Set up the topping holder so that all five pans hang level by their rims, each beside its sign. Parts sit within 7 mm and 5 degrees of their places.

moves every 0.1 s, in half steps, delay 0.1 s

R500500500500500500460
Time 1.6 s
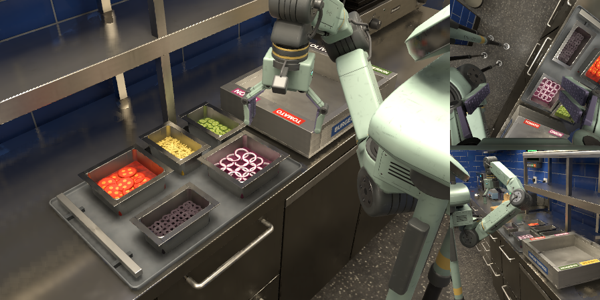C537 R525630441496600499405497530120e567617509

R488504498500502500460
R474512494500502500460
R451524491497510500460
R429536486496524502460
R416540483492540504460e468502492
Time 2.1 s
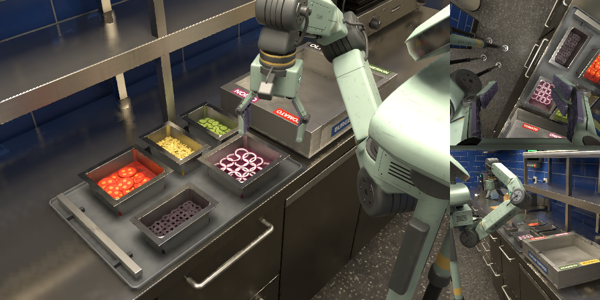C537 R518634440496600498406497535093e564616508

R414540482491552505460e458514497
R417538485489560507460e453524501
R420538484490564510468e453526501
R423536484490564512500e456526500
R424536485491562511500e456526498
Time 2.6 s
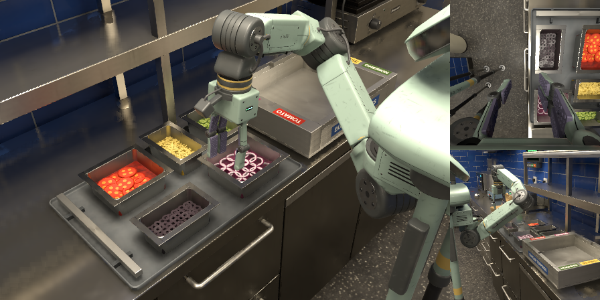C537 R496644436489599493434498575047e554620507

R422538486493562512500e448528494
R420538484494564513500e448526489
R422536486496564515500e449522484
R422536486496562515500e454514478
R423534487497562513500e449514474
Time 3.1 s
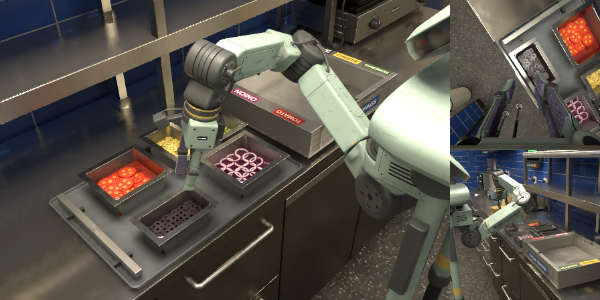C537 R476654432475597498486498599038e540626504

R423534487499562514500e448508466
R423536487502562514500e440514460
R423538487503562515500e442506451
R422538486504562514500e447494442
R420538484507562513500e447488429
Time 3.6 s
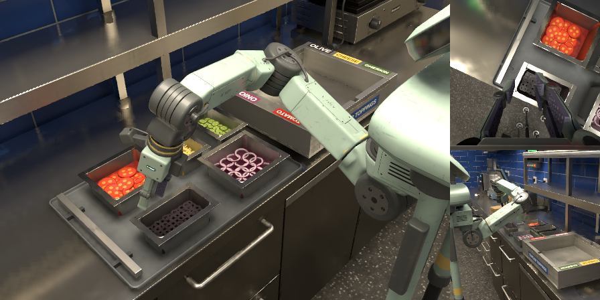C537 R456663429468593515540499592038e526628494

R417538485507554511500
R414540485505542509500
R428534488504526508500
R449524490502512504500
R471514495500504503500
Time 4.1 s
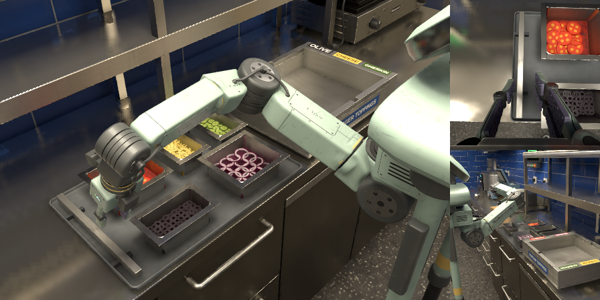C537 R436673425470590531571499571038e512629476

hold
hold
R500498500
hold
R495506503
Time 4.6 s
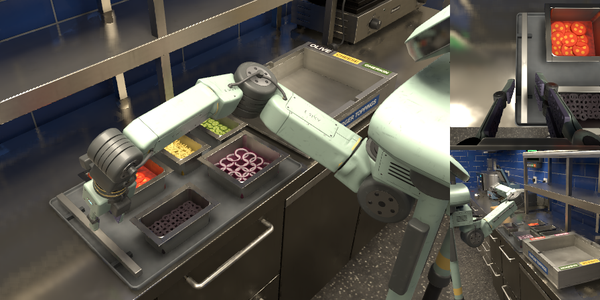C537 R433674425469590531571500570038e511630474

R487516510
R477530522
R469540529
R469550532
R472556529
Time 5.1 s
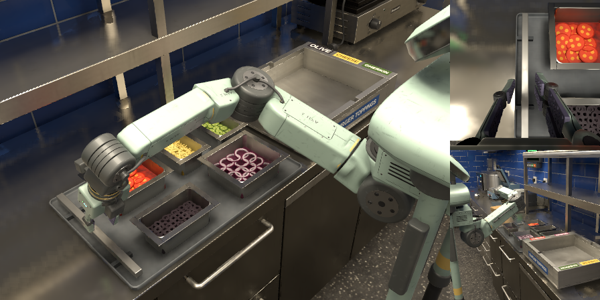C537 R428680430470590531571500570038e509633475

R477554522499500502500
R487544513
R496532505
R499526502500500500471
R499520502
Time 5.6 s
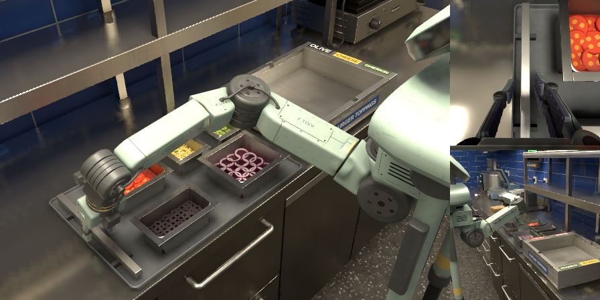C537 R424692434469590531571500570038e508639478

R497512503
hold
hold
hold
R500486500
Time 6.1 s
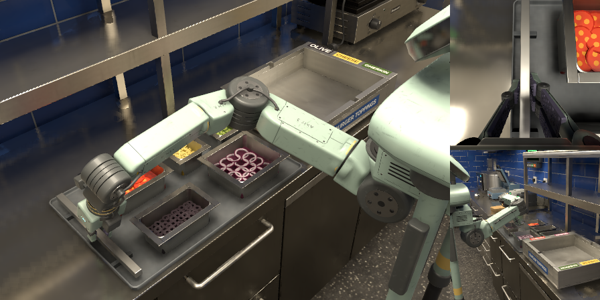C537 R424694434469590531571500570018e508641478

R500468500
R502444501
R503424503
R505406504
R511398509
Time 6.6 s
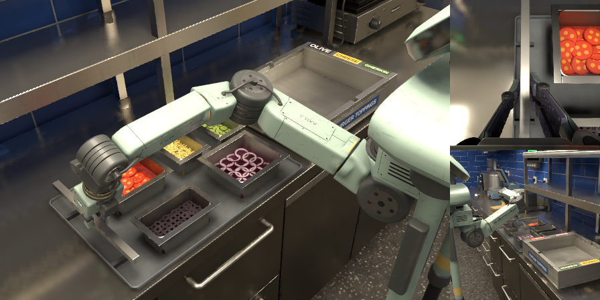C537 R424682434469590531571500570017e509636477

R531408525
R552424547e545468544
R574442565e550494571
R585460576e560504585
R591478581
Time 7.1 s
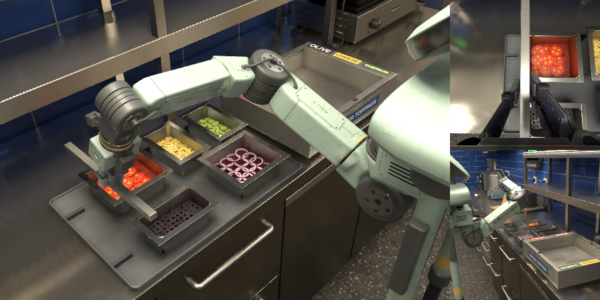C537 R437661445469590531571501570017e518628484

R593488582
R594496584
R594500584
R596502582
R594502581
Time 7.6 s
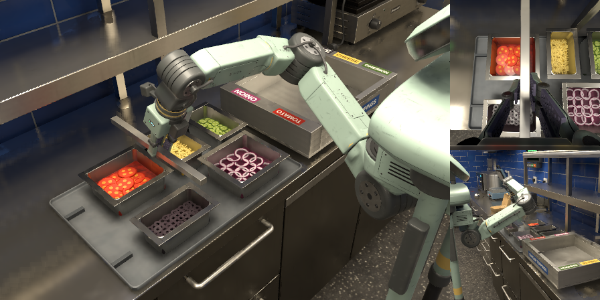C537 R461659466469590531571501570017e541628506

R596500585
R596500585
R594502581500502500500
R594502581
R594502584e626526519
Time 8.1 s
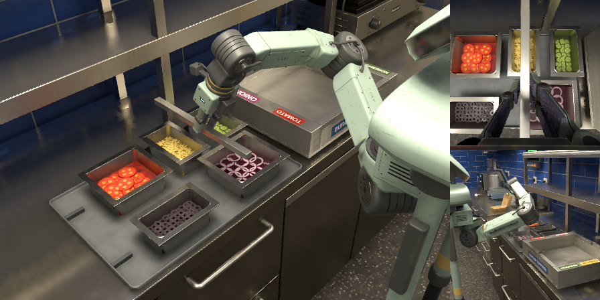C537 R485659488469590531572501570017e569634519

R596502585e644506500
R596500585e641510491
R592498580e633510479
R592500580e623522475
R594500581e612530472
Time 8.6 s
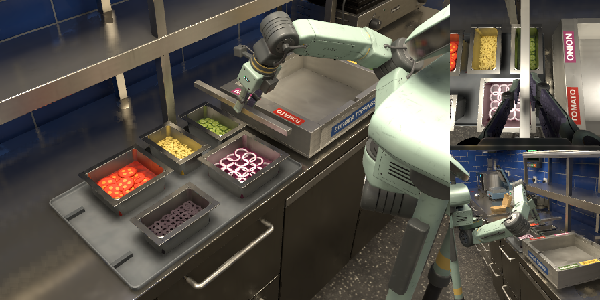C537 R510659509469590531572500570017e604639519

R594500584e611524461
R594500584e601526458
R594500581e583538464
R591500581e568538467
R593500582e572516452
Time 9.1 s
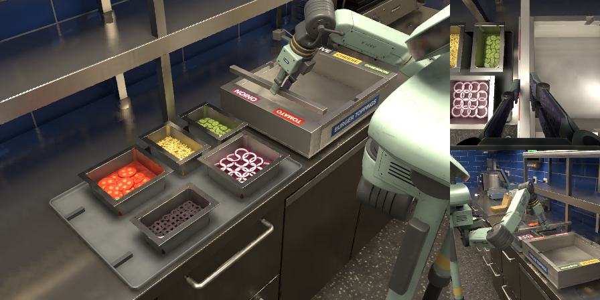C537 R534660531469590531572501570017e631647510

R593500582e563512453
R592498580
R591500581
R582500571
R571500562
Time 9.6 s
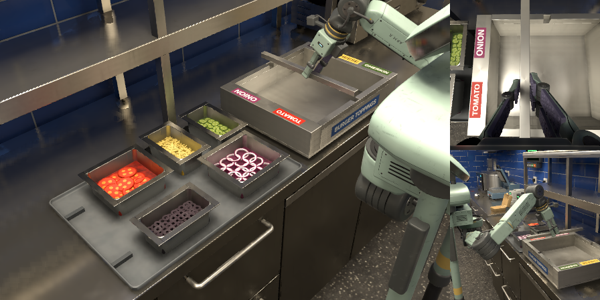C537 R558660552469590530572501570017e645653501

R550500546
R533500529502500501500
R516498515
hold
hold
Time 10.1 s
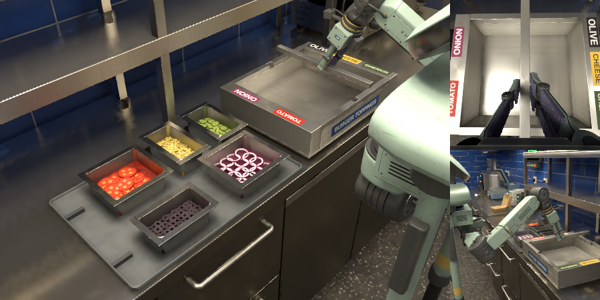C537 R569660561469590531572501570017e648657498

hold
hold
hold
R494514508498500499500
R485532516497500495500
R478546524495500493500
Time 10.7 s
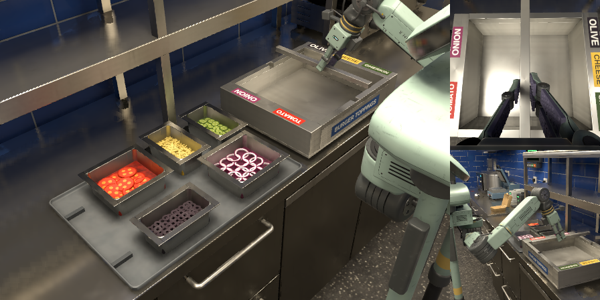C537 R568662562470590530572501570017e648657499

R477550525495500493500
R481542521495500496500
R487530513
R490522510
R494518508
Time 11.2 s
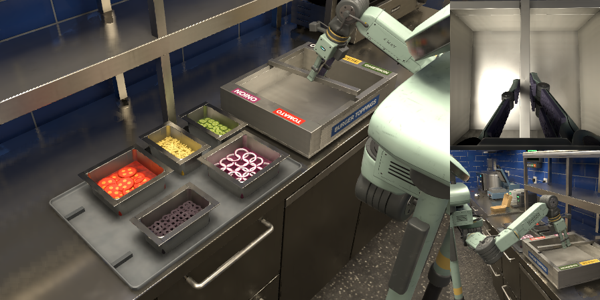C537 R563672567473593527571500570017e643659504

R496514505
R499510502503500503500
R499512502503502503500
R500512500505502504500
R502512501505500504500
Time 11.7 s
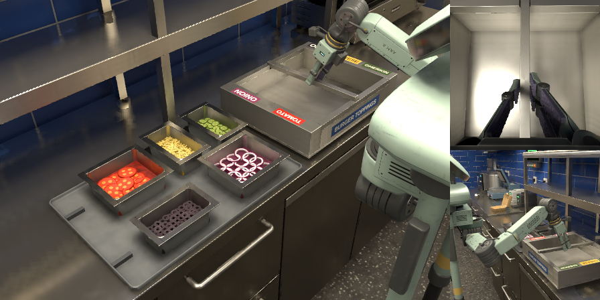C537 R562676568471591529572500570017e644662503

R503510500503500503500
hold
R500502500500500500524
hold
hold
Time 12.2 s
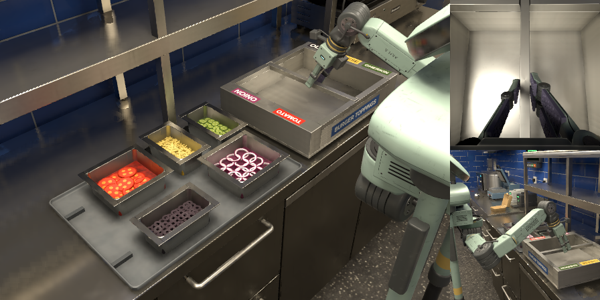C537 R562677568470590531572500570022e646665502

hold
hold
hold
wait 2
R505482497
R508460491500500500489
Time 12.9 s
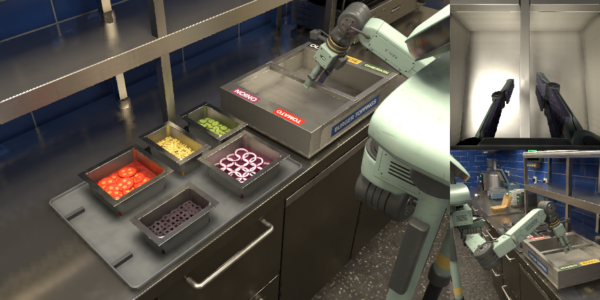C537 R562677568470590531571500570042e646665502

R506436477500498500500
R500428459500494497500
R486436432501482493500
R470454407503468487500e499450489
R460478396505456481500e498446486
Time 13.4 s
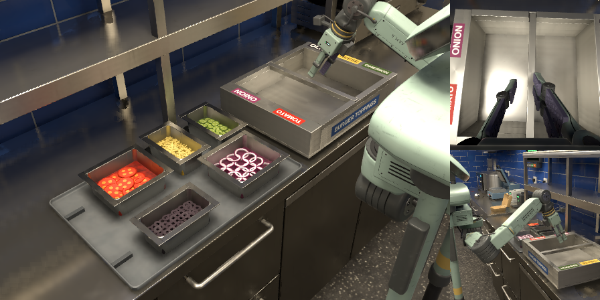C537 R562663559470591530567498574031e646656501

R454492391506446477500e493452492
R451498391506442477500e490444490
R452502394509442479500e487452494
R453502393514442480500
R452502394515442481500
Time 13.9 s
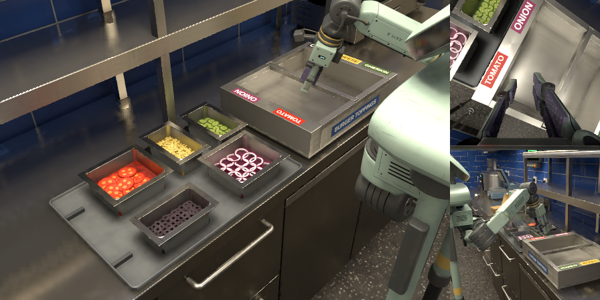C537 R551660531476594524526483595031e644642498

R450502396515444484500
R452502394517442485500
R453502396518442487500
R450502393522442489500
R449502392521444494500
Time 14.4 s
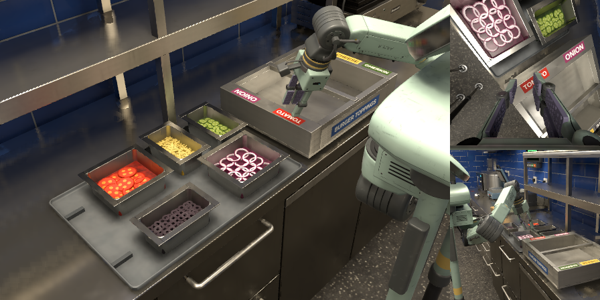C537 R539660504477593528473467590031e635636503

R449500392521446496500e424474534
R452500397515458497500e419464527
R456502408511470499500
R467502430504484501500
R478502451e451478507
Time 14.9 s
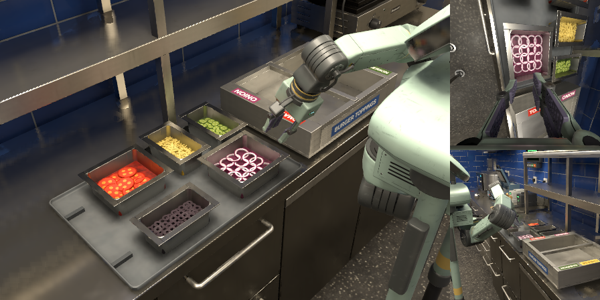C537 R526660477469589533440455566031e617625508

R487500474499498502500e466496511
hold
hold
hold
R499504502
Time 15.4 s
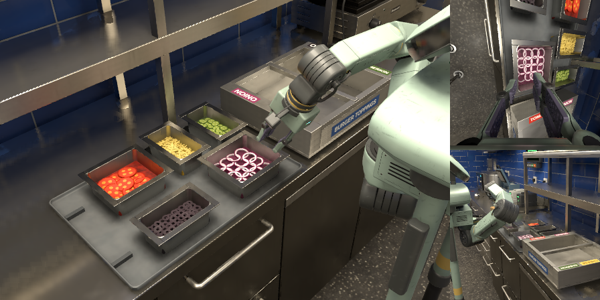C537 R523660471468589533438454564031e610622509

R500518500e500518500
R500536500e500536500
R500548500e500548500
R500552500e499548502
R500552500e500546503
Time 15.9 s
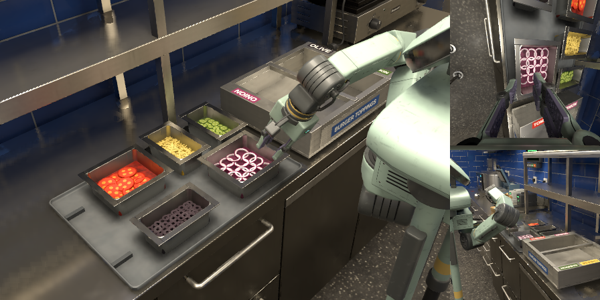C537 R523667471468589532438454564031e610629509

R500546500e500542500
R500528500e500538497
hold
hold
R500500500
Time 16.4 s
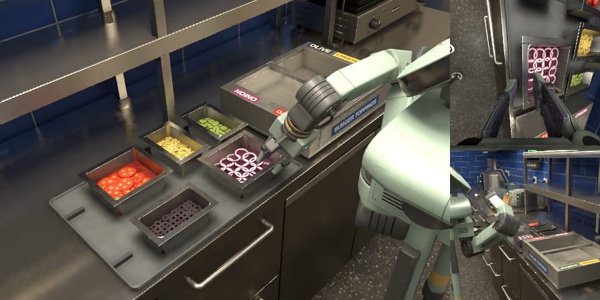C537 R523676471468589532438454564031e610639509

hold
hold
R494518508
R489536514e485526522
R483548517498498499500e471540533
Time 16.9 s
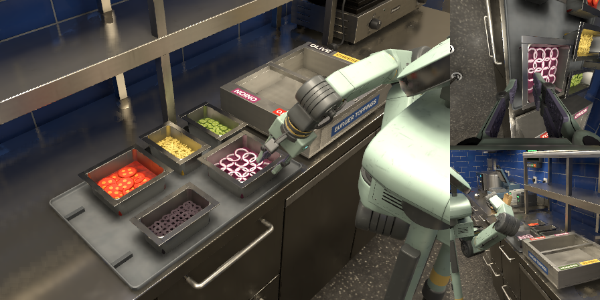C537 R523677471468589533438454564031e610639510

R483550517e476536527
R486540514e490520512
R491528508502500501469e496510505
R493516505
R497508503500500500500
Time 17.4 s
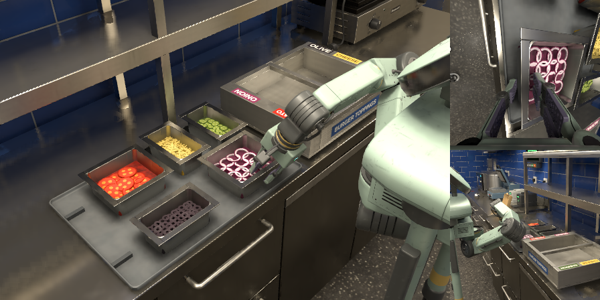C537 R519688475468589532437455563030e606646515

hold
R500500500
hold
hold
R500496500
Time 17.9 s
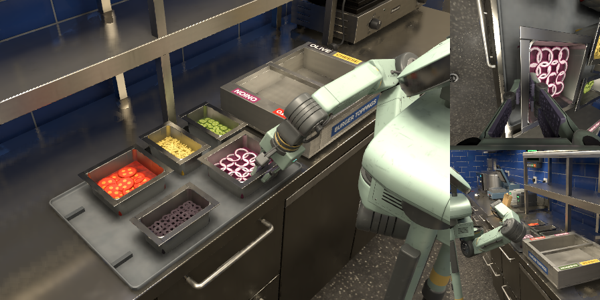C537 R519689476468589532437455563013e606646515

R500484500e500482500
R500466500e500464500
R500448500e500450500
R501436498503500503500e501448496
R500440500e501450496
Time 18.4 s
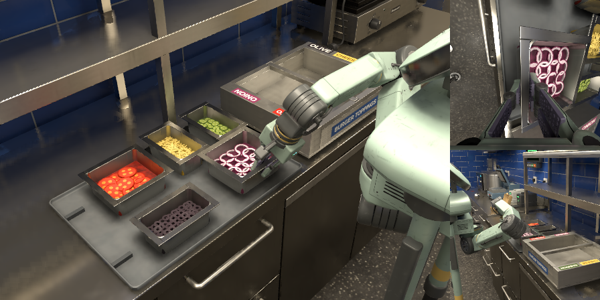C537 R519684476469590531437456564013e606641515

R500448500e501454498
R500454500503500503500e501454498
R501456498e501456498
R501466498e503460500
R500482500503500503500e502474501
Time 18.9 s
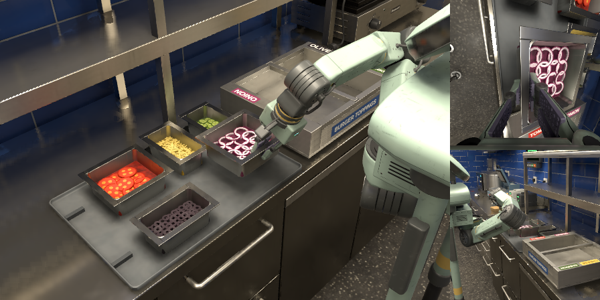C537 R519671476469590531437456564013e606628515

hold
hold
hold
hold
R502482504
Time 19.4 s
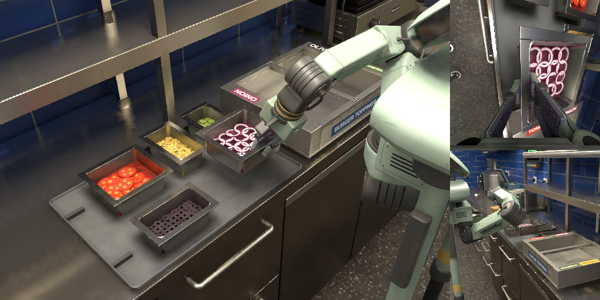C537 R519669476469590532437455563013e606625515

R504468511
R509456530502500504500
R516456554
R523464583
R528474602e566554494
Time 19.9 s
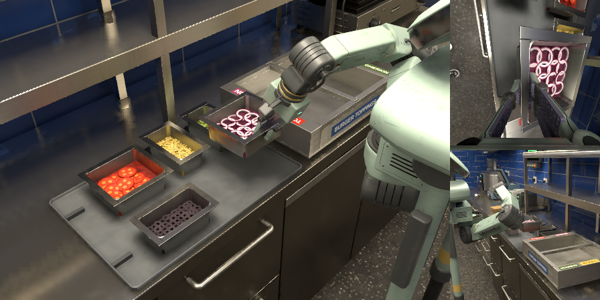C537 R521661484468589531437455563013e611629515

R532486613e583540477
R536494619e579536472
R536496619505502504500
R532498616
R531498618
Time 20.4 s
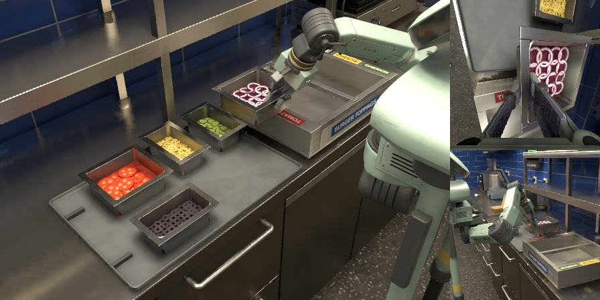C537 R529659514468589531437455564013e628642512

R534498617
R532496616
R532496616
R527496601
R523496586
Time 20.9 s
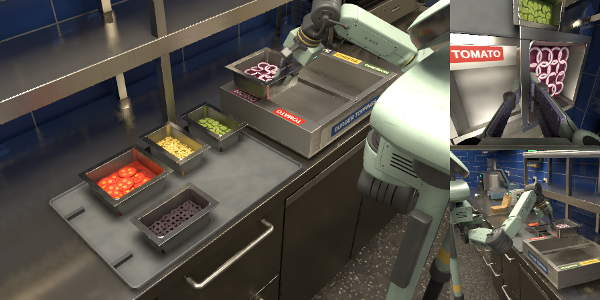C537 R538659545468589531437455564013e634651511

R517496562
R510496544
R502494520
R499494504
hold
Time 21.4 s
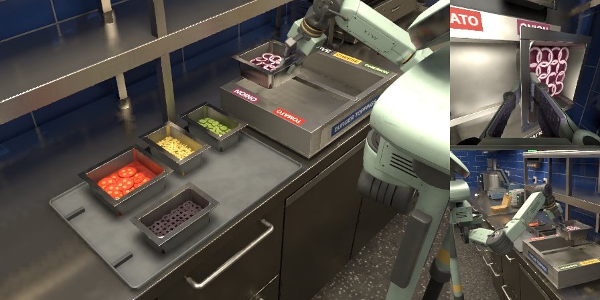C537 R541660557468589532438455564013e633653511

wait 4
R500494497
hold
hold
hold
R501512498503502503500
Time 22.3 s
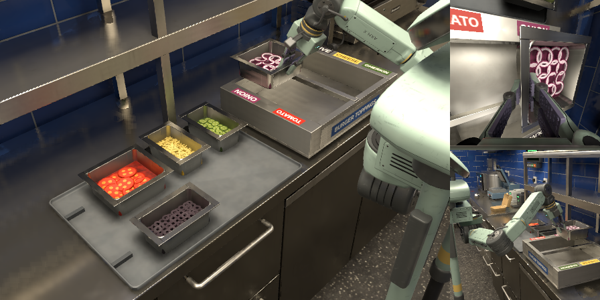C537 R541659557468589532437455564013e633653511

R501530496
R501548496
R501554498502500504500
R501556498
R500554500
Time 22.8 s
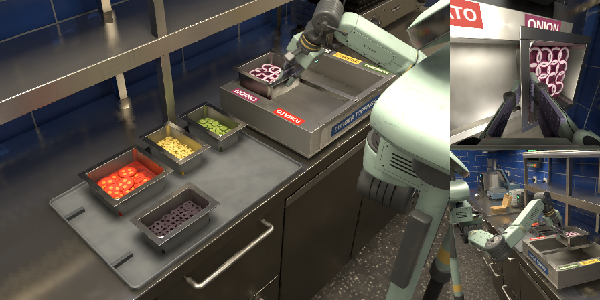C537 R541671557468589533439454564013e636659510

R501540498
R501528498
R501518498
R500512500
R500506500
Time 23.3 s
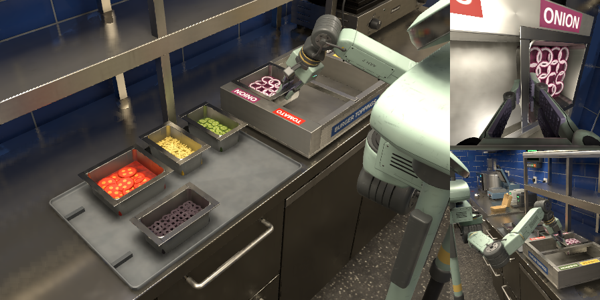C537 R541680556468589533439454564013e638666509

R498504499500500500515
hold
R500502500
hold
hold
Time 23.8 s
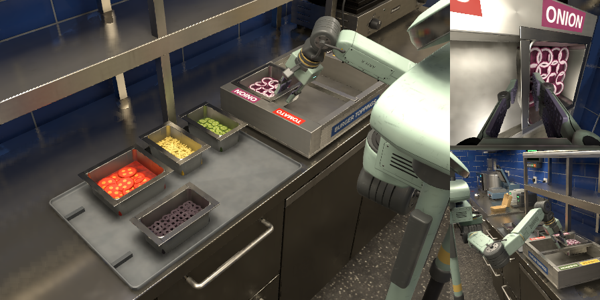C537 R541681557468589533438454564028e638666509

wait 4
R500502500
hold
hold
hold
R508482493
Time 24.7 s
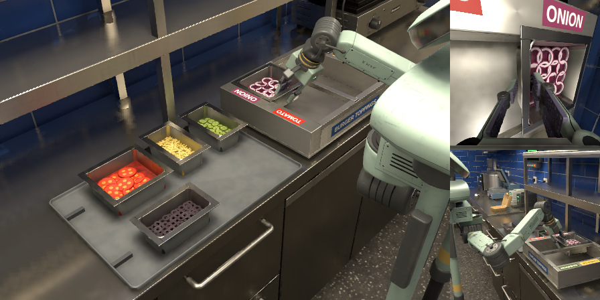C537 R541681557468589533439454564028e638666509

R513462484500500500503
R516440467
R510432449
R489442422
R466460398
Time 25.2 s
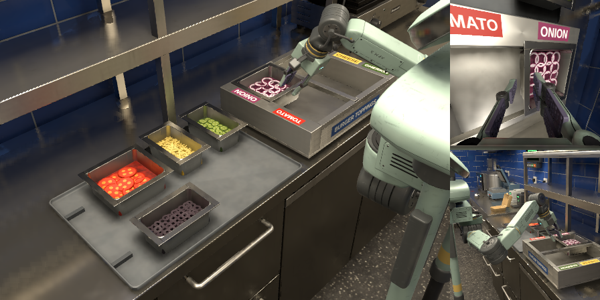C537 R544669548468589533439454564031e640660507

R448480386
R442494387500500500500e465464521
R436500385e450458527
R435502383500498500500e443452529
R435502383
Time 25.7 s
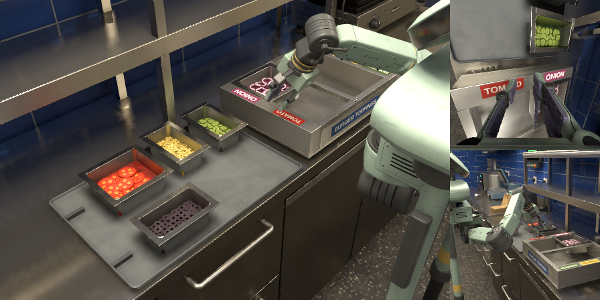C537 R530665519468588534439453564031e633649511

R436504385
R435506383499500502500
R438508386
R438510386499498502500e380436511
R436512385e356454513
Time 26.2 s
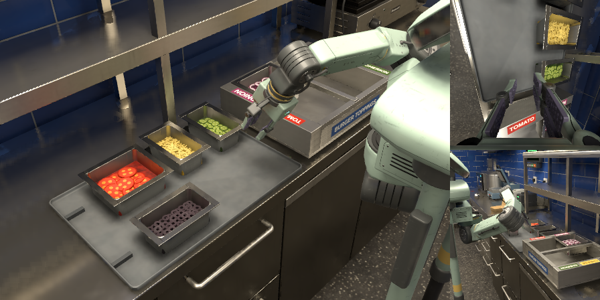C537 R513666489467588535439452563031e611631516

R435514383500498500500e333470509
R437514387e323484496
R436514385500500503500e323486478
R437516387500500503500e328494462
R438518386e340490443
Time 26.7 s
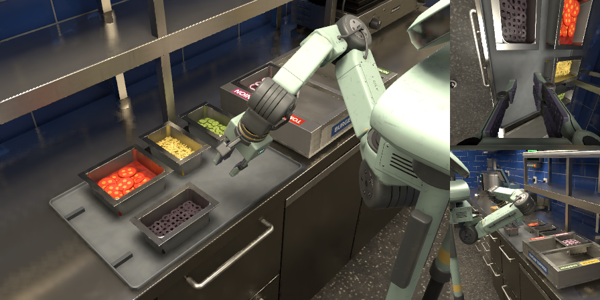C537 R497670459466587536439451562031e569622515

R438520386e346504433
R443518395e371504427
R450518406500498500500e400498427
R464512433e438492443
R475508454
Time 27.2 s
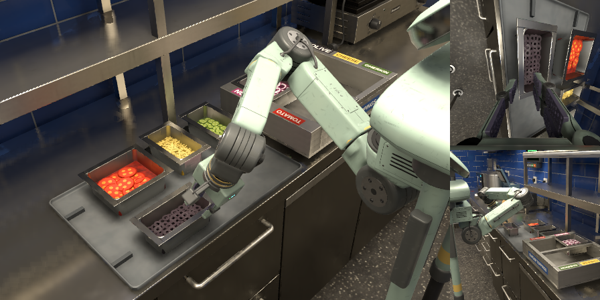C537 R482675432467587536439451562031e532621498

R486504479
hold
hold
hold
R492516507499500502500
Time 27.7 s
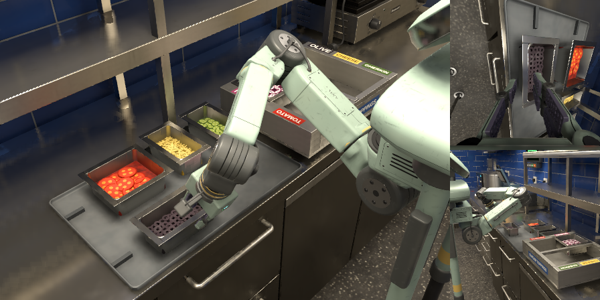C537 R480676427466587536439451562031e527620492

R484534513
R482546519
R481548521
R485540516499498502500
R488528511499498502469
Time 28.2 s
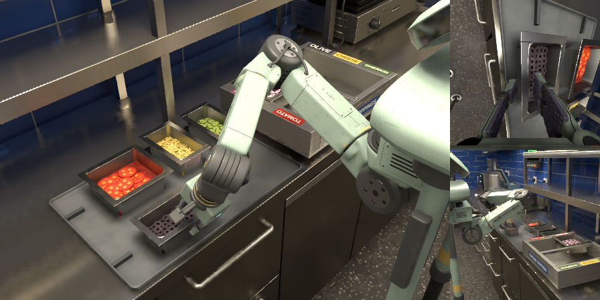C537 R476685431465587535439451562031e526624495

R494518508
hold
R499502502
hold
hold
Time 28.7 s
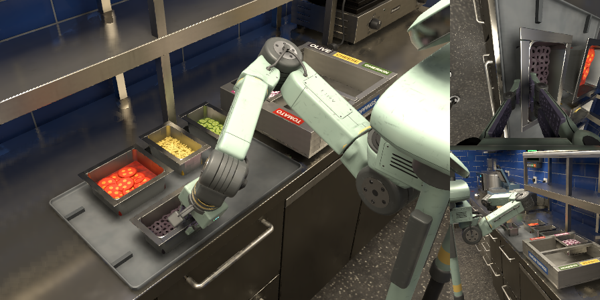C537 R474688433465587534439451562013e527626497

R500486500
R500468500
R502442501
R502420504
R509406515e527470504
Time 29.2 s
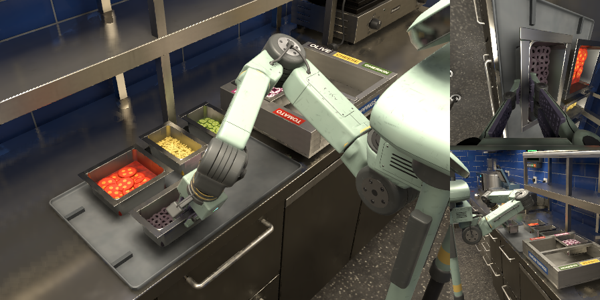C537 R475680433465587534439451562013e528624497

R518408532e540476517
R532422559e561488539
R546440583e581502555
R553458600e594518565
R558474606e600534567
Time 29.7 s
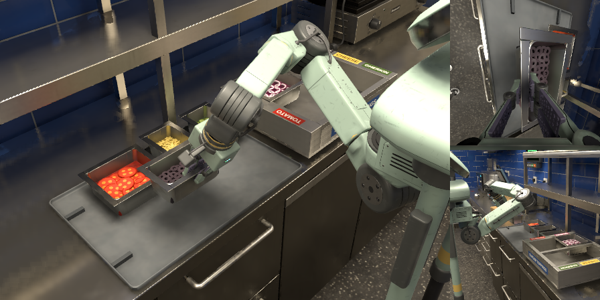C537 R482660447465587534439451562013e542620505

R560486610e615534562
R561494613e635524550
R562498611e645520537
R560500607e642524525
R559500609e642526512
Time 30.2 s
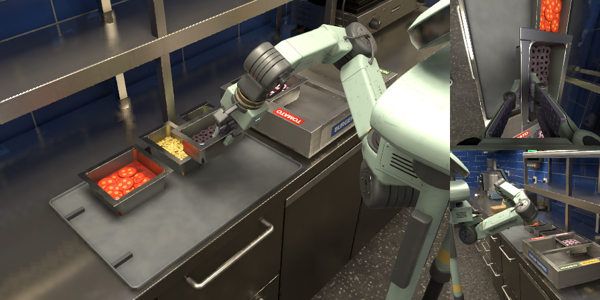C537 R498658476465587534439451562013e574628519

R560498610502502501500e642528499
R562498611e637532490
R562498611e628528478
R559498609e604538479
R560496607e586550482
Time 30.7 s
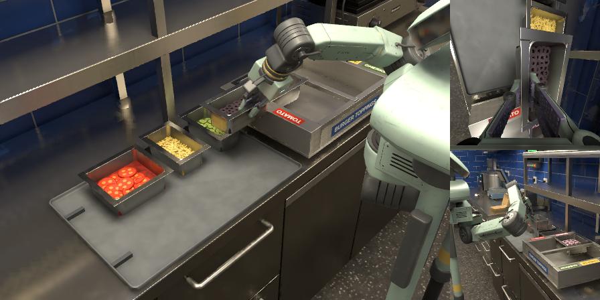C537 R514658505465587534439451562013e610637519

R560498610
R559498609
R560498607
R560498610503500503500
R560498610
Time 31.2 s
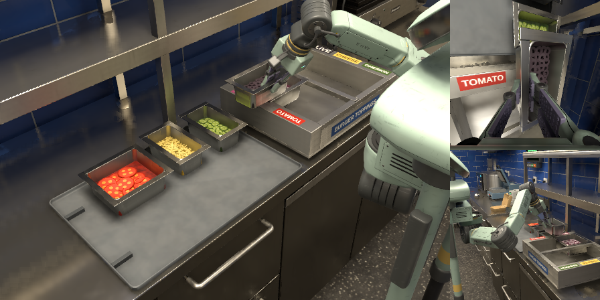C537 R530659534465588534439452563013e628650514

R558498606
R557498608
R557498610
R557498608
R560498610
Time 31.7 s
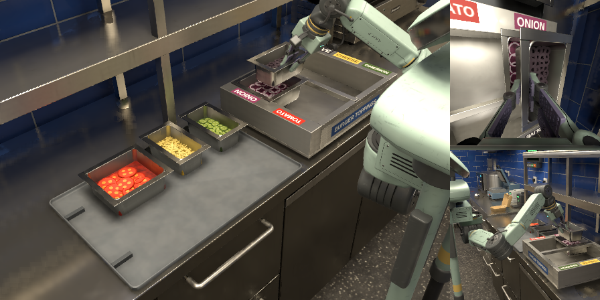C537 R545659563465587534439451562013e634657511

R559498609
R557498608
R549496596
R540496581
R531496561
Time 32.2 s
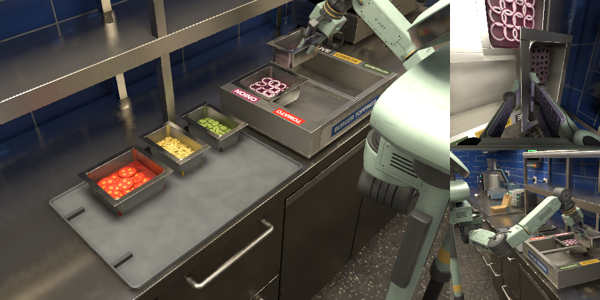C537 R560659590465587534439451562013e633656512

R517496539
R505494519
hold
hold
hold
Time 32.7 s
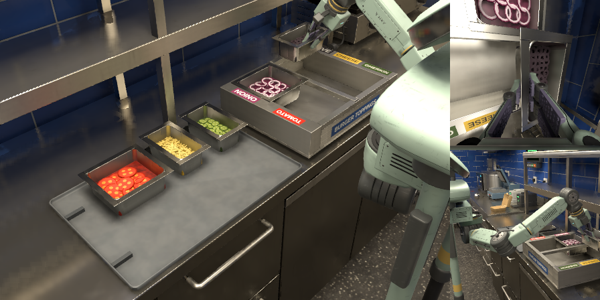C537 R564659597465587534439451562013e630654514

R498496499502500501500
hold
R501506498
R501522498
R501540498e510534498
R498552499e510542498
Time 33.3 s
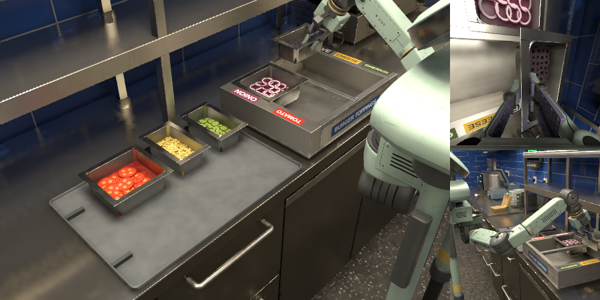C537 R564661597465587535439451562013e630656513

R498556499
R500556500
R501550498
R501536498
R501524498
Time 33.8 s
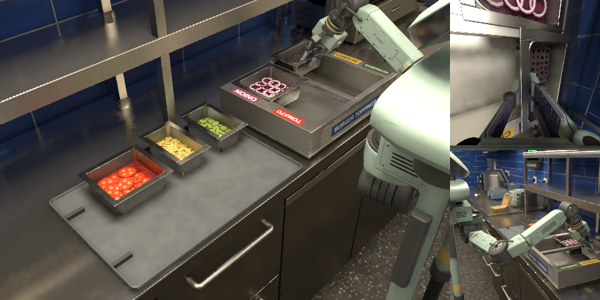C537 R564676597465587535439451562013e633666512

R500516500
R500512500
hold
R500502500500500500515
hold
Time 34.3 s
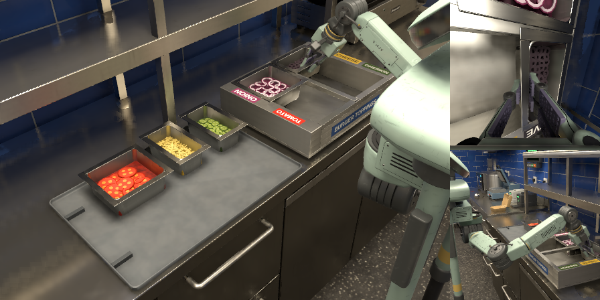C537 R564680597465587535439451562013e634669512

hold
hold
hold
hold
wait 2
R506484492
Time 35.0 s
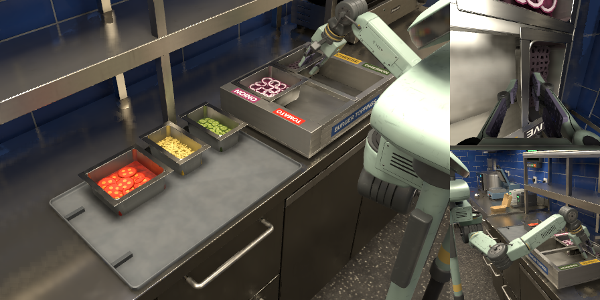C537 R564680597465587535439451562028e634669512

R514464483500500500503
R516442467
R508436452
R481444431
R454462414
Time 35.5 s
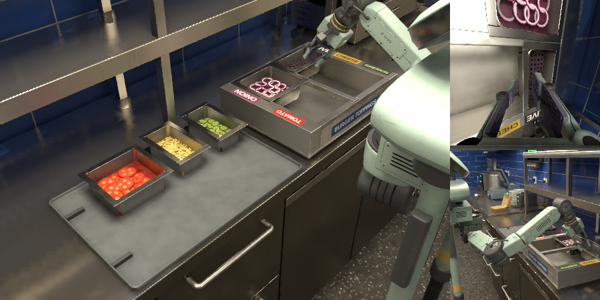C537 R566669589465587535439450562031e637664509

R431480404e500498500
R418494401
R416502404499500502500
R414502403
R414502400
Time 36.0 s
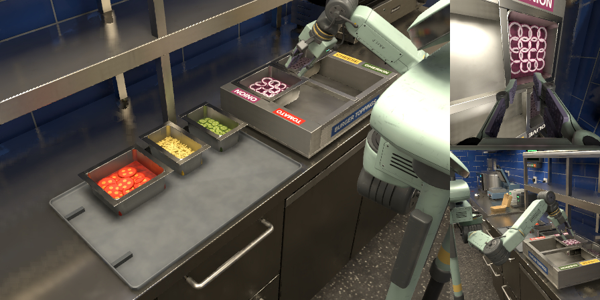C537 R547665564465586536440450562031e637662509

R415504401
R415506401
R413508401e446480531
R416510404
R416512404
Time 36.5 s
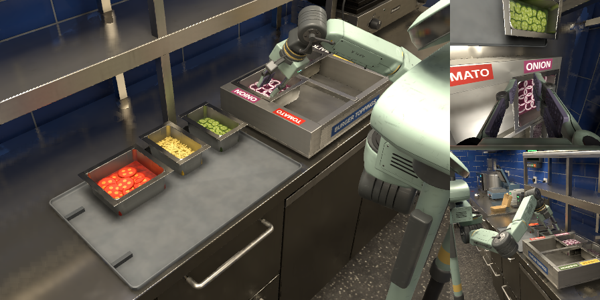C537 R525666538465586536440450562031e628657515

R417514405
R415514401
R417516405500500500500
R417516405
R417518405e391464515
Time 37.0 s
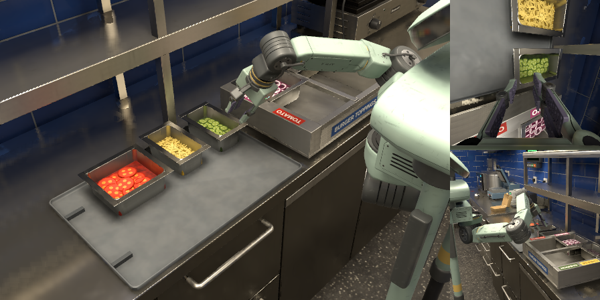C537 R503670513465586537440449562031e607646522

R418520404499500502500e381468507
R425520411e388472499
R433518423e399474491
R450514441e424484490
R466508460
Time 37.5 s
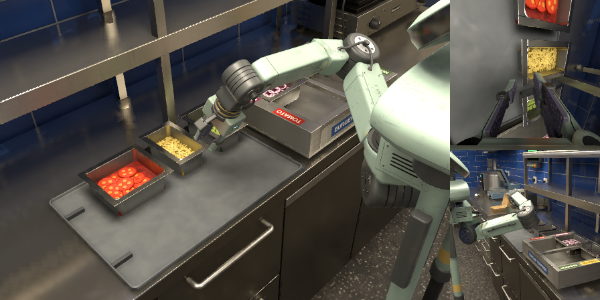C537 R483675490465586537440449562031e578637523

R485504480
R495500493
R500500500
hold
R499504502
R490516510
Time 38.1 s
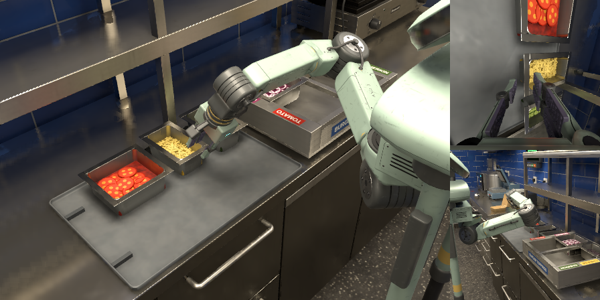C537 R480676486464586536440449562031e571636522

R481530518500498500500
R478542521
R478546521
R483540517
R487530513500500500469
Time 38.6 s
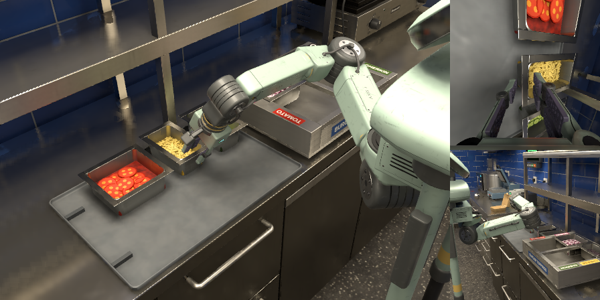C537 R476684490464586536440449562031e570640523

R494516508
R497508503
hold
hold
hold
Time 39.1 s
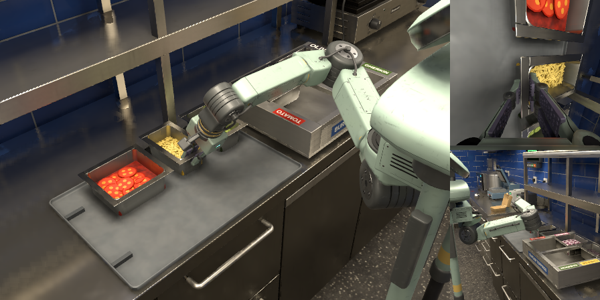C537 R474688492464586536440450562013e569642524

R500486500
R500470500
R502444501502500501500
R503424503
R511412509
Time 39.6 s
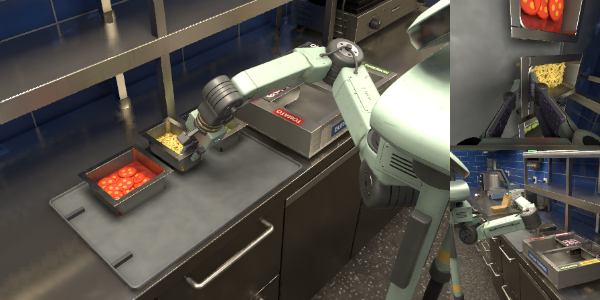C537 R474683492465587535439450562013e569640523

R522410520e525472494
R544422541503508503500
R562436560503518503500
R576456571502530501500
R581470575503540500500
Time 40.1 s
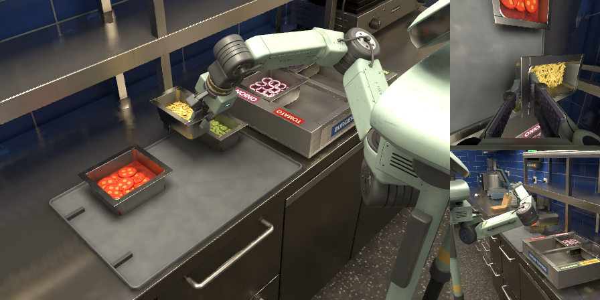C537 R483662500467586538443450565013e579633522

R582484576503548500500
R582490576503552500500
R582496574502552501500e556498491
R582498574502552501500
R580500572503550500500
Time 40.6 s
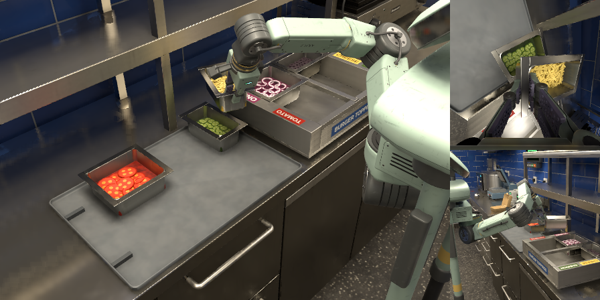C537 R504658520485587548475450583013e596630519

R580500572503550500500
R579500571503550500500e551468472
R582498574503552500500e546462468
R583496572503552500500
R580498570503550500500
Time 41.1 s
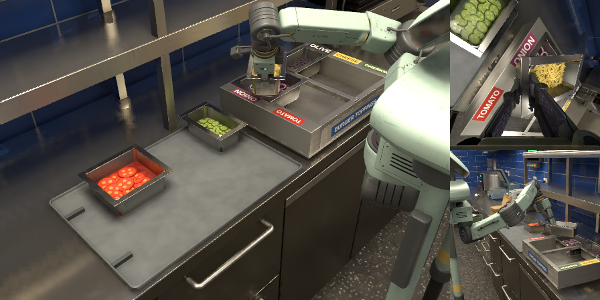C537 R526659540509587549515450585013e609625514

R579500571501550498500
R577498570501548498500
R582498571504546498500
R583498572504542498500
R574498567504530498500
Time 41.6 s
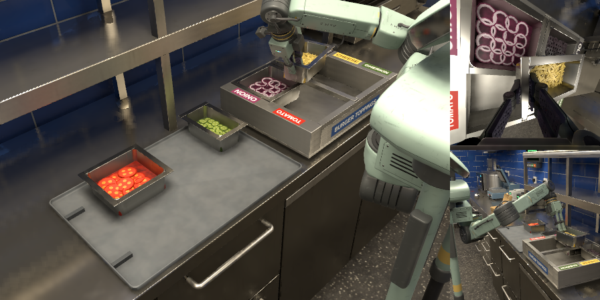C537 R547659558529587540551450571013e615624511

R565498560503520497500
R547498543
R531500528501502498500
R513498513503500500500
hold
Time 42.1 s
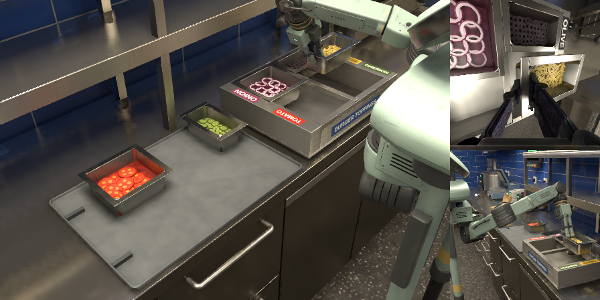C537 R562659572536587535561450561013e619625510

R498496499
hold
R500500500
R502510501
R503522500499500502500
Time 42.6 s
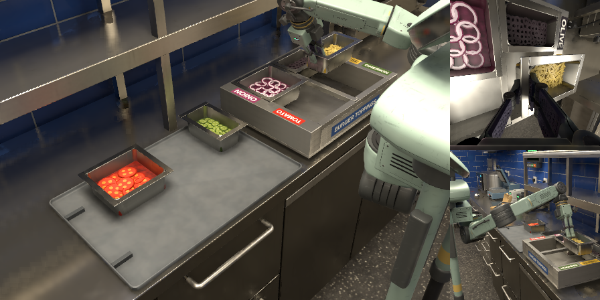C537 R563659573536587535562450561013e619625510

R503526500494500508500
R502526501489500514500
R502526501487500516500e515538510
R502524501487500513500e512532507
R502522501491500508500e509516502
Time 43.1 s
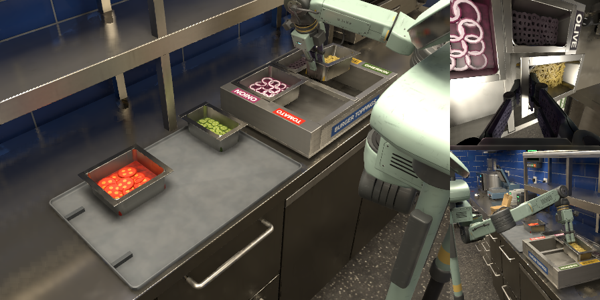C537 R563666573527592528566461564013e623632511

R500518500e507496495
R500516497e506490492
R500514500501500498500e503488493
Re502492494
R502504501499500502510
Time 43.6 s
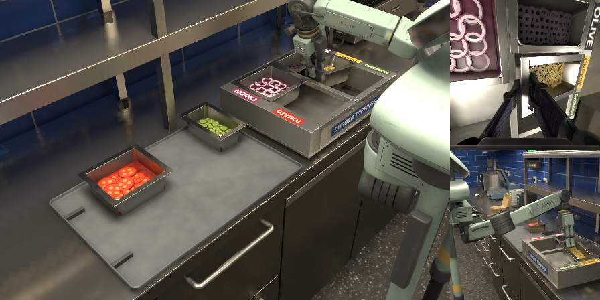C537 R563671573523594524567466566013e624633511

R502502501499500502505
R502502501
hold
hold
R500498497
R497498495500500500503
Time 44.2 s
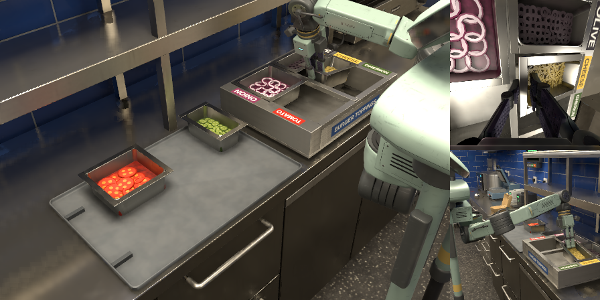C537 R563672573523594524567467566018e624632511

R493496492
R491496492
R492496494
R494498495
R497498497
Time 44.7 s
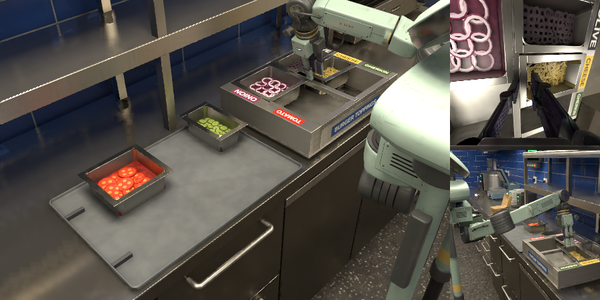C537 R562672571523594524567467566022e624632511

hold
R498500499
hold
hold
hold
R497484495500500500509
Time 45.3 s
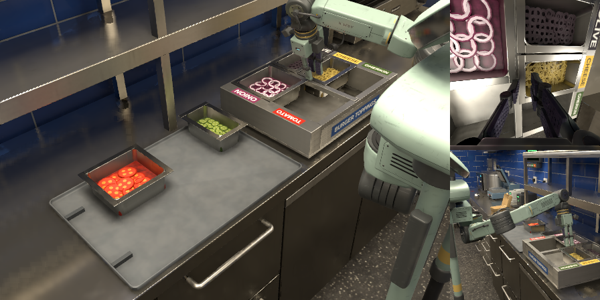C537 R561671571523594524567467566021e624632511

R490466487500498500500
R471454469501490498500
R453454450501478498500
R441468437503462497500
R434482429505448497500
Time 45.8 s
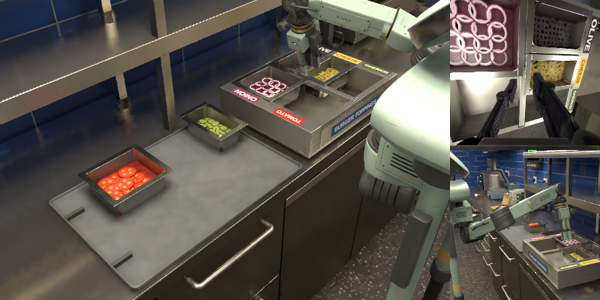C537 R556663565522594526562466571030e622627510

R433494430505440497500
R434500432505436497500
R437508434507438498500
R437512431506438499500
R436516433506438499500
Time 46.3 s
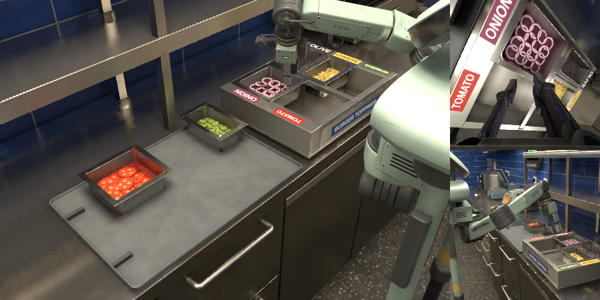C537 R539661547508592540518460590030e621627510

R436520433507438501500
R437524434506438502500
R439524435505438504500
R437528434505438504500
R437530431505440504500
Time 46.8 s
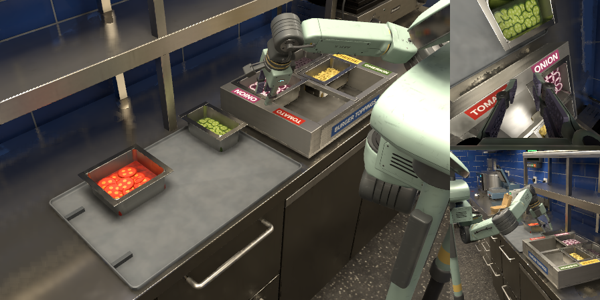C537 R522667529483589543468454583030e620633513

R440532434505452504500
R445530440503464503500
R456526452502478501500
R471518466
R485508483
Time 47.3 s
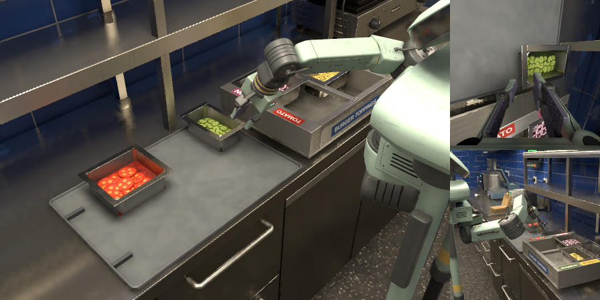C537 R507674513466587536440450562030e613639518

hold
hold
hold
R495510506499498502500e499516504
R487522513e491522508
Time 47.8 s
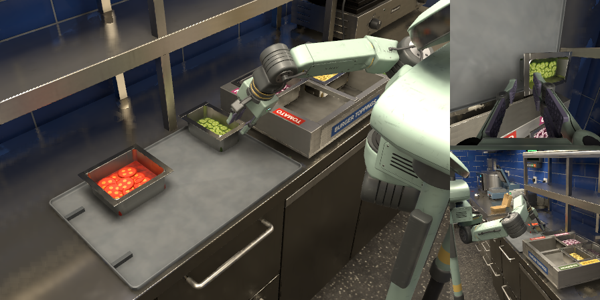C537 R506675511466587536440450562030e611638519

R481536518
R478542518
R482538516
R487530513
R491524511
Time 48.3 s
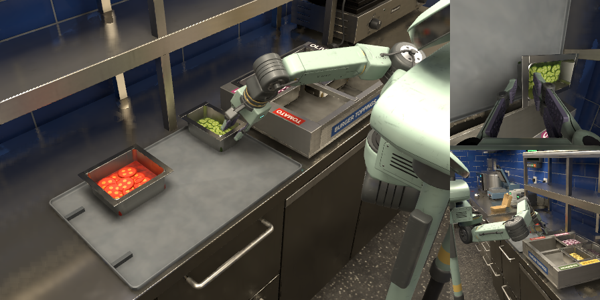C537 R501684515465587535439450562030e608643521

R492518509500500500470
R495514506
hold
R498502499
hold
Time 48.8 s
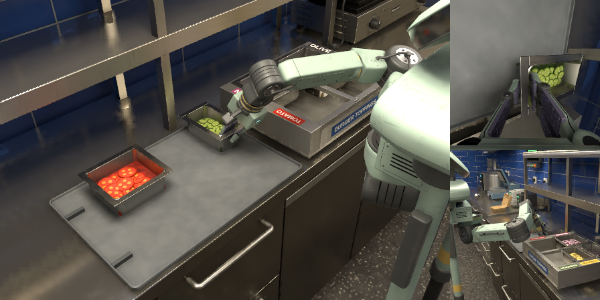C537 R499688517465587535439450562015e607646522

R500500500
hold
R500498500
R500486500
R500468500
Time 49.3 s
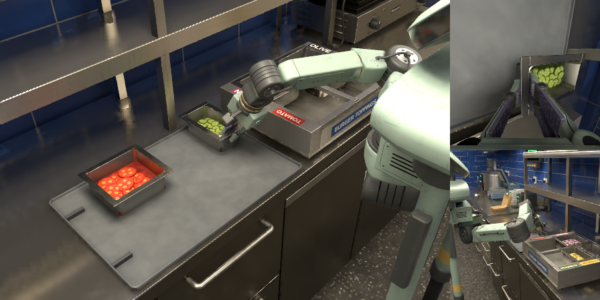C537 R499688517465587535439450562013e607645522

R502440501
R504418501
R509408505
R518406509
R546418522503510503500
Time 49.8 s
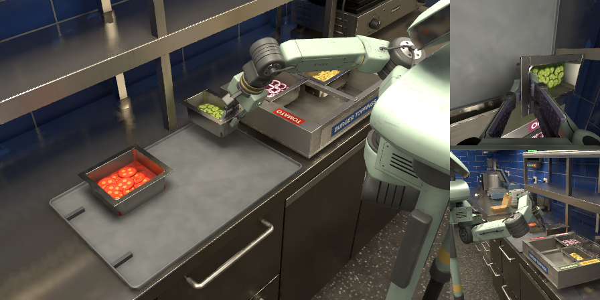C537 R500673517466587534439451562013e607639520

R573436533503522503500
R585460538503536503500
R585476538502548501500
R582488538502554501500
R581494537502554501500e540484473
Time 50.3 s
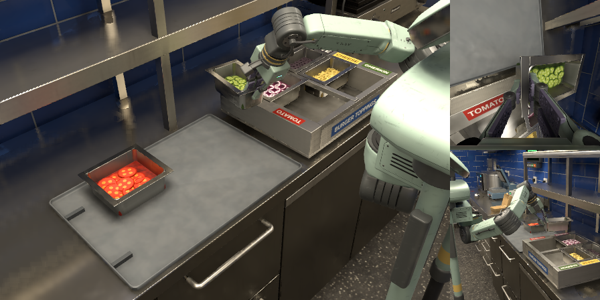C537 R518659525474587542456451575013e619632513

R579498536503552500500
R582500535503554500500
R580500534503554500500
R582500535501554498500
R578498534501552498500e523494480
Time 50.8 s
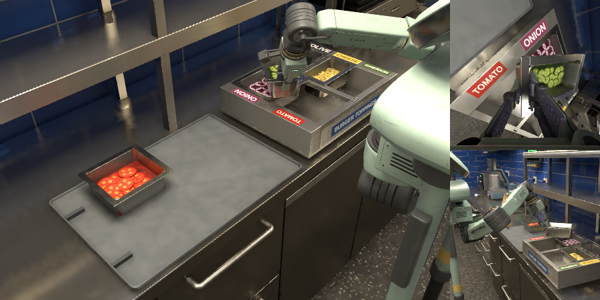C537 R539658534497587549496450587013e628627506

R579498533503552500500e521504486
R579500533503554500500e520500485
R579500533503554500500e519506489
R580498534503552500500e516506490
R580498534501550498500
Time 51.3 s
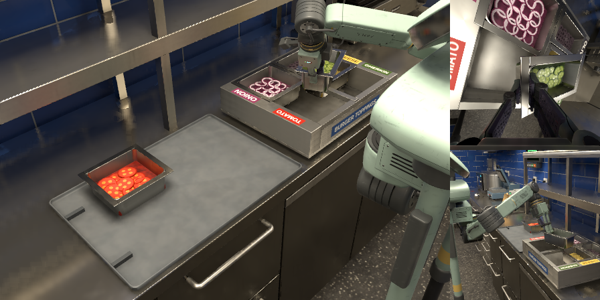C537 R560659543521587545538451578013e634627502

R582498535501542498500
R579500533501530498500
R564500526503518497500
R546498519503508497500e519492477
R521496509e509486482
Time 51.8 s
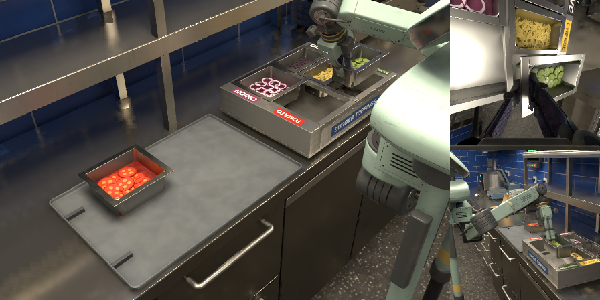C537 R580659552534587535562451562013e640628497

hold
hold
hold
R496510499502502501500
R496524499500502503500
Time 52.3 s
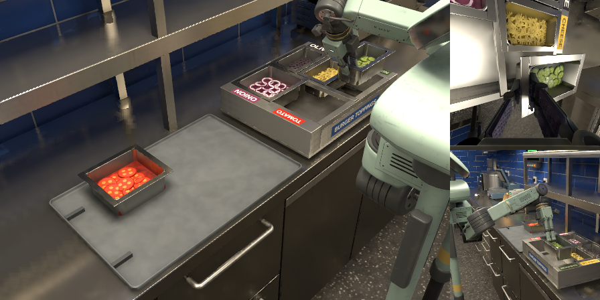C537 R583659553535587535562451561013e642627495

R496530499495500506500e507504495
R498530499490500510500e510496488
R500526500487500513500e510502490
R502528501490500512500e513516497
R502524501494500508500e510518500
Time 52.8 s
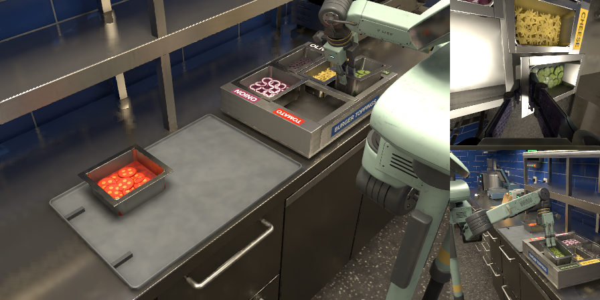C537 R582667553526593527566462565013e643629494

R500520500
R498516499
R498514499
R500508500
R500504500499500502510
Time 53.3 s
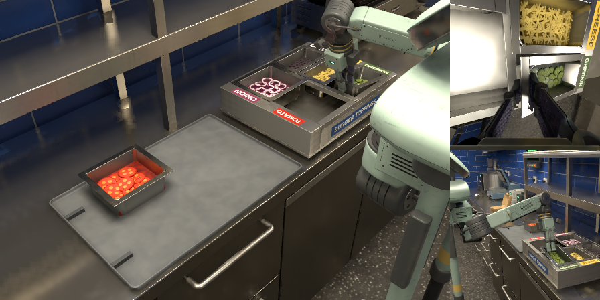C537 R582673553524594525567465565013e645633494

R502500501499502502506
hold
R500502500500500500500
hold
R498500496
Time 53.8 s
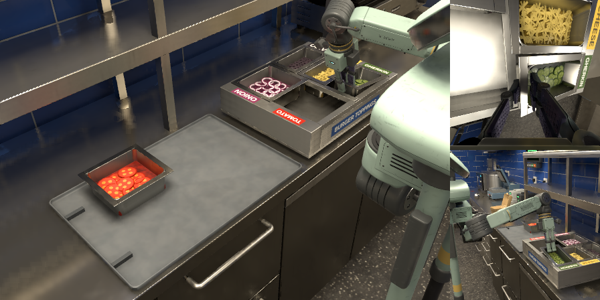C537 R582673553524594525568466565018e645633494

R495498493
R493498492
R492498494500500500503
R492498494
R492498494
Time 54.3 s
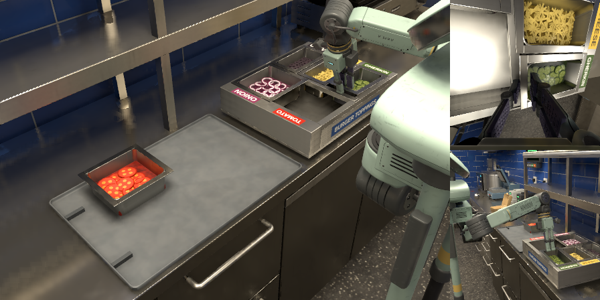C537 R581673552524594525567466565020e645632494

hold
hold
hold
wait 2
R495482493500500500509
R487462487
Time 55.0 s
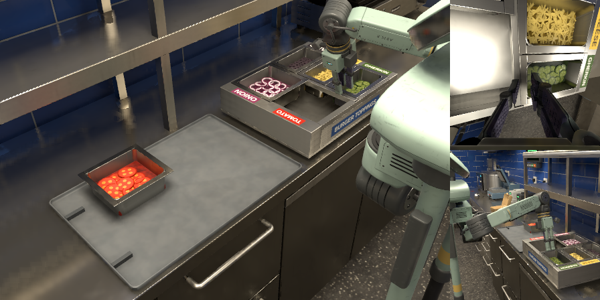C537 R580672551524594525568466565022e644632495

R463450470500496500500
R440454454500492500500e467482522
R415468439501484498500e456494539
R403484429501476498500e448500545
R397496424501466498500
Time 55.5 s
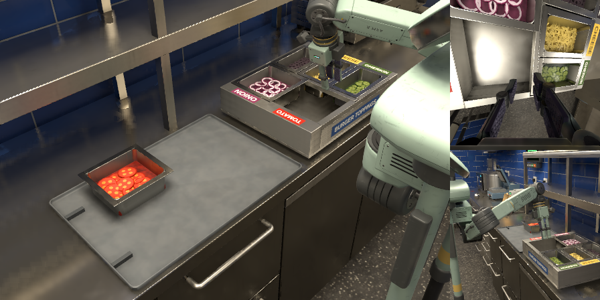C537 R565662540522594527562465570031e638628498

R397500427501462498500
R395500426503458497500
R394502427503456497500
R395502426501454498500
R394504425502454501500
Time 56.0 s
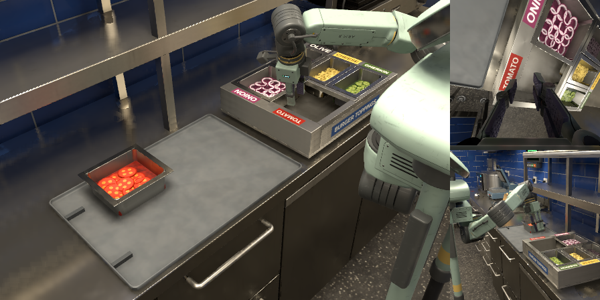C537 R538662521513592536532462587031e621623508

R394506425502454501500
R394508427503454500500
R394510427503454500500
R394512427502454501500e399496514
R392514426502454501500e386522524
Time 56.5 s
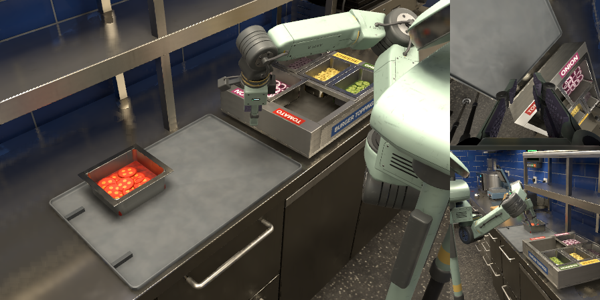C537 R511663501498591541495459591031e597618513

R394518427503454503500e382536523
R392520426503454503500
R397518427503456503500
R394520425503454503500
R392522426502456504500e396532488
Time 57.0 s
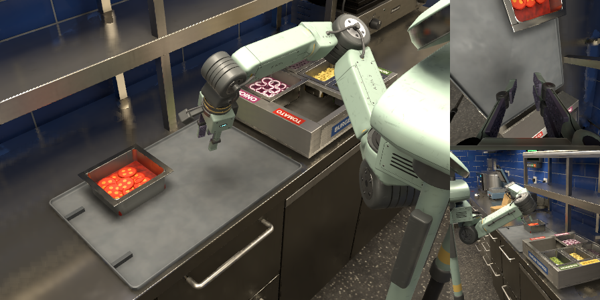C537 R484668482481590539459457580031e568622515

R394524427502460504500e390550486
R398526428500466503500e396540476
R409524434500478503500e412520465
R417520441500486503500
R437516457500492503500
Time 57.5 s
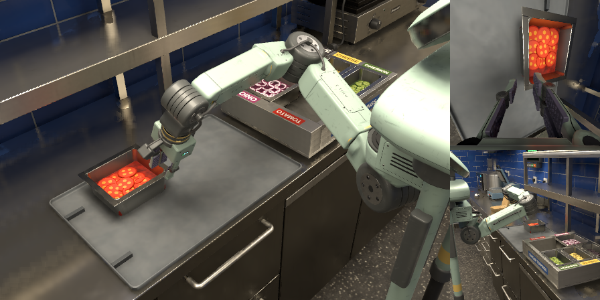C537 R458674463470589533439455565031e541629509

R456512475
R478506490
hold
hold
hold
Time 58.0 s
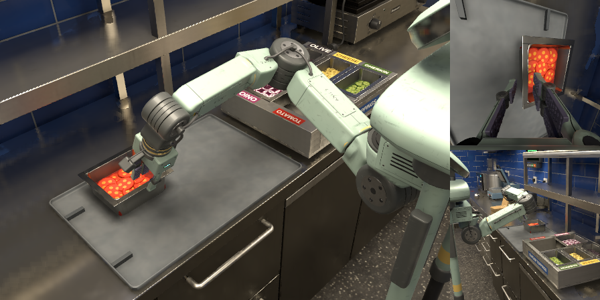C537 R450676458468589532438455564031e532630503

hold
R494518508
R489536514
R485548519
R483546517500498500500
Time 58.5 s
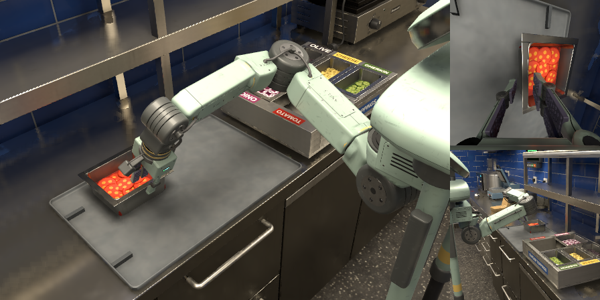C537 R449681460468589532438455564031e532632504

R485540516
R488530511500500500469
R493518505
R497508503
R499502502
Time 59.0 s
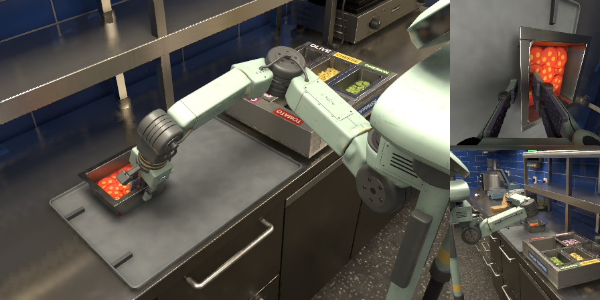C537 R446689463468589532437455563023e531636505

hold
hold
hold
hold
R500486500
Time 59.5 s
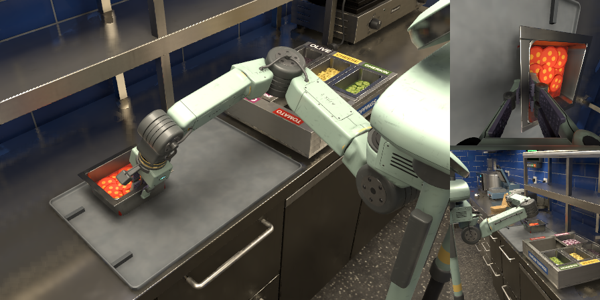C537 R446689463468589532437455563013e531636505

R500470500
R502444501
R504426501
R515408504
R528404513
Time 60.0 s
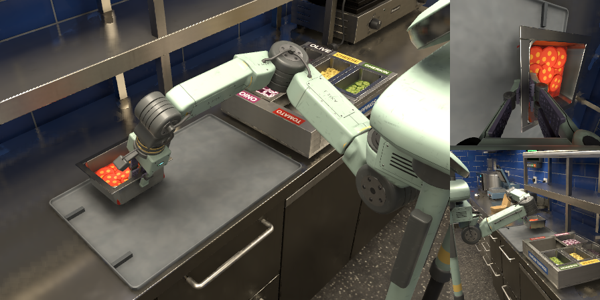C537 R446678463469590531437456564013e532632504

R553414530e552470519
R577436542
R594456550
R602468552
R607480555
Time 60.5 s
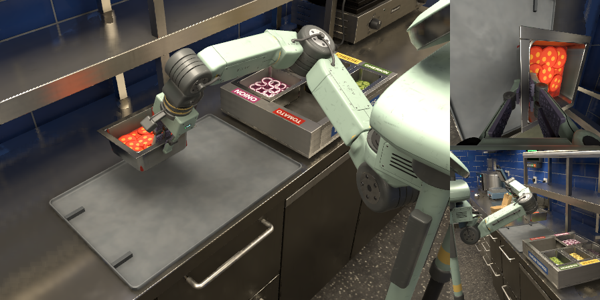C537 R464660472469590531437456564013e547626510

R609490557
R609496557
R610498558e615538533
R610498555e623532522
R609500557e641518506
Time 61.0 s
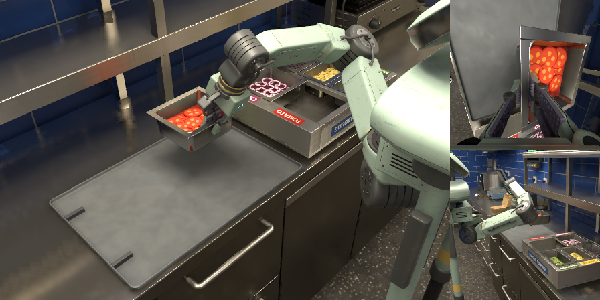C537 R492659487468590531437456564013e576631521

R610498555e648512491
R610498555e654516478
R607498555e648520466
R607498555503502503500e646528453
R609498557e639534442
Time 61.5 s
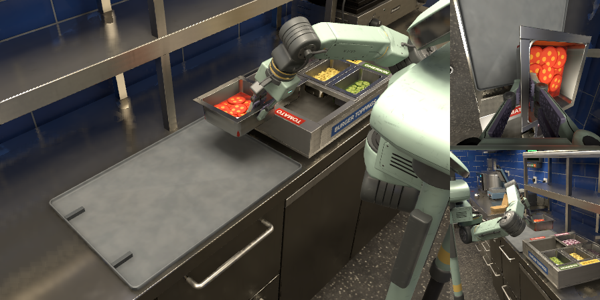C537 R520659501469590531437456564013e613636518

R607498555e629536432
R608498557e614548432
R607496553e605538420
R605496554e592540420
R604496553e576548428
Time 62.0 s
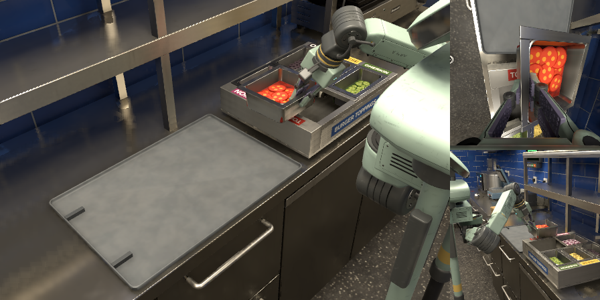C537 R548660516469590531437456564013e645647501

R595498548e563534428
R578498540e549520436
R556496530e534516455
R538496520
R520496511
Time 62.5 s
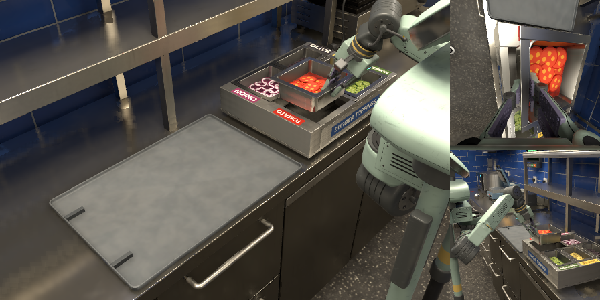C537 R569660526469590531437456564013e659654484

R506496502503500503500
hold
hold
R500508500502500501500
R497520500498500499500
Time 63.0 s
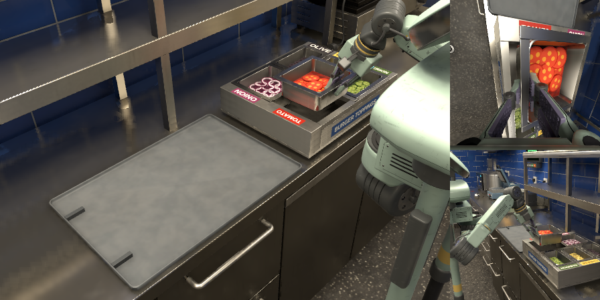C537 R570660527469590532437456564013e660655483

R497528500492500494500
R498528499489500488500e492470504
R500526500487500487500e495450493
R500524500489502488500e491456498
R499520502493502492500
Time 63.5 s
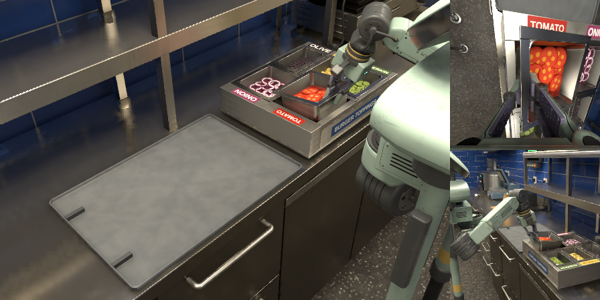C537 R569668527478595522433469568013e659651484

R500518500
R501514498
R501512498500500503500
hold
R500504500500500500510
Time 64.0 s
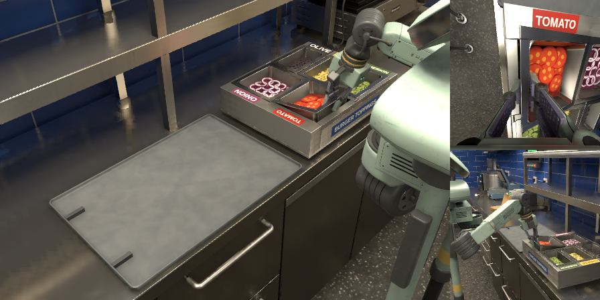C537 R569673528481596520433473569013e658650485

R500500500500500500505
hold
hold
R501500498
R503498497
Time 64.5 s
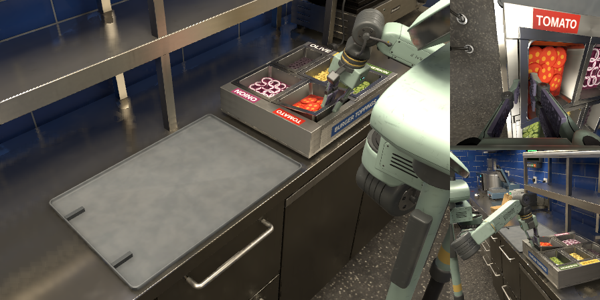C537 R569673528481596519433473569018e658650485

R505498494500500500503
R508498493
R508498493
R506498492
R506498492
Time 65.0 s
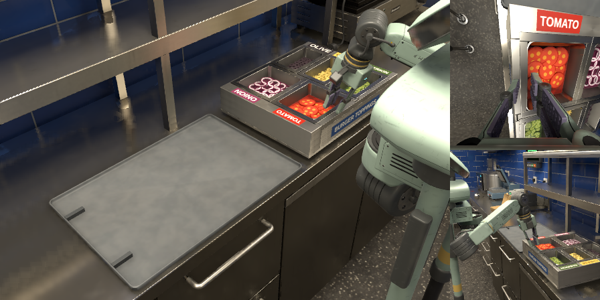C537 R571673526481596520433473569021e659651483

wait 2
R500500500
hold
R501498498
R503486497
R507472495500500500540
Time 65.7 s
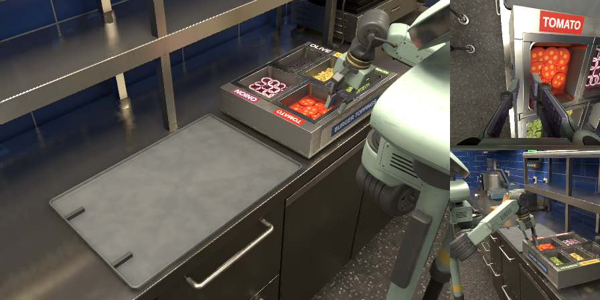C537 R572672525481596520433473569021e660651482

R509452492500500500540e502448476
R509438492500500500540e501432467
R506430492500500500540
R504436495500500500537
R503448500
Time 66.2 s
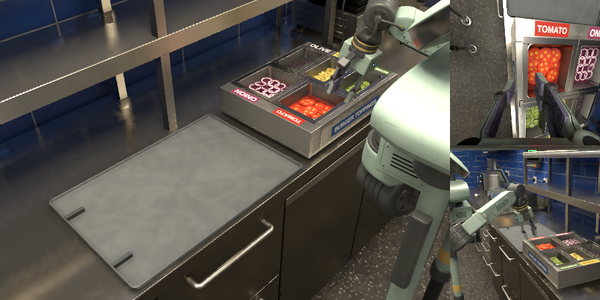C537 R574660523481596520433473569041e660640478

R501466498
R500484500
R500494500
hold
hold
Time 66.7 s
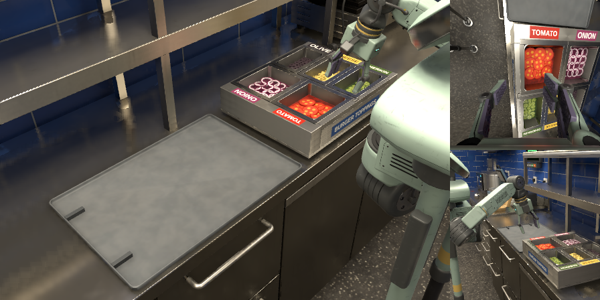C537 R574651523481596520433473569070e658636478

hold
hold
hold
hold
hold
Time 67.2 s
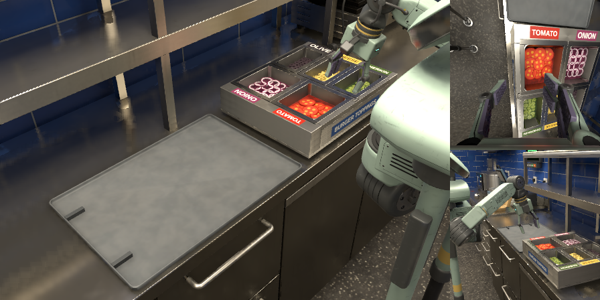C537 R574651523481596520433473569070e658636478

hold
hold
hold
hold
hold
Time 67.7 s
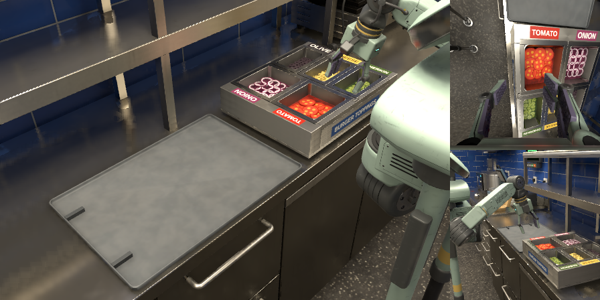C537 R574651523481596520433473569070e658636478

done
